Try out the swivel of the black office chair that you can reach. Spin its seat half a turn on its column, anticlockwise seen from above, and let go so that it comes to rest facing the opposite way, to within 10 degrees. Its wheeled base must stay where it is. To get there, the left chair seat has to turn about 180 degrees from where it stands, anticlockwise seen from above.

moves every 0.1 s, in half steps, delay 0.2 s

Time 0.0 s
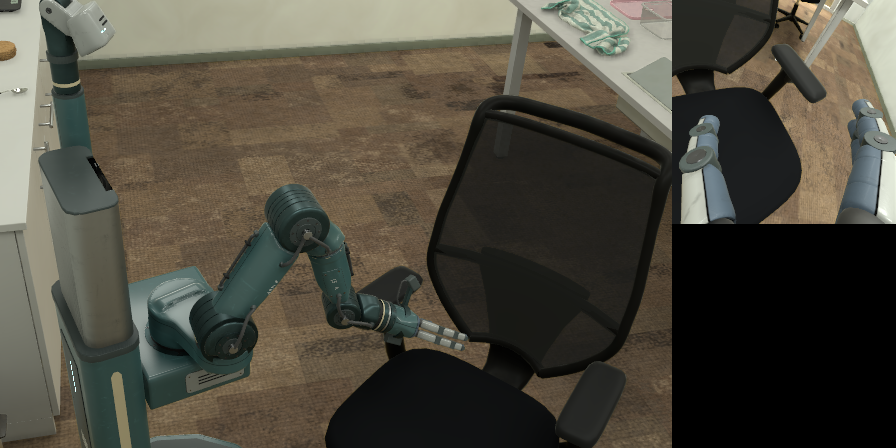C535 R563773561589542518536459416106t500437622i510562623m490562623e492697542

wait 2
R501504502496498501500
R504510505488496504500
R507516509481492505500
R510524513475488507500
R511532514467484510500
R512536519463480514500e514510512
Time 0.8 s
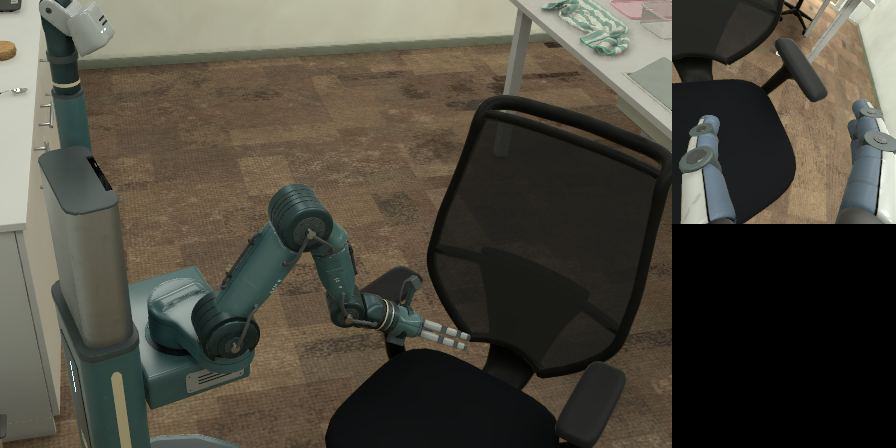C535 R564776562587546518541452422106t500437622i510562623m490562623e493697543

R511540524457474516500e517514515
R509544528454466518500e521512517
R506548533452460520500e527518522
R502548539453454521500e530518525
R499548544453446521500e527516525
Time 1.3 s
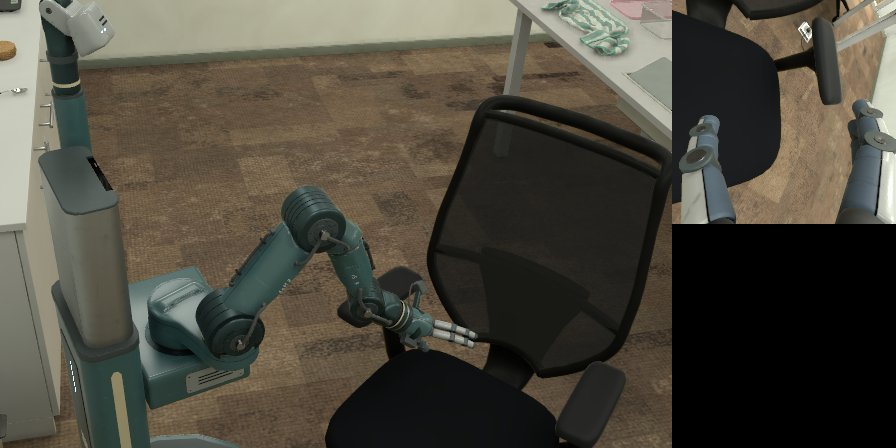C535 R567787568575564517564436458106t500437622i510562623m490562623e498700547

R494548551454438523500e529524528
R487544555459432522500e528524529
R481540560464426523500e528524529
R476536564470420523500e528528529
R473530567478416520500e528530529
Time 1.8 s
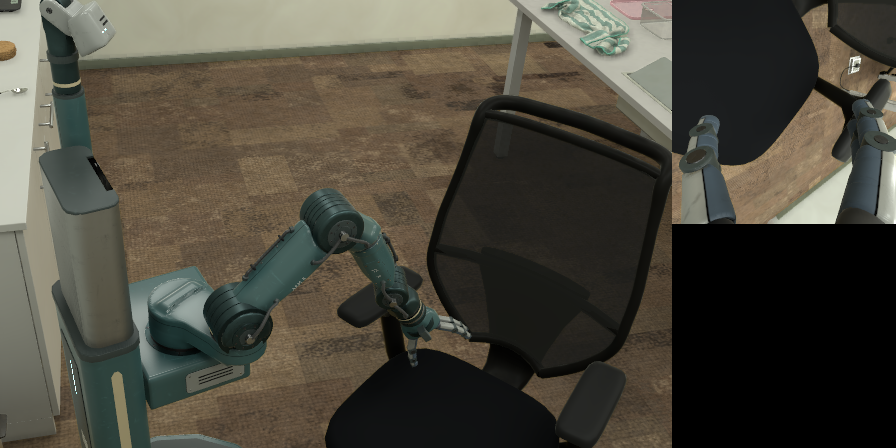C535 R566801581549585520581447525106t500437622i510562623m490562623e506706554

R467522571486412518500e526530530
R463516569492410516500e523528530
R460510566500410513500e522528528
R459504565506414511500e519528528
R460498562512418509500e519528528
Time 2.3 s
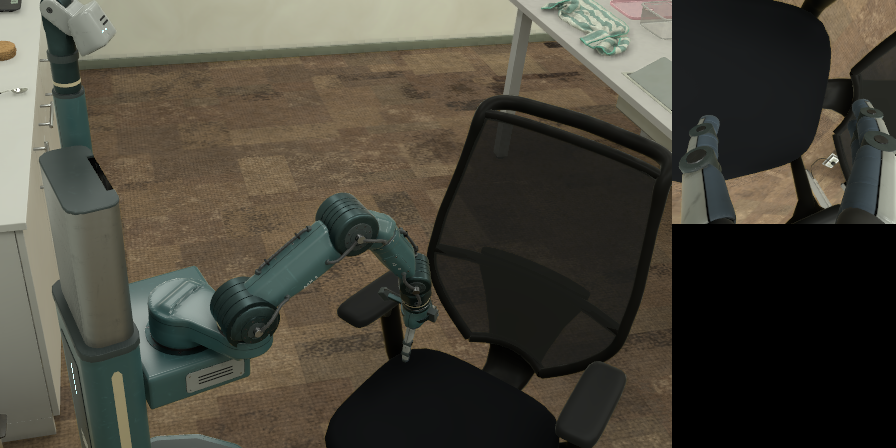C535 R557808600512594531542467585106t500437622i510562623m490562623e513713562

R459492558515422506500e518526529
R461488551521426504500e517524525
R463486544522434503500
R468486537522442503500
R472486532521450501500
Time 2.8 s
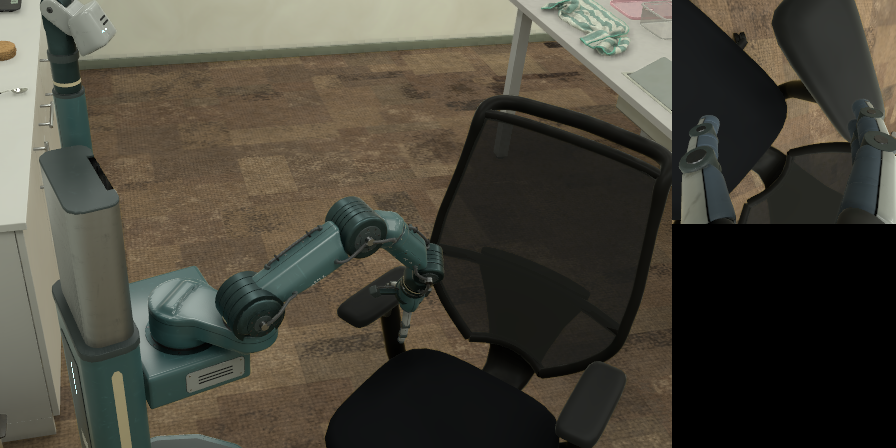C535 R546807616480589540478456587106t500437622i510562623m490562623e518720570

R477486526518460501500
R479488519516470501500
R486492511513478500500
R492494506507488499500
R497496502503496500500
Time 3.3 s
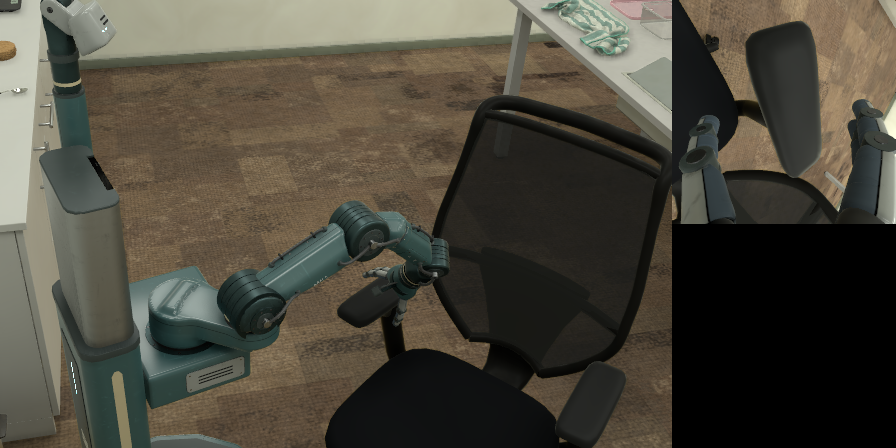C535 R539803623463582544449443564106t500437622i510562623m490562623e519724574

hold
R499500498500500500500
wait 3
R499498498
hold
hold
R492510503
R486524511
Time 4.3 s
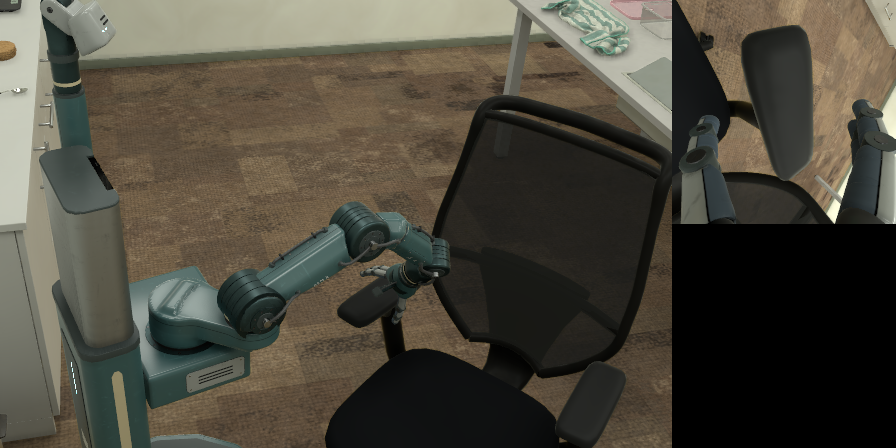C535 R538803624461581544447441561106t500437622i510562623m490562623e520725574

R481536518
R477544523
R476548524
R476548524
R480540520
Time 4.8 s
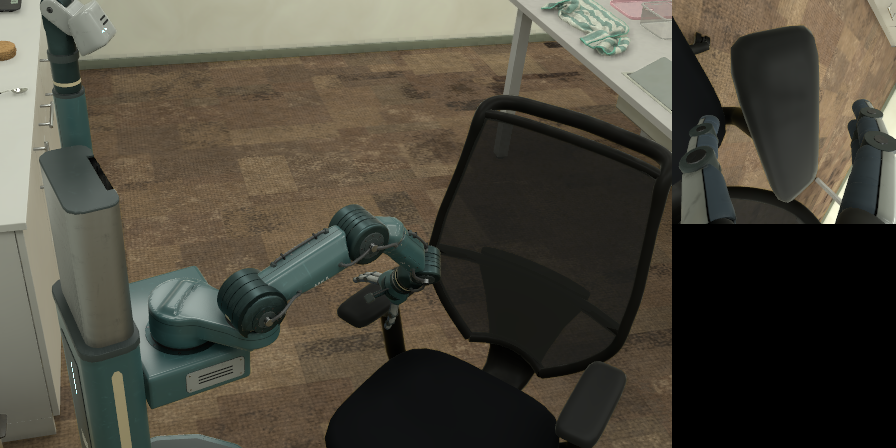C535 R534813629461581544447441561106t500437622i510562623m490562623e519730579

R484530515
R491514507
R497502502
hold
hold
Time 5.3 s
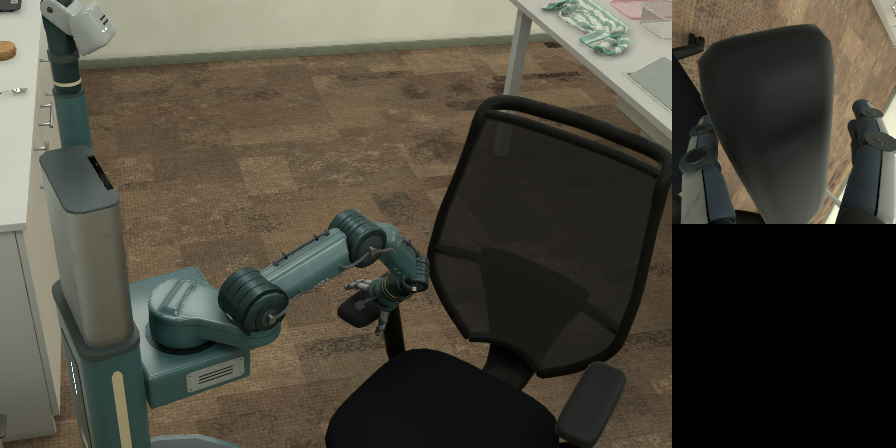C535 R530820632461581544447441561106t500437622i510562623m490562623e519734582

Rt500504500i500496500m500496500
Rt500512500i500488500m500488500
hold
Rt500510499i500490499m500490499
Rt500507499i500490499m500490499
Rt500506500i500489500m500489500
Rt500506500i500488500m500488500
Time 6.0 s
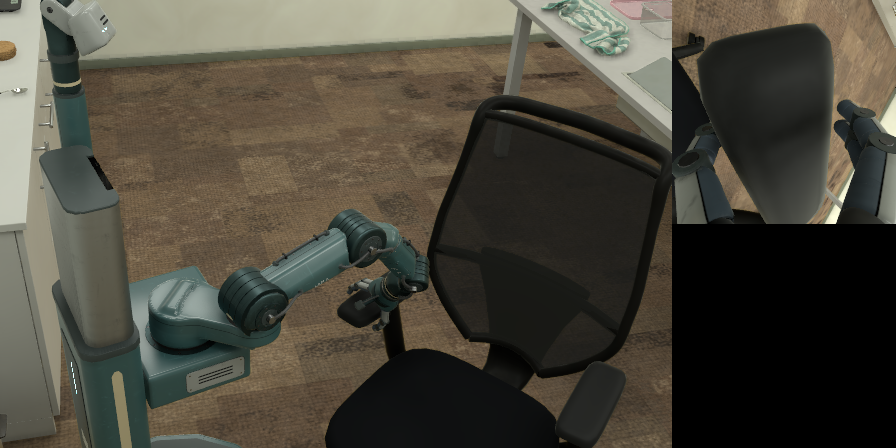C535 R530820632461581544447441561082t500451622i510547623m490547623e519734582

R499500498t500506500i500499500m500499500
Rt500507500i500501500m500501500
Rt500508500
Rt500499500i500495500m500495500
Rt500510500i500485500m500485500
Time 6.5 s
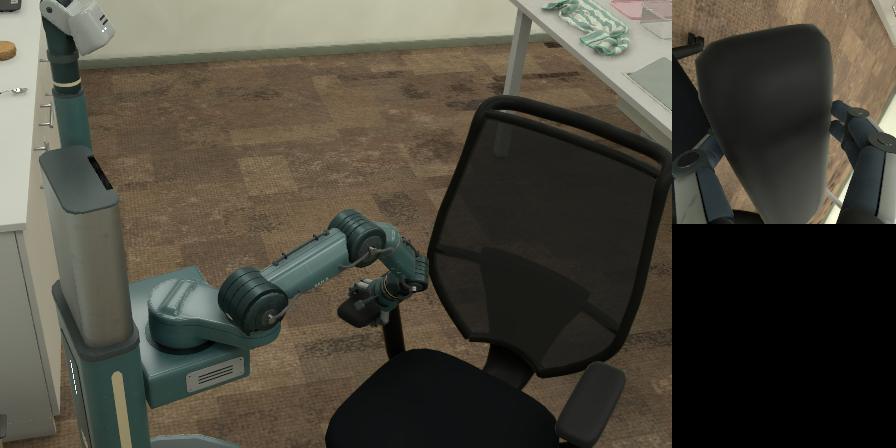C535 R530820632461581544447441561070t500460622i510544623m490545623e519734582

Rt500523497i500474498m500474498
Rt500533492i500468495m500467496
R499500496500498500500i500468495m500468495
R491498489499494498500t500530491i500466493m500465494
R481498479498488497500t500529492i500465493
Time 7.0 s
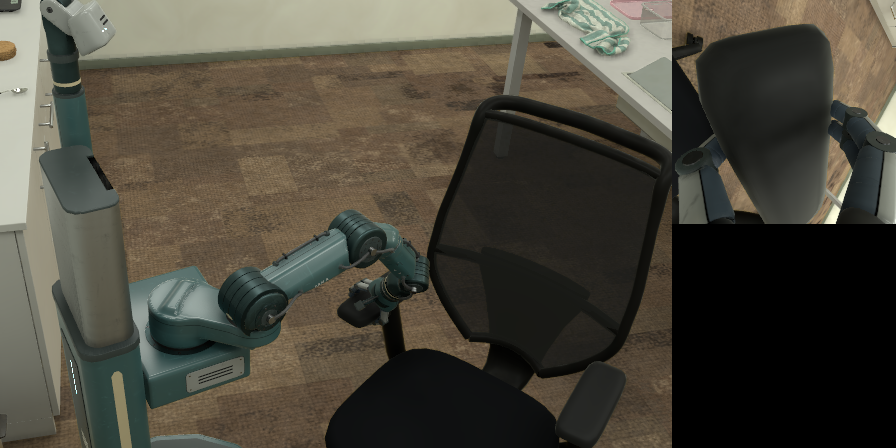C535 R530820632460580545447440560062t500466622i510542623m490543623e519735582

R469498463498480497500t500528493i500466494
R462498451496474495500t500526494i500467494m500467495
R456498438496468495500t500525494i500468494m500468495
R456498428496464495500t500524495i500469495m500469496
R459498421496462495500t500523495i500470495
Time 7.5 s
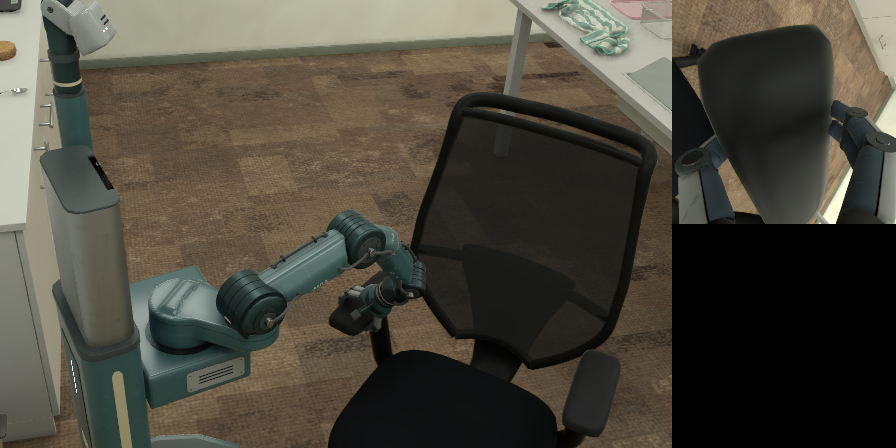C535 R522820623452579537437439549062t500466622i510542623m490543623e518732578

R465498419496462495500m500470496
R470498417496462495500
R475498416498462494500
R482498415498462494500
R488498413498464494500
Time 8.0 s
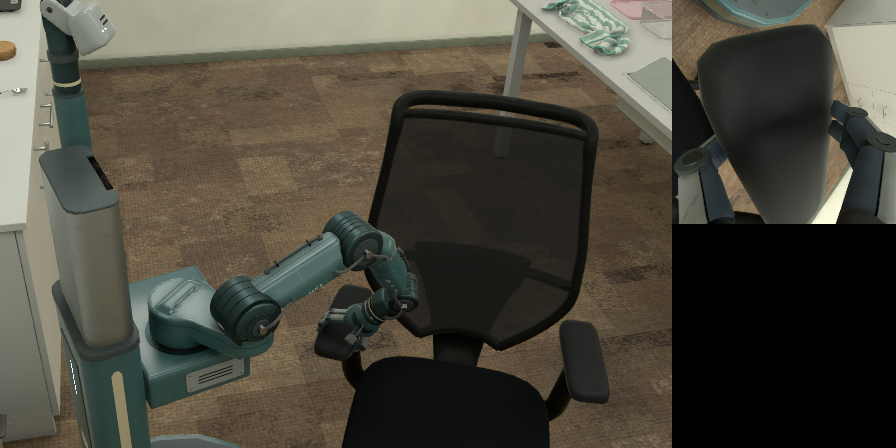C535 R513820603443580521425439527062t500466622i510542623m490543623e517729572

R494498414499464496500
R499498414499464496500
R504498424498466494500
R507498434498472494500
R508498451501478494500
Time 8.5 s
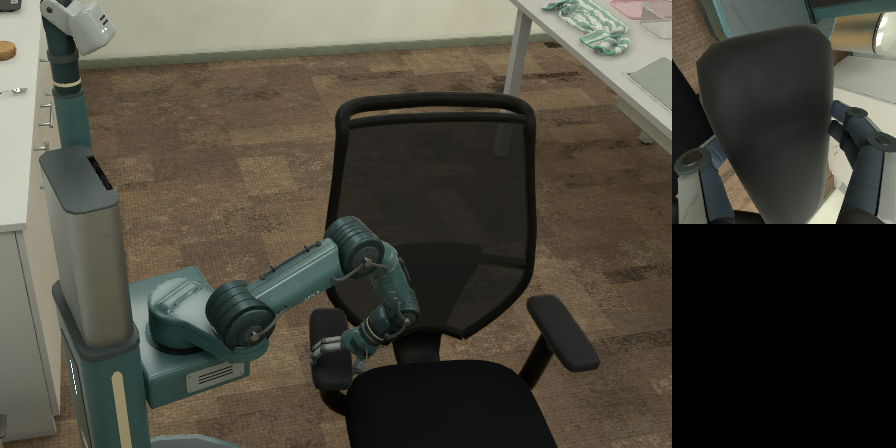C535 R511820578439579500421439499062t500465622i510542623m490543623e517727563

R509498465501484494500
R505498484
hold
hold
R501498502501500494500t500518497i500477498m500477498
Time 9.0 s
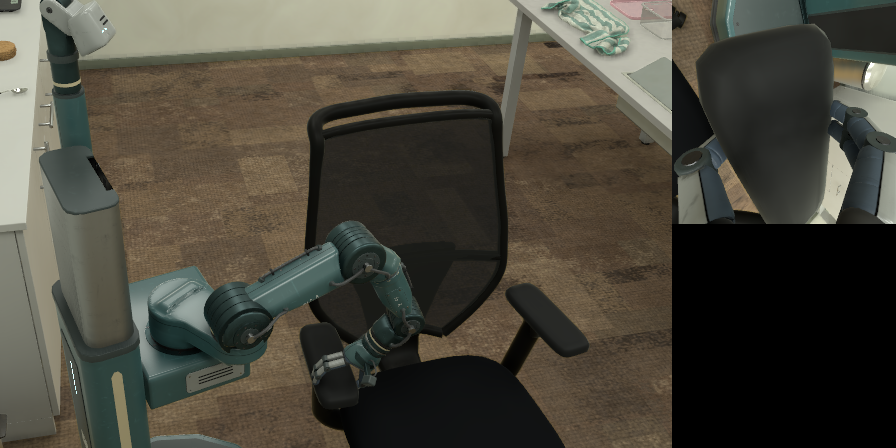C535 R512820570440579492421439489062t500465622i510542623m490542623e518727560

R502498499501498494500t500506499i500492500m500492500
Rt500499500i500501500m500501500
Rt500498500i500502500m500502500
Rt500497500i500503500m500503500
Rt500496500i500503500m500503500
Rt500483500i500511500m500511500
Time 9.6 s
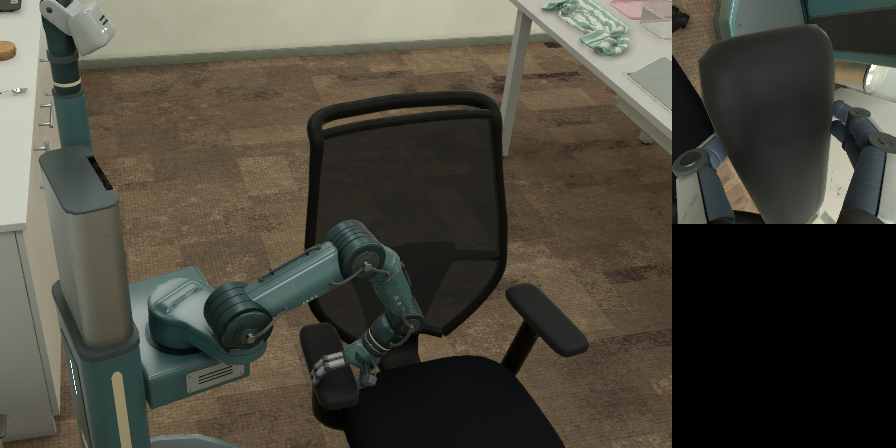C535 R512820570441580492421440488068t500463622i510545623m490545623e517726560

R500498500t500475500i500514501m500516501
R508486501t500481501m500514500
R520470502499502498500i500509500
R529456505496508501500t500496500
R538446506492516503500
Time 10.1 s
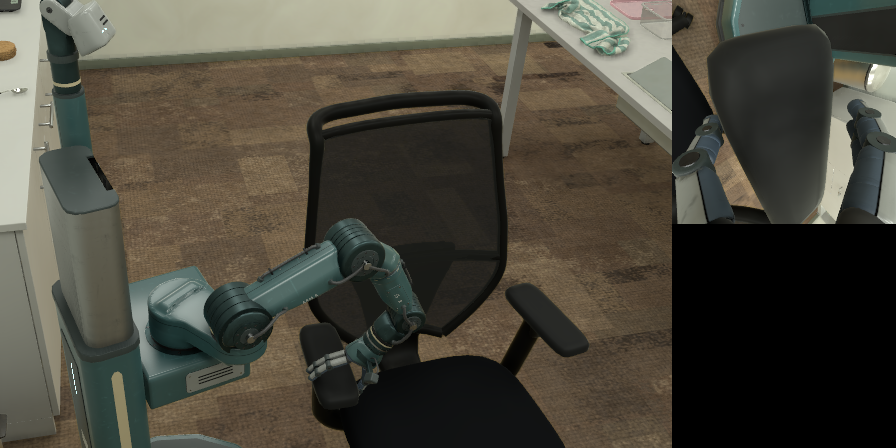C535 R514818570442581492420441489106t500439623i510560624m490562623e517725560

R540442509486530505500
R538442513481544508500
R536446520479550509500
R534448527479550509500
R530452535477550510500
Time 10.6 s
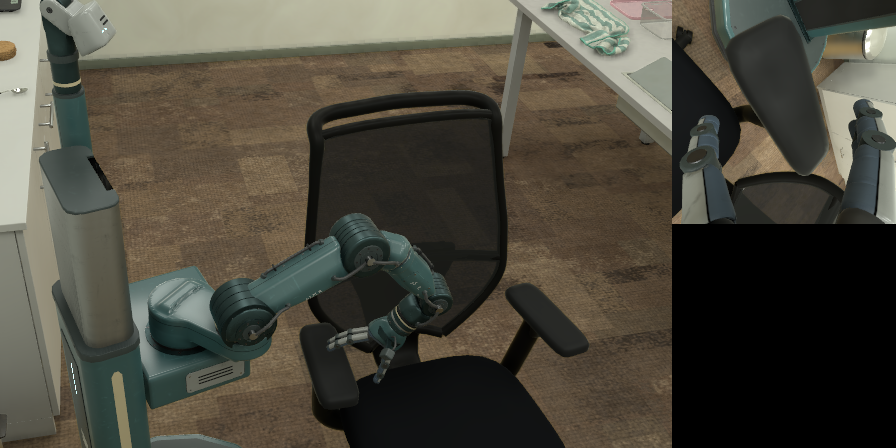C535 R524803573437578499423438517106t500436622i510563623m490563623e519721558

R528456542477550510500
R525458554477550510500
R522460564479550509500
R517464578479552509500
R516466589479550509500
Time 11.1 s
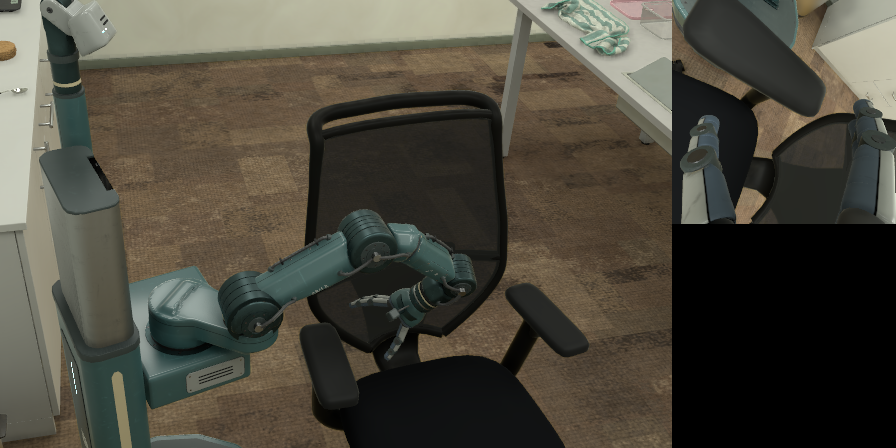C535 R533790587433573515451441564106t500436622i510563623m490563623e523720562

R510472591481544508500
R507478583485538507500
R503484566488528504500
R501490547492518503500
R500494523
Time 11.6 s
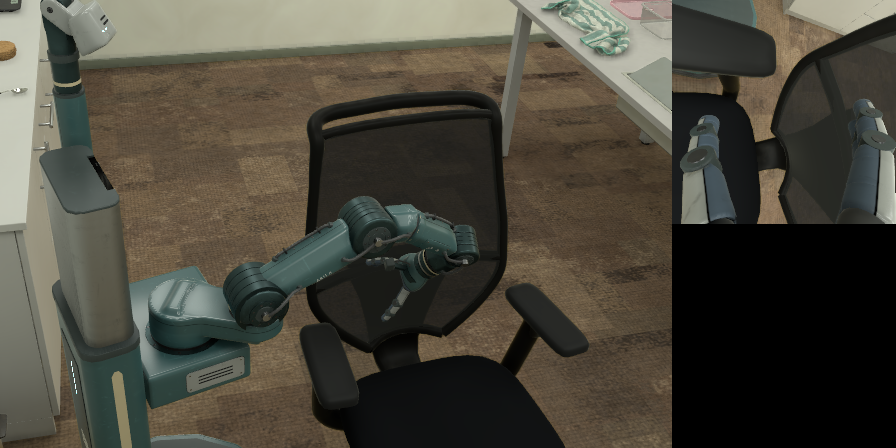C535 R536784608436572527481451585106t500436622i510563623m490563623e523720571

R499498506500504500500
hold
hold
R499498498
R499496498
R499490498e500498497
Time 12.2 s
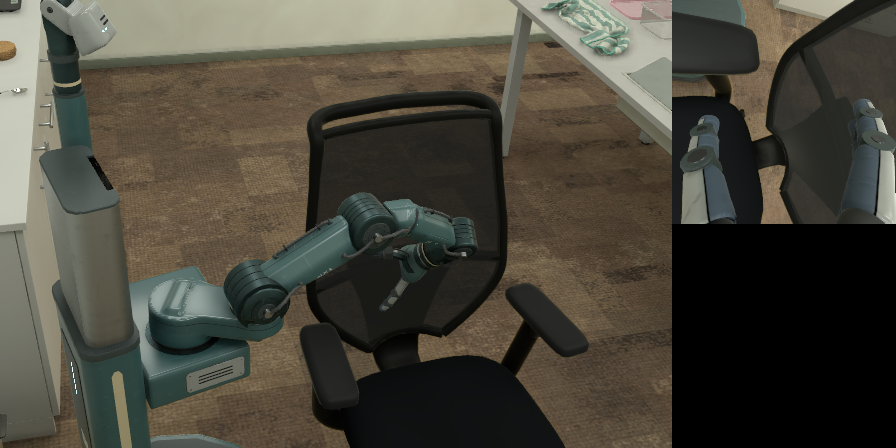C535 R536783612438572530487453587106t500436622i510563623m490563623e522720574

R499482498e500490497
R499476498e502480499
R497470500e501472502
R497464500e501468502
R499460498e500464500
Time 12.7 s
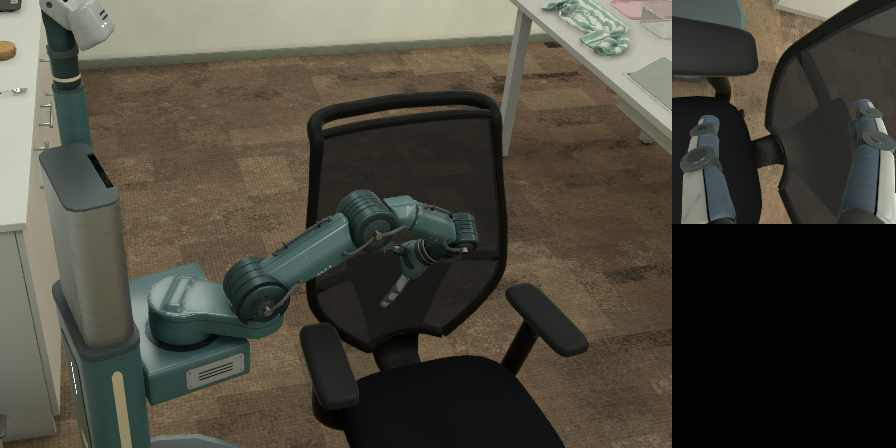C535 R536779612438572530487453587106t500436622i510563623m490563623e522716573

R499452498e500460500
R499452498e500460500
R499458498e501462502
R499462498e501464502
R497462500e501466502
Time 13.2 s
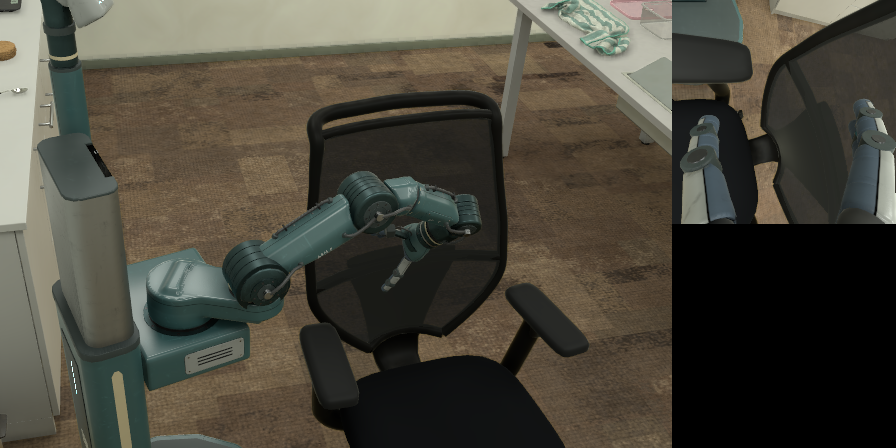C535 R536768612438572530487453587106t500436622i510563623m490563623e522707573

R497464500e501468502
R499468498e503470500
R499466498e503468500
R499462498e501464502
R497462500e501466502
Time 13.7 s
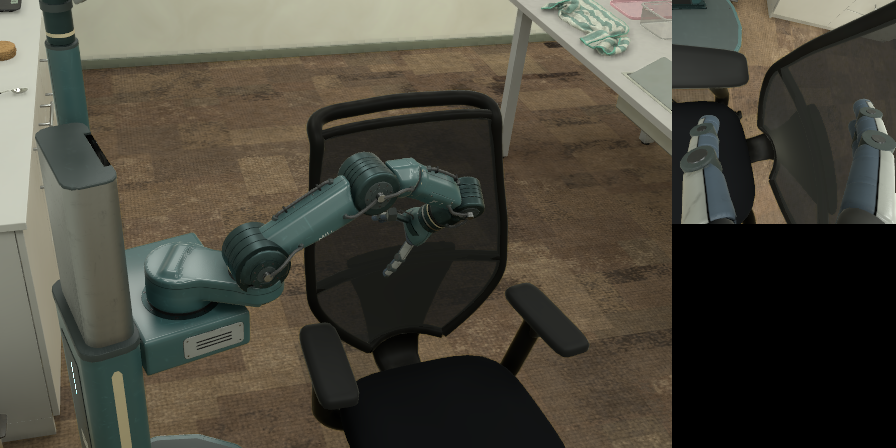C535 R536758612438572530487453587106t500436622i510563623m490563623e522695573

R497462500e501466502
R499464498e503468500
R499462498e503464500
R499456498e501460502
R497460500e501462502
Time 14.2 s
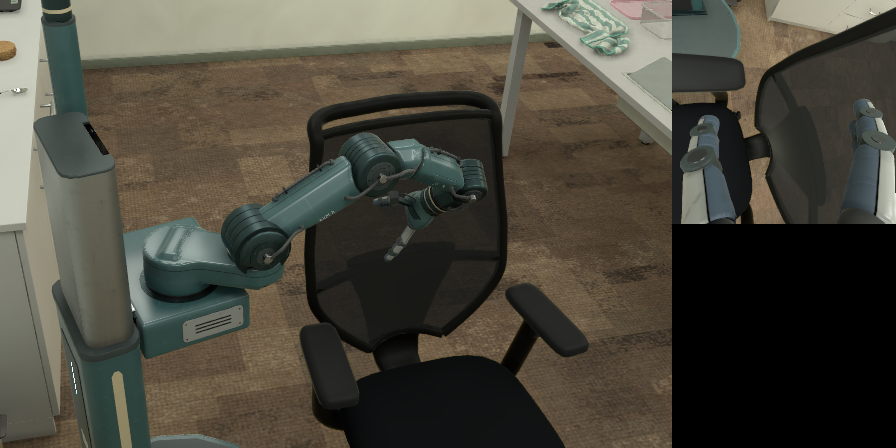C535 R536749612438572530487453587106t500436622i510563623m490563623e522688573

R497462500e501464502
R499460498e501464502
R499462498e501466502
R499466498e503468500
R499460498e501464502
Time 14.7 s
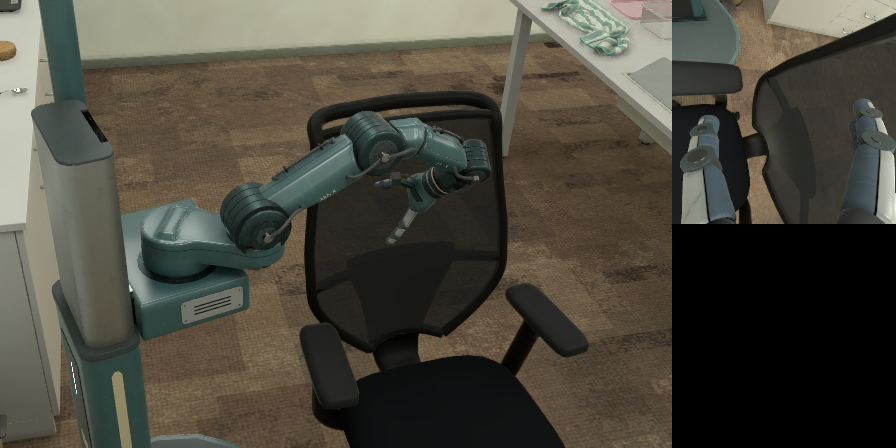C535 R536737612438572530487453587106t500436622i510563623m490563623e522675573

R497460500e501464502
R497462500e501464502
R499460498e501464502
R499462498e501466502
R497466500e503468500
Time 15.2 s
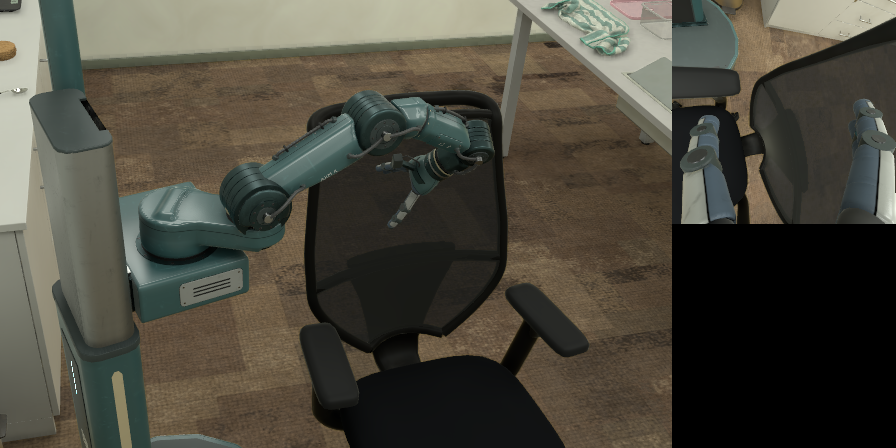C535 R536728613438572530487453587106t500436622i510563623m490563623e522667573

R496462498e503464500
R498458497e501462502
R499464498e501468502
R499464498e504468502
R497462500e503464500
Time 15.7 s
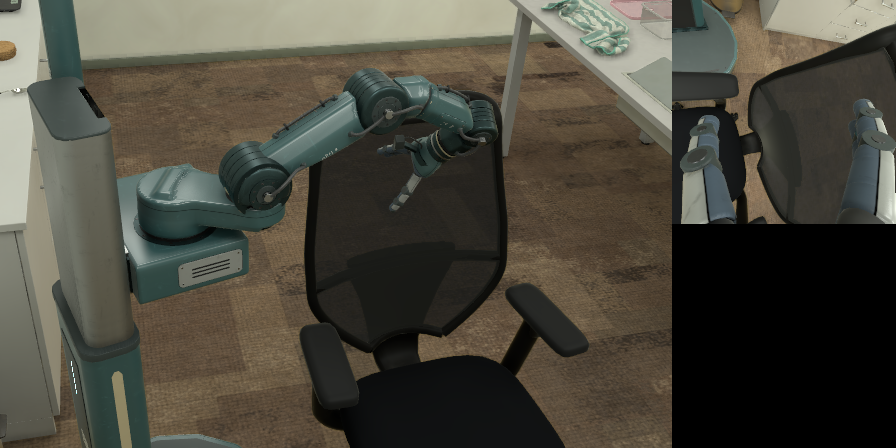C535 R536717612438572530487453587106t500436622i510563623m490563623e522655573

R497456500e501460502
R499458498e501462502
R499462498e501464502
R499464498e501464502
R497462500e501464502
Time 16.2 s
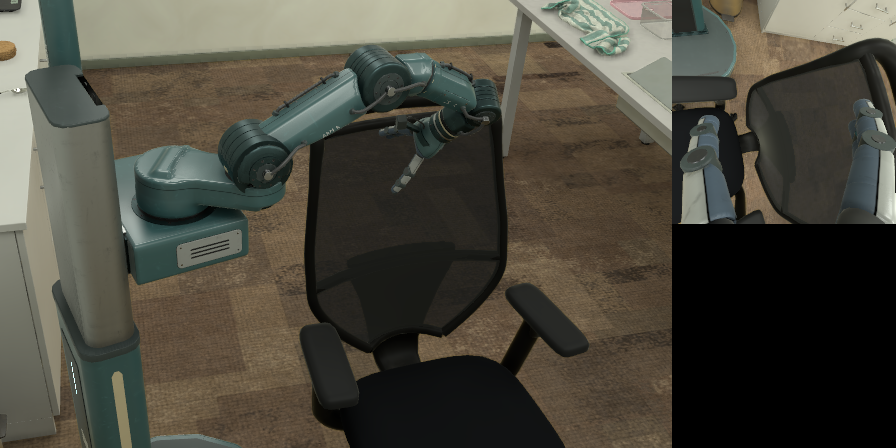C535 R536708612438572530487453587106t500436622i510563623m490563623e522647573

R497458500e500464500
R498460497e501464502
R498464497e501468502
R497470500e503472500
R497462500e503466500
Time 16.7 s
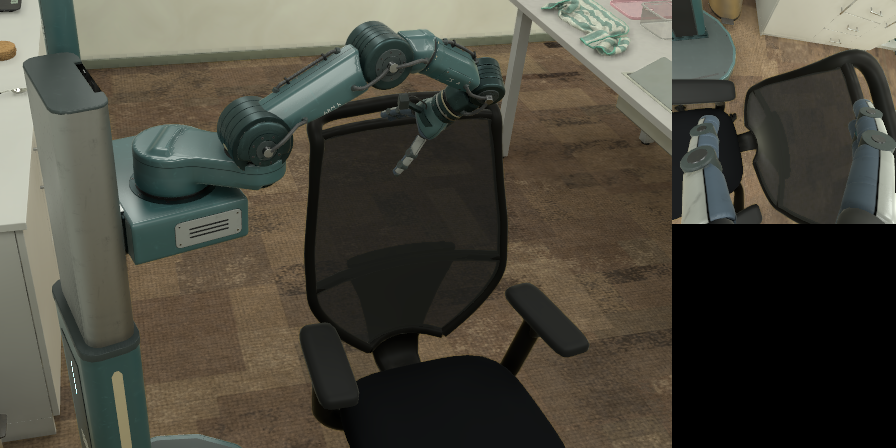C535 R536698612438572530487453587106t500436622i510563623m490563623e522636573

R499456498e501460502
R499460498e501462502
R497466500e504466502
R496472498e504468502
R498478497e503478500
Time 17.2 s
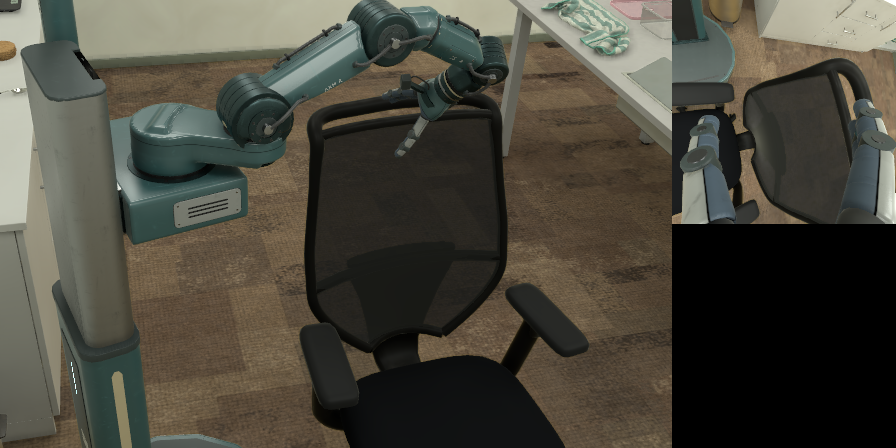C535 R536687613438572530487453587106t500436622i510563623m490563623e522624573

R499486498e501488502
R497492500
hold
hold
hold
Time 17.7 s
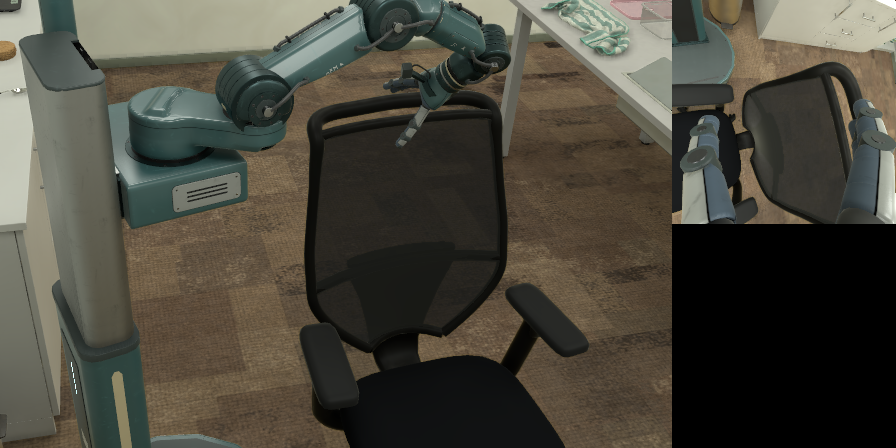C535 R536683613438572530487453587106t500436622i510563623m490563623e522621573

R497504515t500506500i500494500m500494500
R494512535t500512500i500487500m500487500
R491524560502500499500m500488500
R487532581502500496500t500509499i500490499m500489500
R483538592502500496500t500507499i500490499m500489499
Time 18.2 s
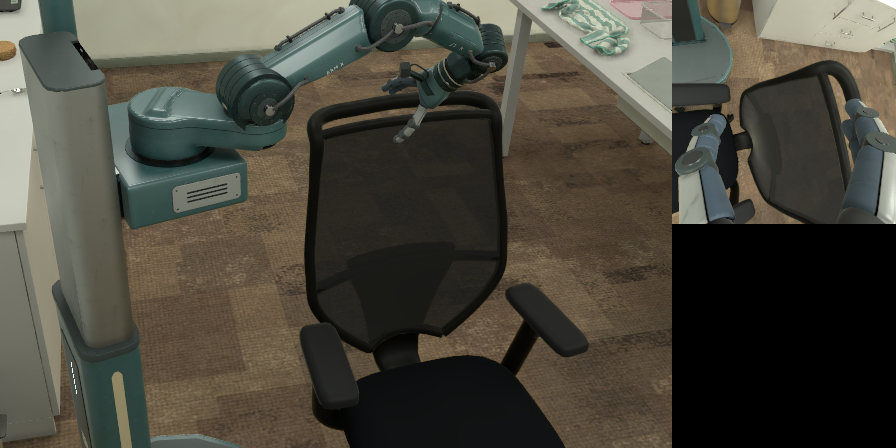C535 R536685618438572530487453587095t500445623i510554624m490554623e523622576

R478544596504500495500t500506500i500489500m500488500
R476550592504500495500t500506500i500488500m500488500
R469552587504500495500t500506500i500495500m500494500
R465556575504500495500t500507500i500495500m500495500
R462556562504500495500t500508500i500496500
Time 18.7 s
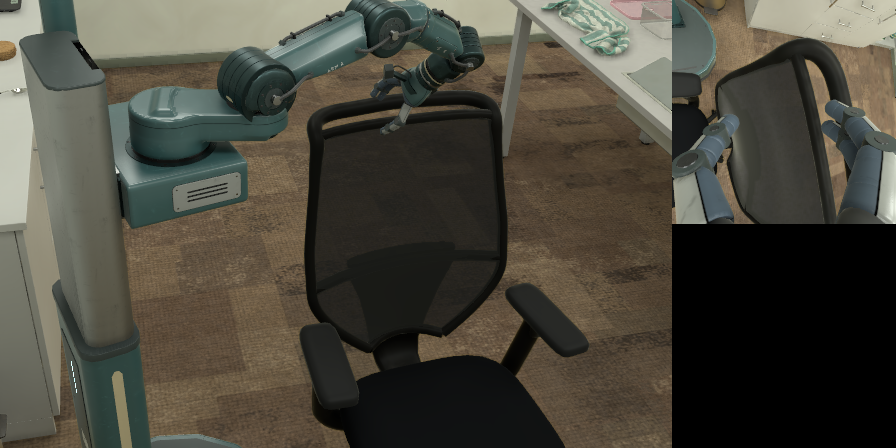C535 R530699645440574531484452586067t500456622i510538623m490537623e521635596

R468546543505502496500t500501500m500496500
R474532522503502498500t500512499i500487498m500487498
R486516505t500502500i500499500m500499500
Rt500503500m500503500
R498498497502500499500m500506501
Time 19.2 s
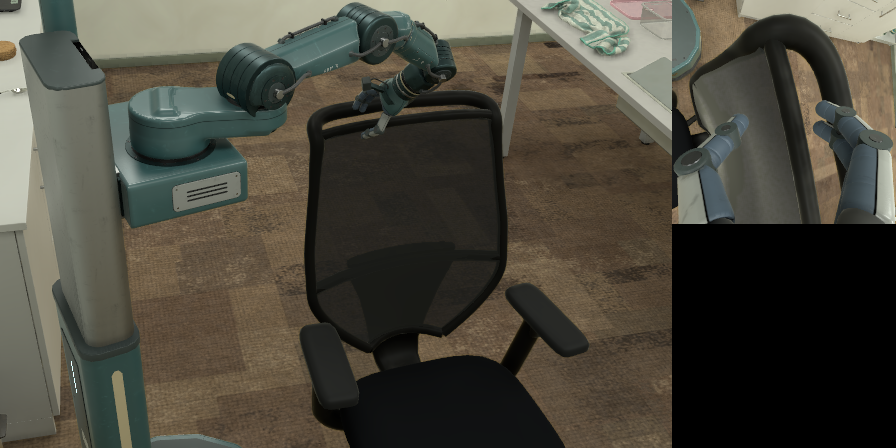C535 R523710656442575533484450585048t500466622i510529622m490528622e517640603

R498498497
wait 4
R499496496
hold
hold
hold
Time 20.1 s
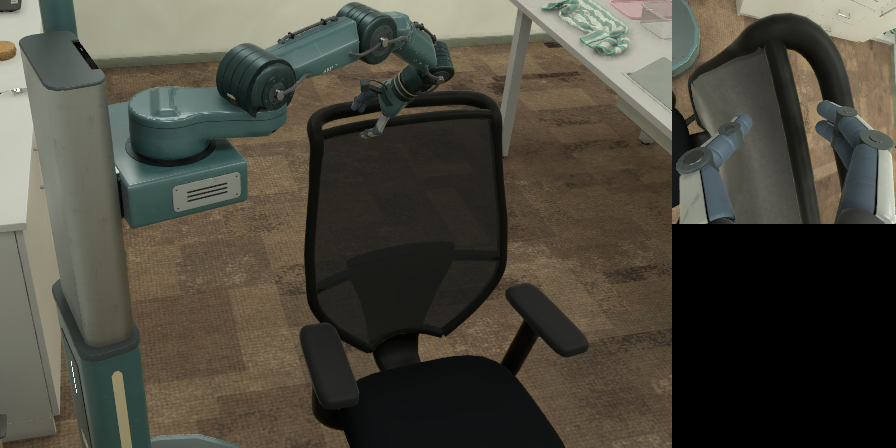C535 R523710656443575533483450585054t500465622i510534623m490534623e517640603

R490510500
R482522506
R477530510
R474532512
R475530510
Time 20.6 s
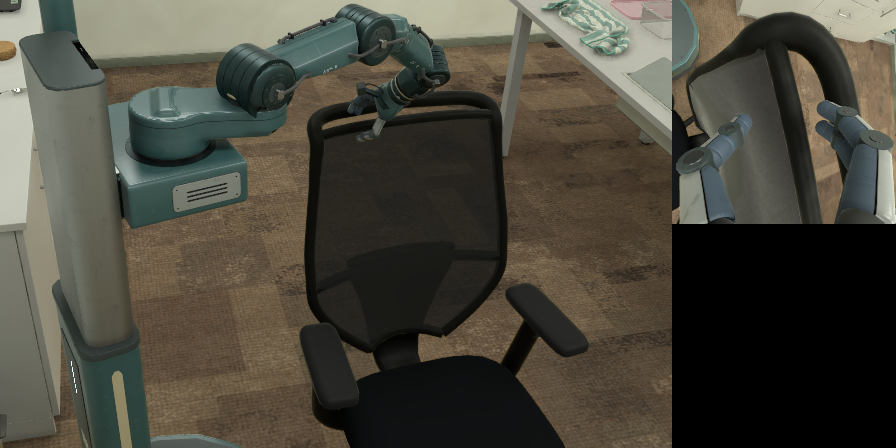C535 R520714658442575533483450585054t500465622i510534623m490534623e516642604

R478524507
R487514503
hold
hold
hold
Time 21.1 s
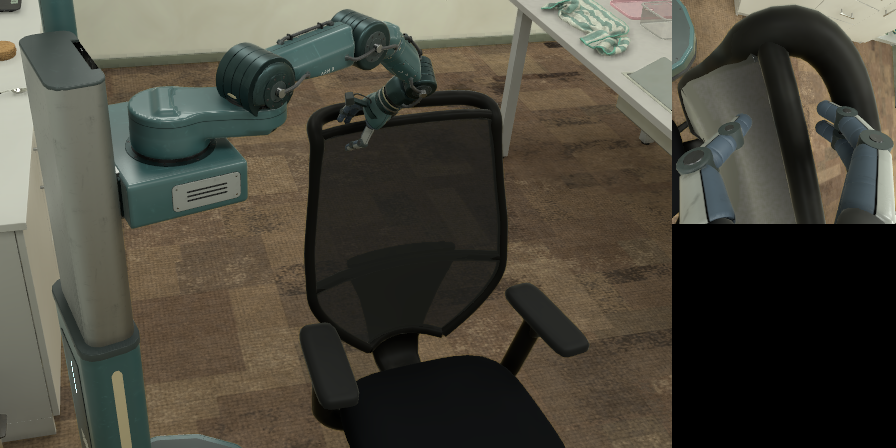C535 R516720660442575533483450585054t500465622i510534623m490534623e515645606

Rt500508500i500492500m500492500
Rt500512500i500488500m500488500
Rt500512500i500488500m500488500
Rt500499500i500488500m500488500
Rt500504498i500498499m500498499
Rt500507498i500499499m500499499
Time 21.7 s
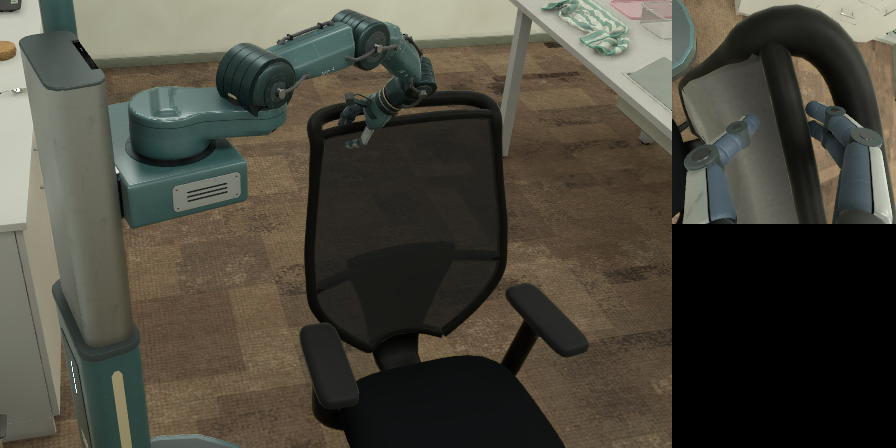C535 R516720660443575533483450585037t500472623i510523623m490523623e515645606

R491498492500498500500t500512498i500497499m500498499
R481496482500492500500t500510498
R464496467500486500500t500508499i500495499
R446496451500480500500t500508498i500493498m500497499e487478480
R436496434500474500500t500509498i500492498m500496499e484474477
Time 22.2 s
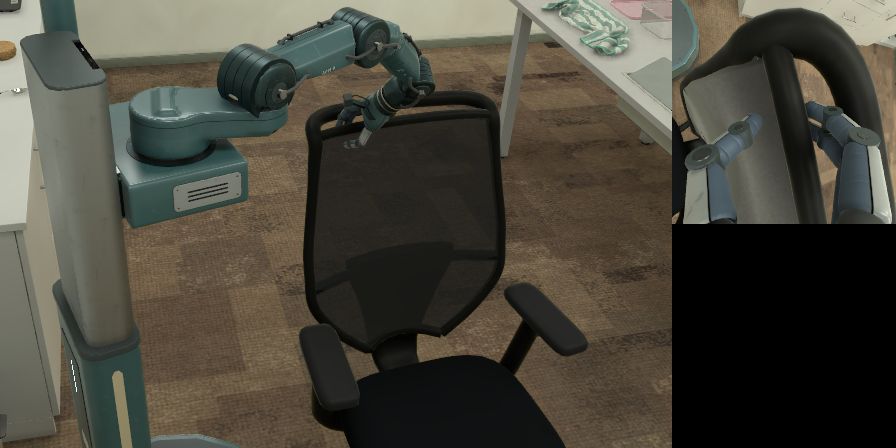C535 R514720658442575531480450584032t500474622i510522623m490520623e514644606

R430496420501470502500t500510498i500492498m500496499
R432498413501468502500t500511498i500491498m500495499
R437498410500468500500t500512497
R443498407498468501500t500513496i500490497m500494498
R448498404500468503500t500514496i500489497m500493498
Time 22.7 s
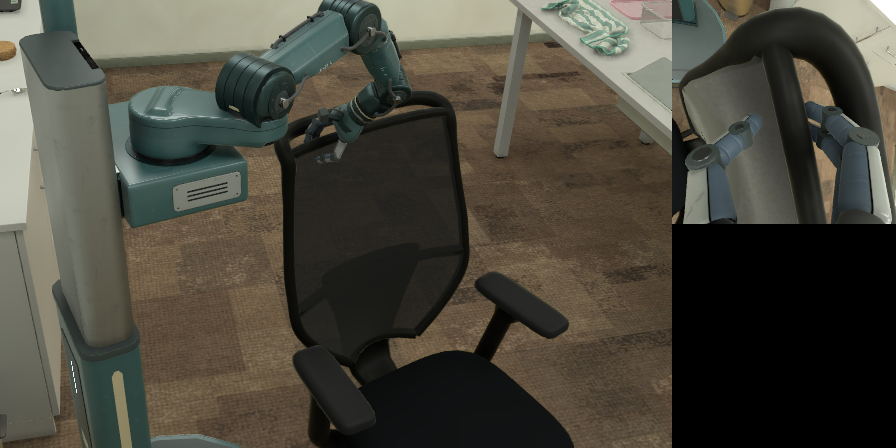C535 R497720639436575516459450576031t500475622i510522623m490519622e510635600

R455498400501468502500
R460498397500468500500t500515496i500487497m500492498
R466498395498468501500t500516495i500486496m500491497
R472498392498468501500
R479498392501468502500t500518494i500485495m500490497
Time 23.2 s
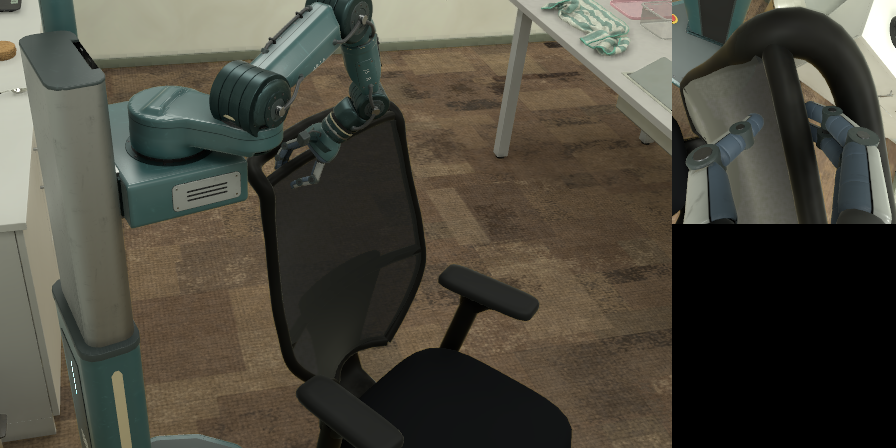C535 R484720609435575494437450560030t500476622i510521623m490519622e505626591

R485498393501468502500t500519494i500484495m500489497
R492498392500468500500t500520494
R499498392498468501500t500520493i500483494m500488496
R505498392498468501500t500521493i500482494m500487496
R510498393500468500500t500521492i500481493m500486495
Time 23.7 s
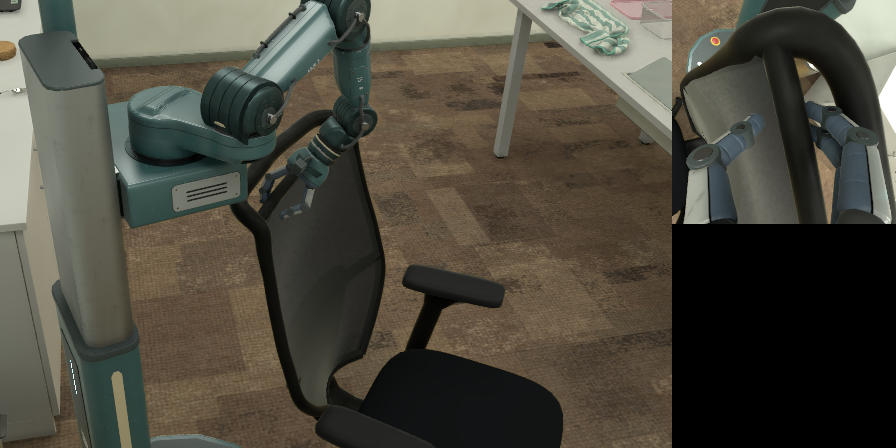C535 R481720583439576477424450541029t500476622i510522623m490518623e504623583

R518498392500468500500e506494449
R523498393498468501500t500523491i500480492m500485494
R530498395498468501500
R535498399501470502500t500524491i500478492m500484494
R541498402500470500500t500525490m500483494
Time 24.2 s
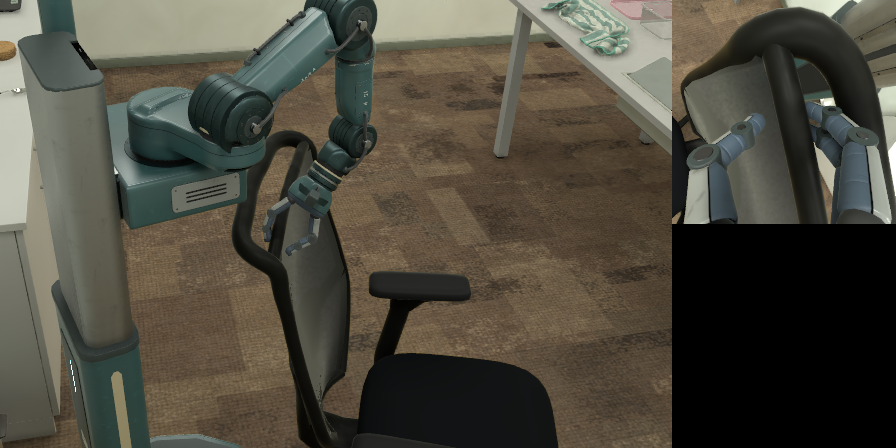C535 R485720554448575460415451517029t500477622i510521623m490518622e506621571

R547498405498468501500t500526489i500477491m500483493
R553500408498468501500e510504439
R558500409498468501500t500527488i500476490m500482492e504506434
R562498414500468500500
R569498419498468501500t500528487i500474489m500480491
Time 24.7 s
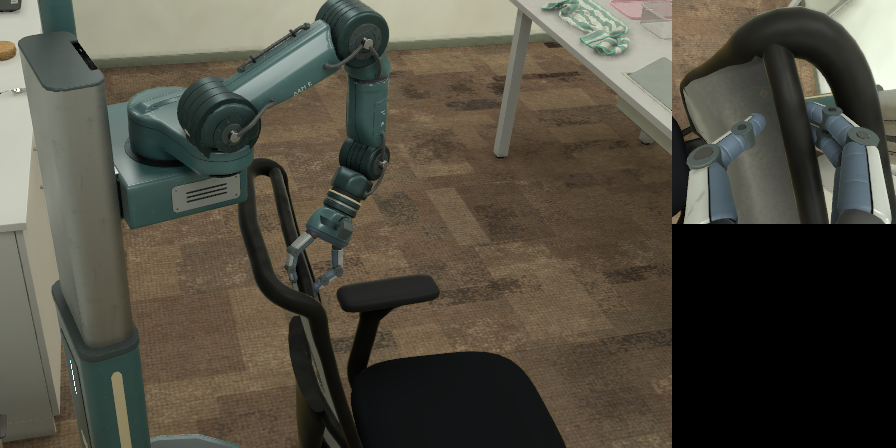C535 R498720528462576447414450492028t500477621i510522623m490518622e510621556

R574500422498468501500
R577500427498468501500t500530486i500473488m500479491
R581500432498468501500
R585500436498468501500t500531485i500472487m500478490
R589500441498468501500
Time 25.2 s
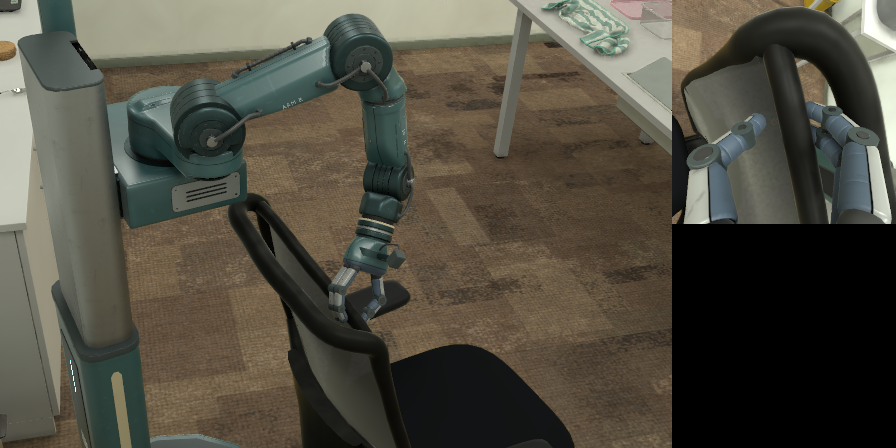C535 R520720505481576438421451464028t500477621i510521623m490518622e512623537

R593500447498468501500t500532484i500471487m500477490e511522466
R591500454498470501500e513526472
R583498463498474501500e513526477
R568498473497478502500e524516489
R551500481497484500500e530506497
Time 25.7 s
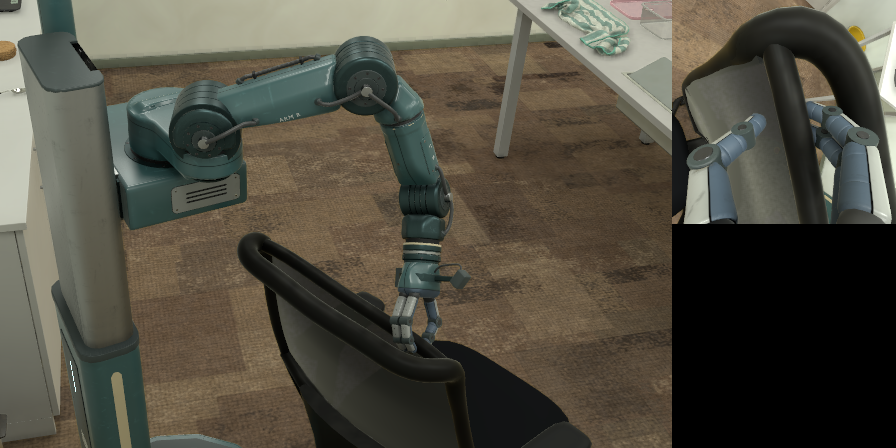C535 R542720493498576435432451445027t500478621i510521623m490517622e515626530

R531500491497490500500e521502501
R512500496e515504503
hold
hold
hold
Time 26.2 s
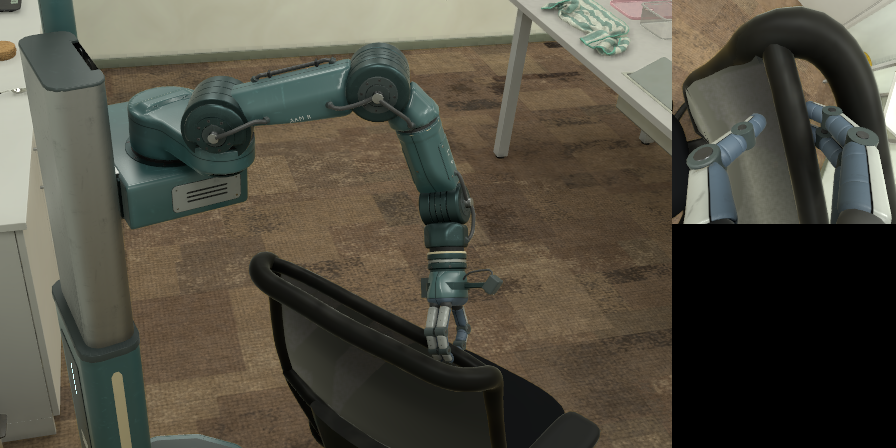C535 R552720489506576435438452438027t500478621i510521623m490517622e519628528

Rt500518494i500484495m500488496
Rt500499500i500499500m500499500
Rt500498500i500501500m500501500
Rt500498500i500503500m500503500
Rt500498500i500504500m500503500
Rt500493500i500509500m500511500
Rt500486500i500511500m500515500
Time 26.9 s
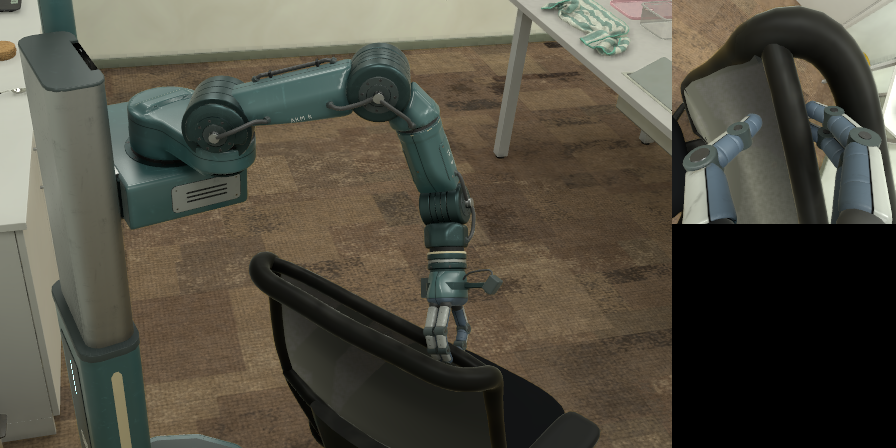C535 R552720489505575434438451439034t500474621i510524623m490520623e520628528

Rt500485501
Rt500493501m500508500
Rt500500501
R497490510t500503500
R499476521t500503500
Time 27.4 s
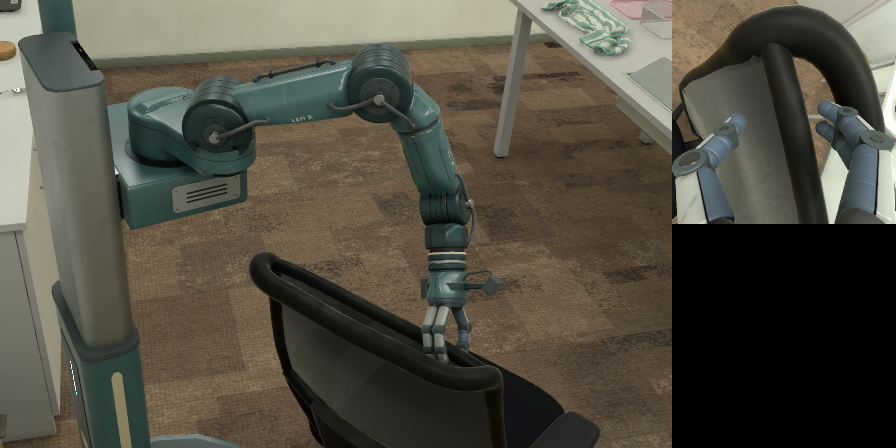C535 R552720489505575434438450439059t500461622i510535623m490535623e520628528

R497458535500502497500
R496440544501508494500
R494428548500514490500
R493422546502518486500
R494430538502518486500
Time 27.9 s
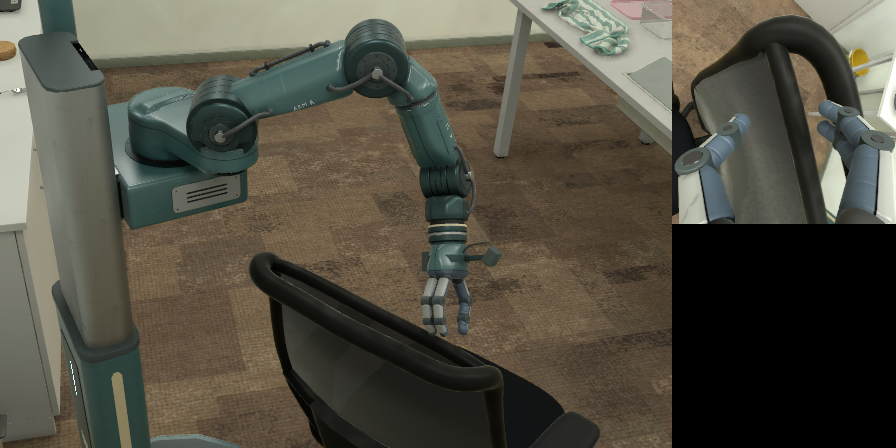C535 R552708498505575434433453442057t500464622i510535623m490535623e517618534

R494444525501514489500
R494464515499510493500
R496484508
R498496501
hold
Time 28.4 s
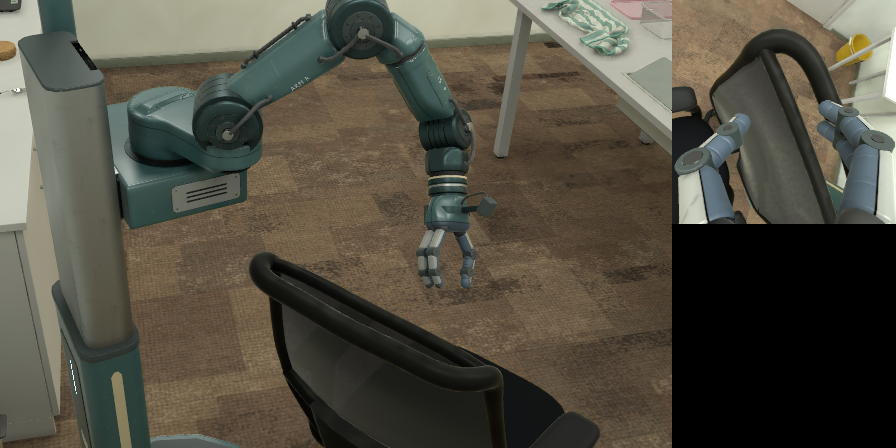C535 R551696504504575434423460449057t500464622i510535623m490535623e512609538

hold
hold
R497498502
R496498505
hold
hold
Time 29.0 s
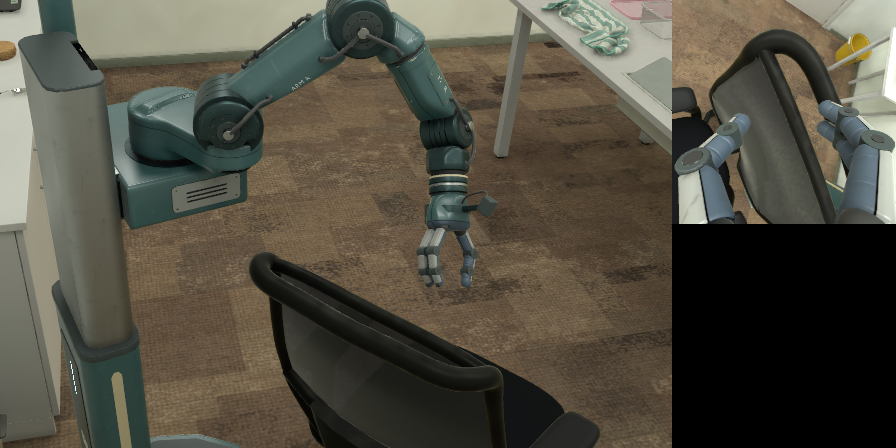C535 R551696504504575434423460450057t500464622i510535623m490535623e512609538

hold
hold
hold
hold
hold
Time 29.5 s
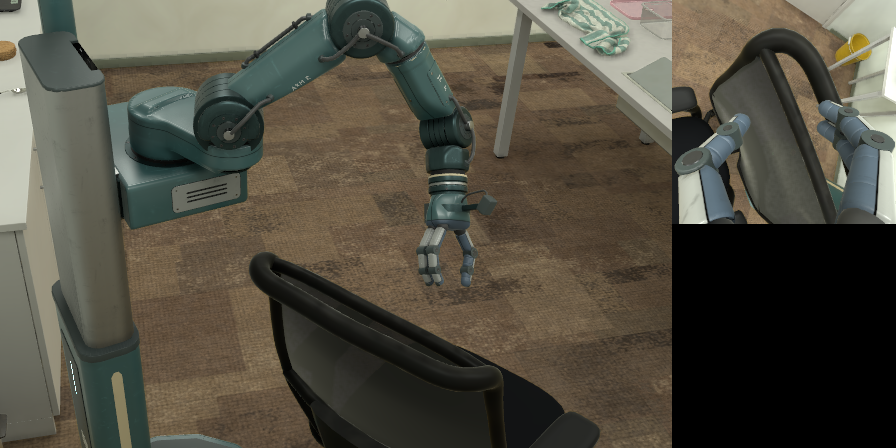C535 R551696505504575434423460450057t500464622i510535623m490535623e512609538

hold
hold
hold
hold
hold
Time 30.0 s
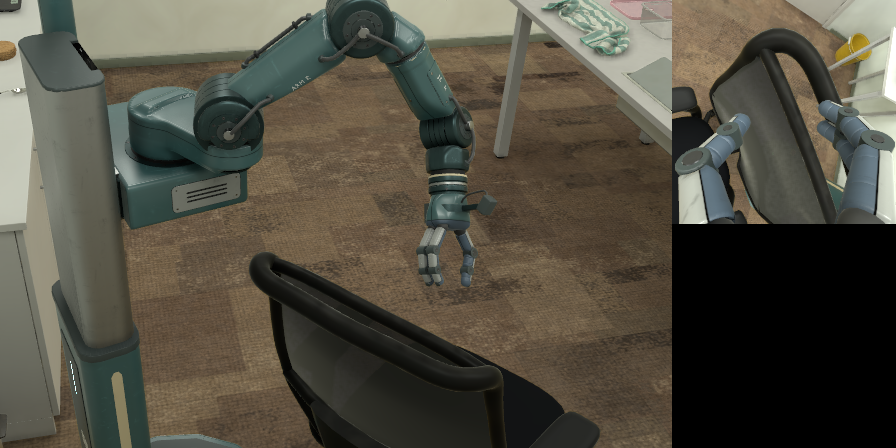C535 R551696505504575434423460450057t500464622i510535623m490535623e512609538

done
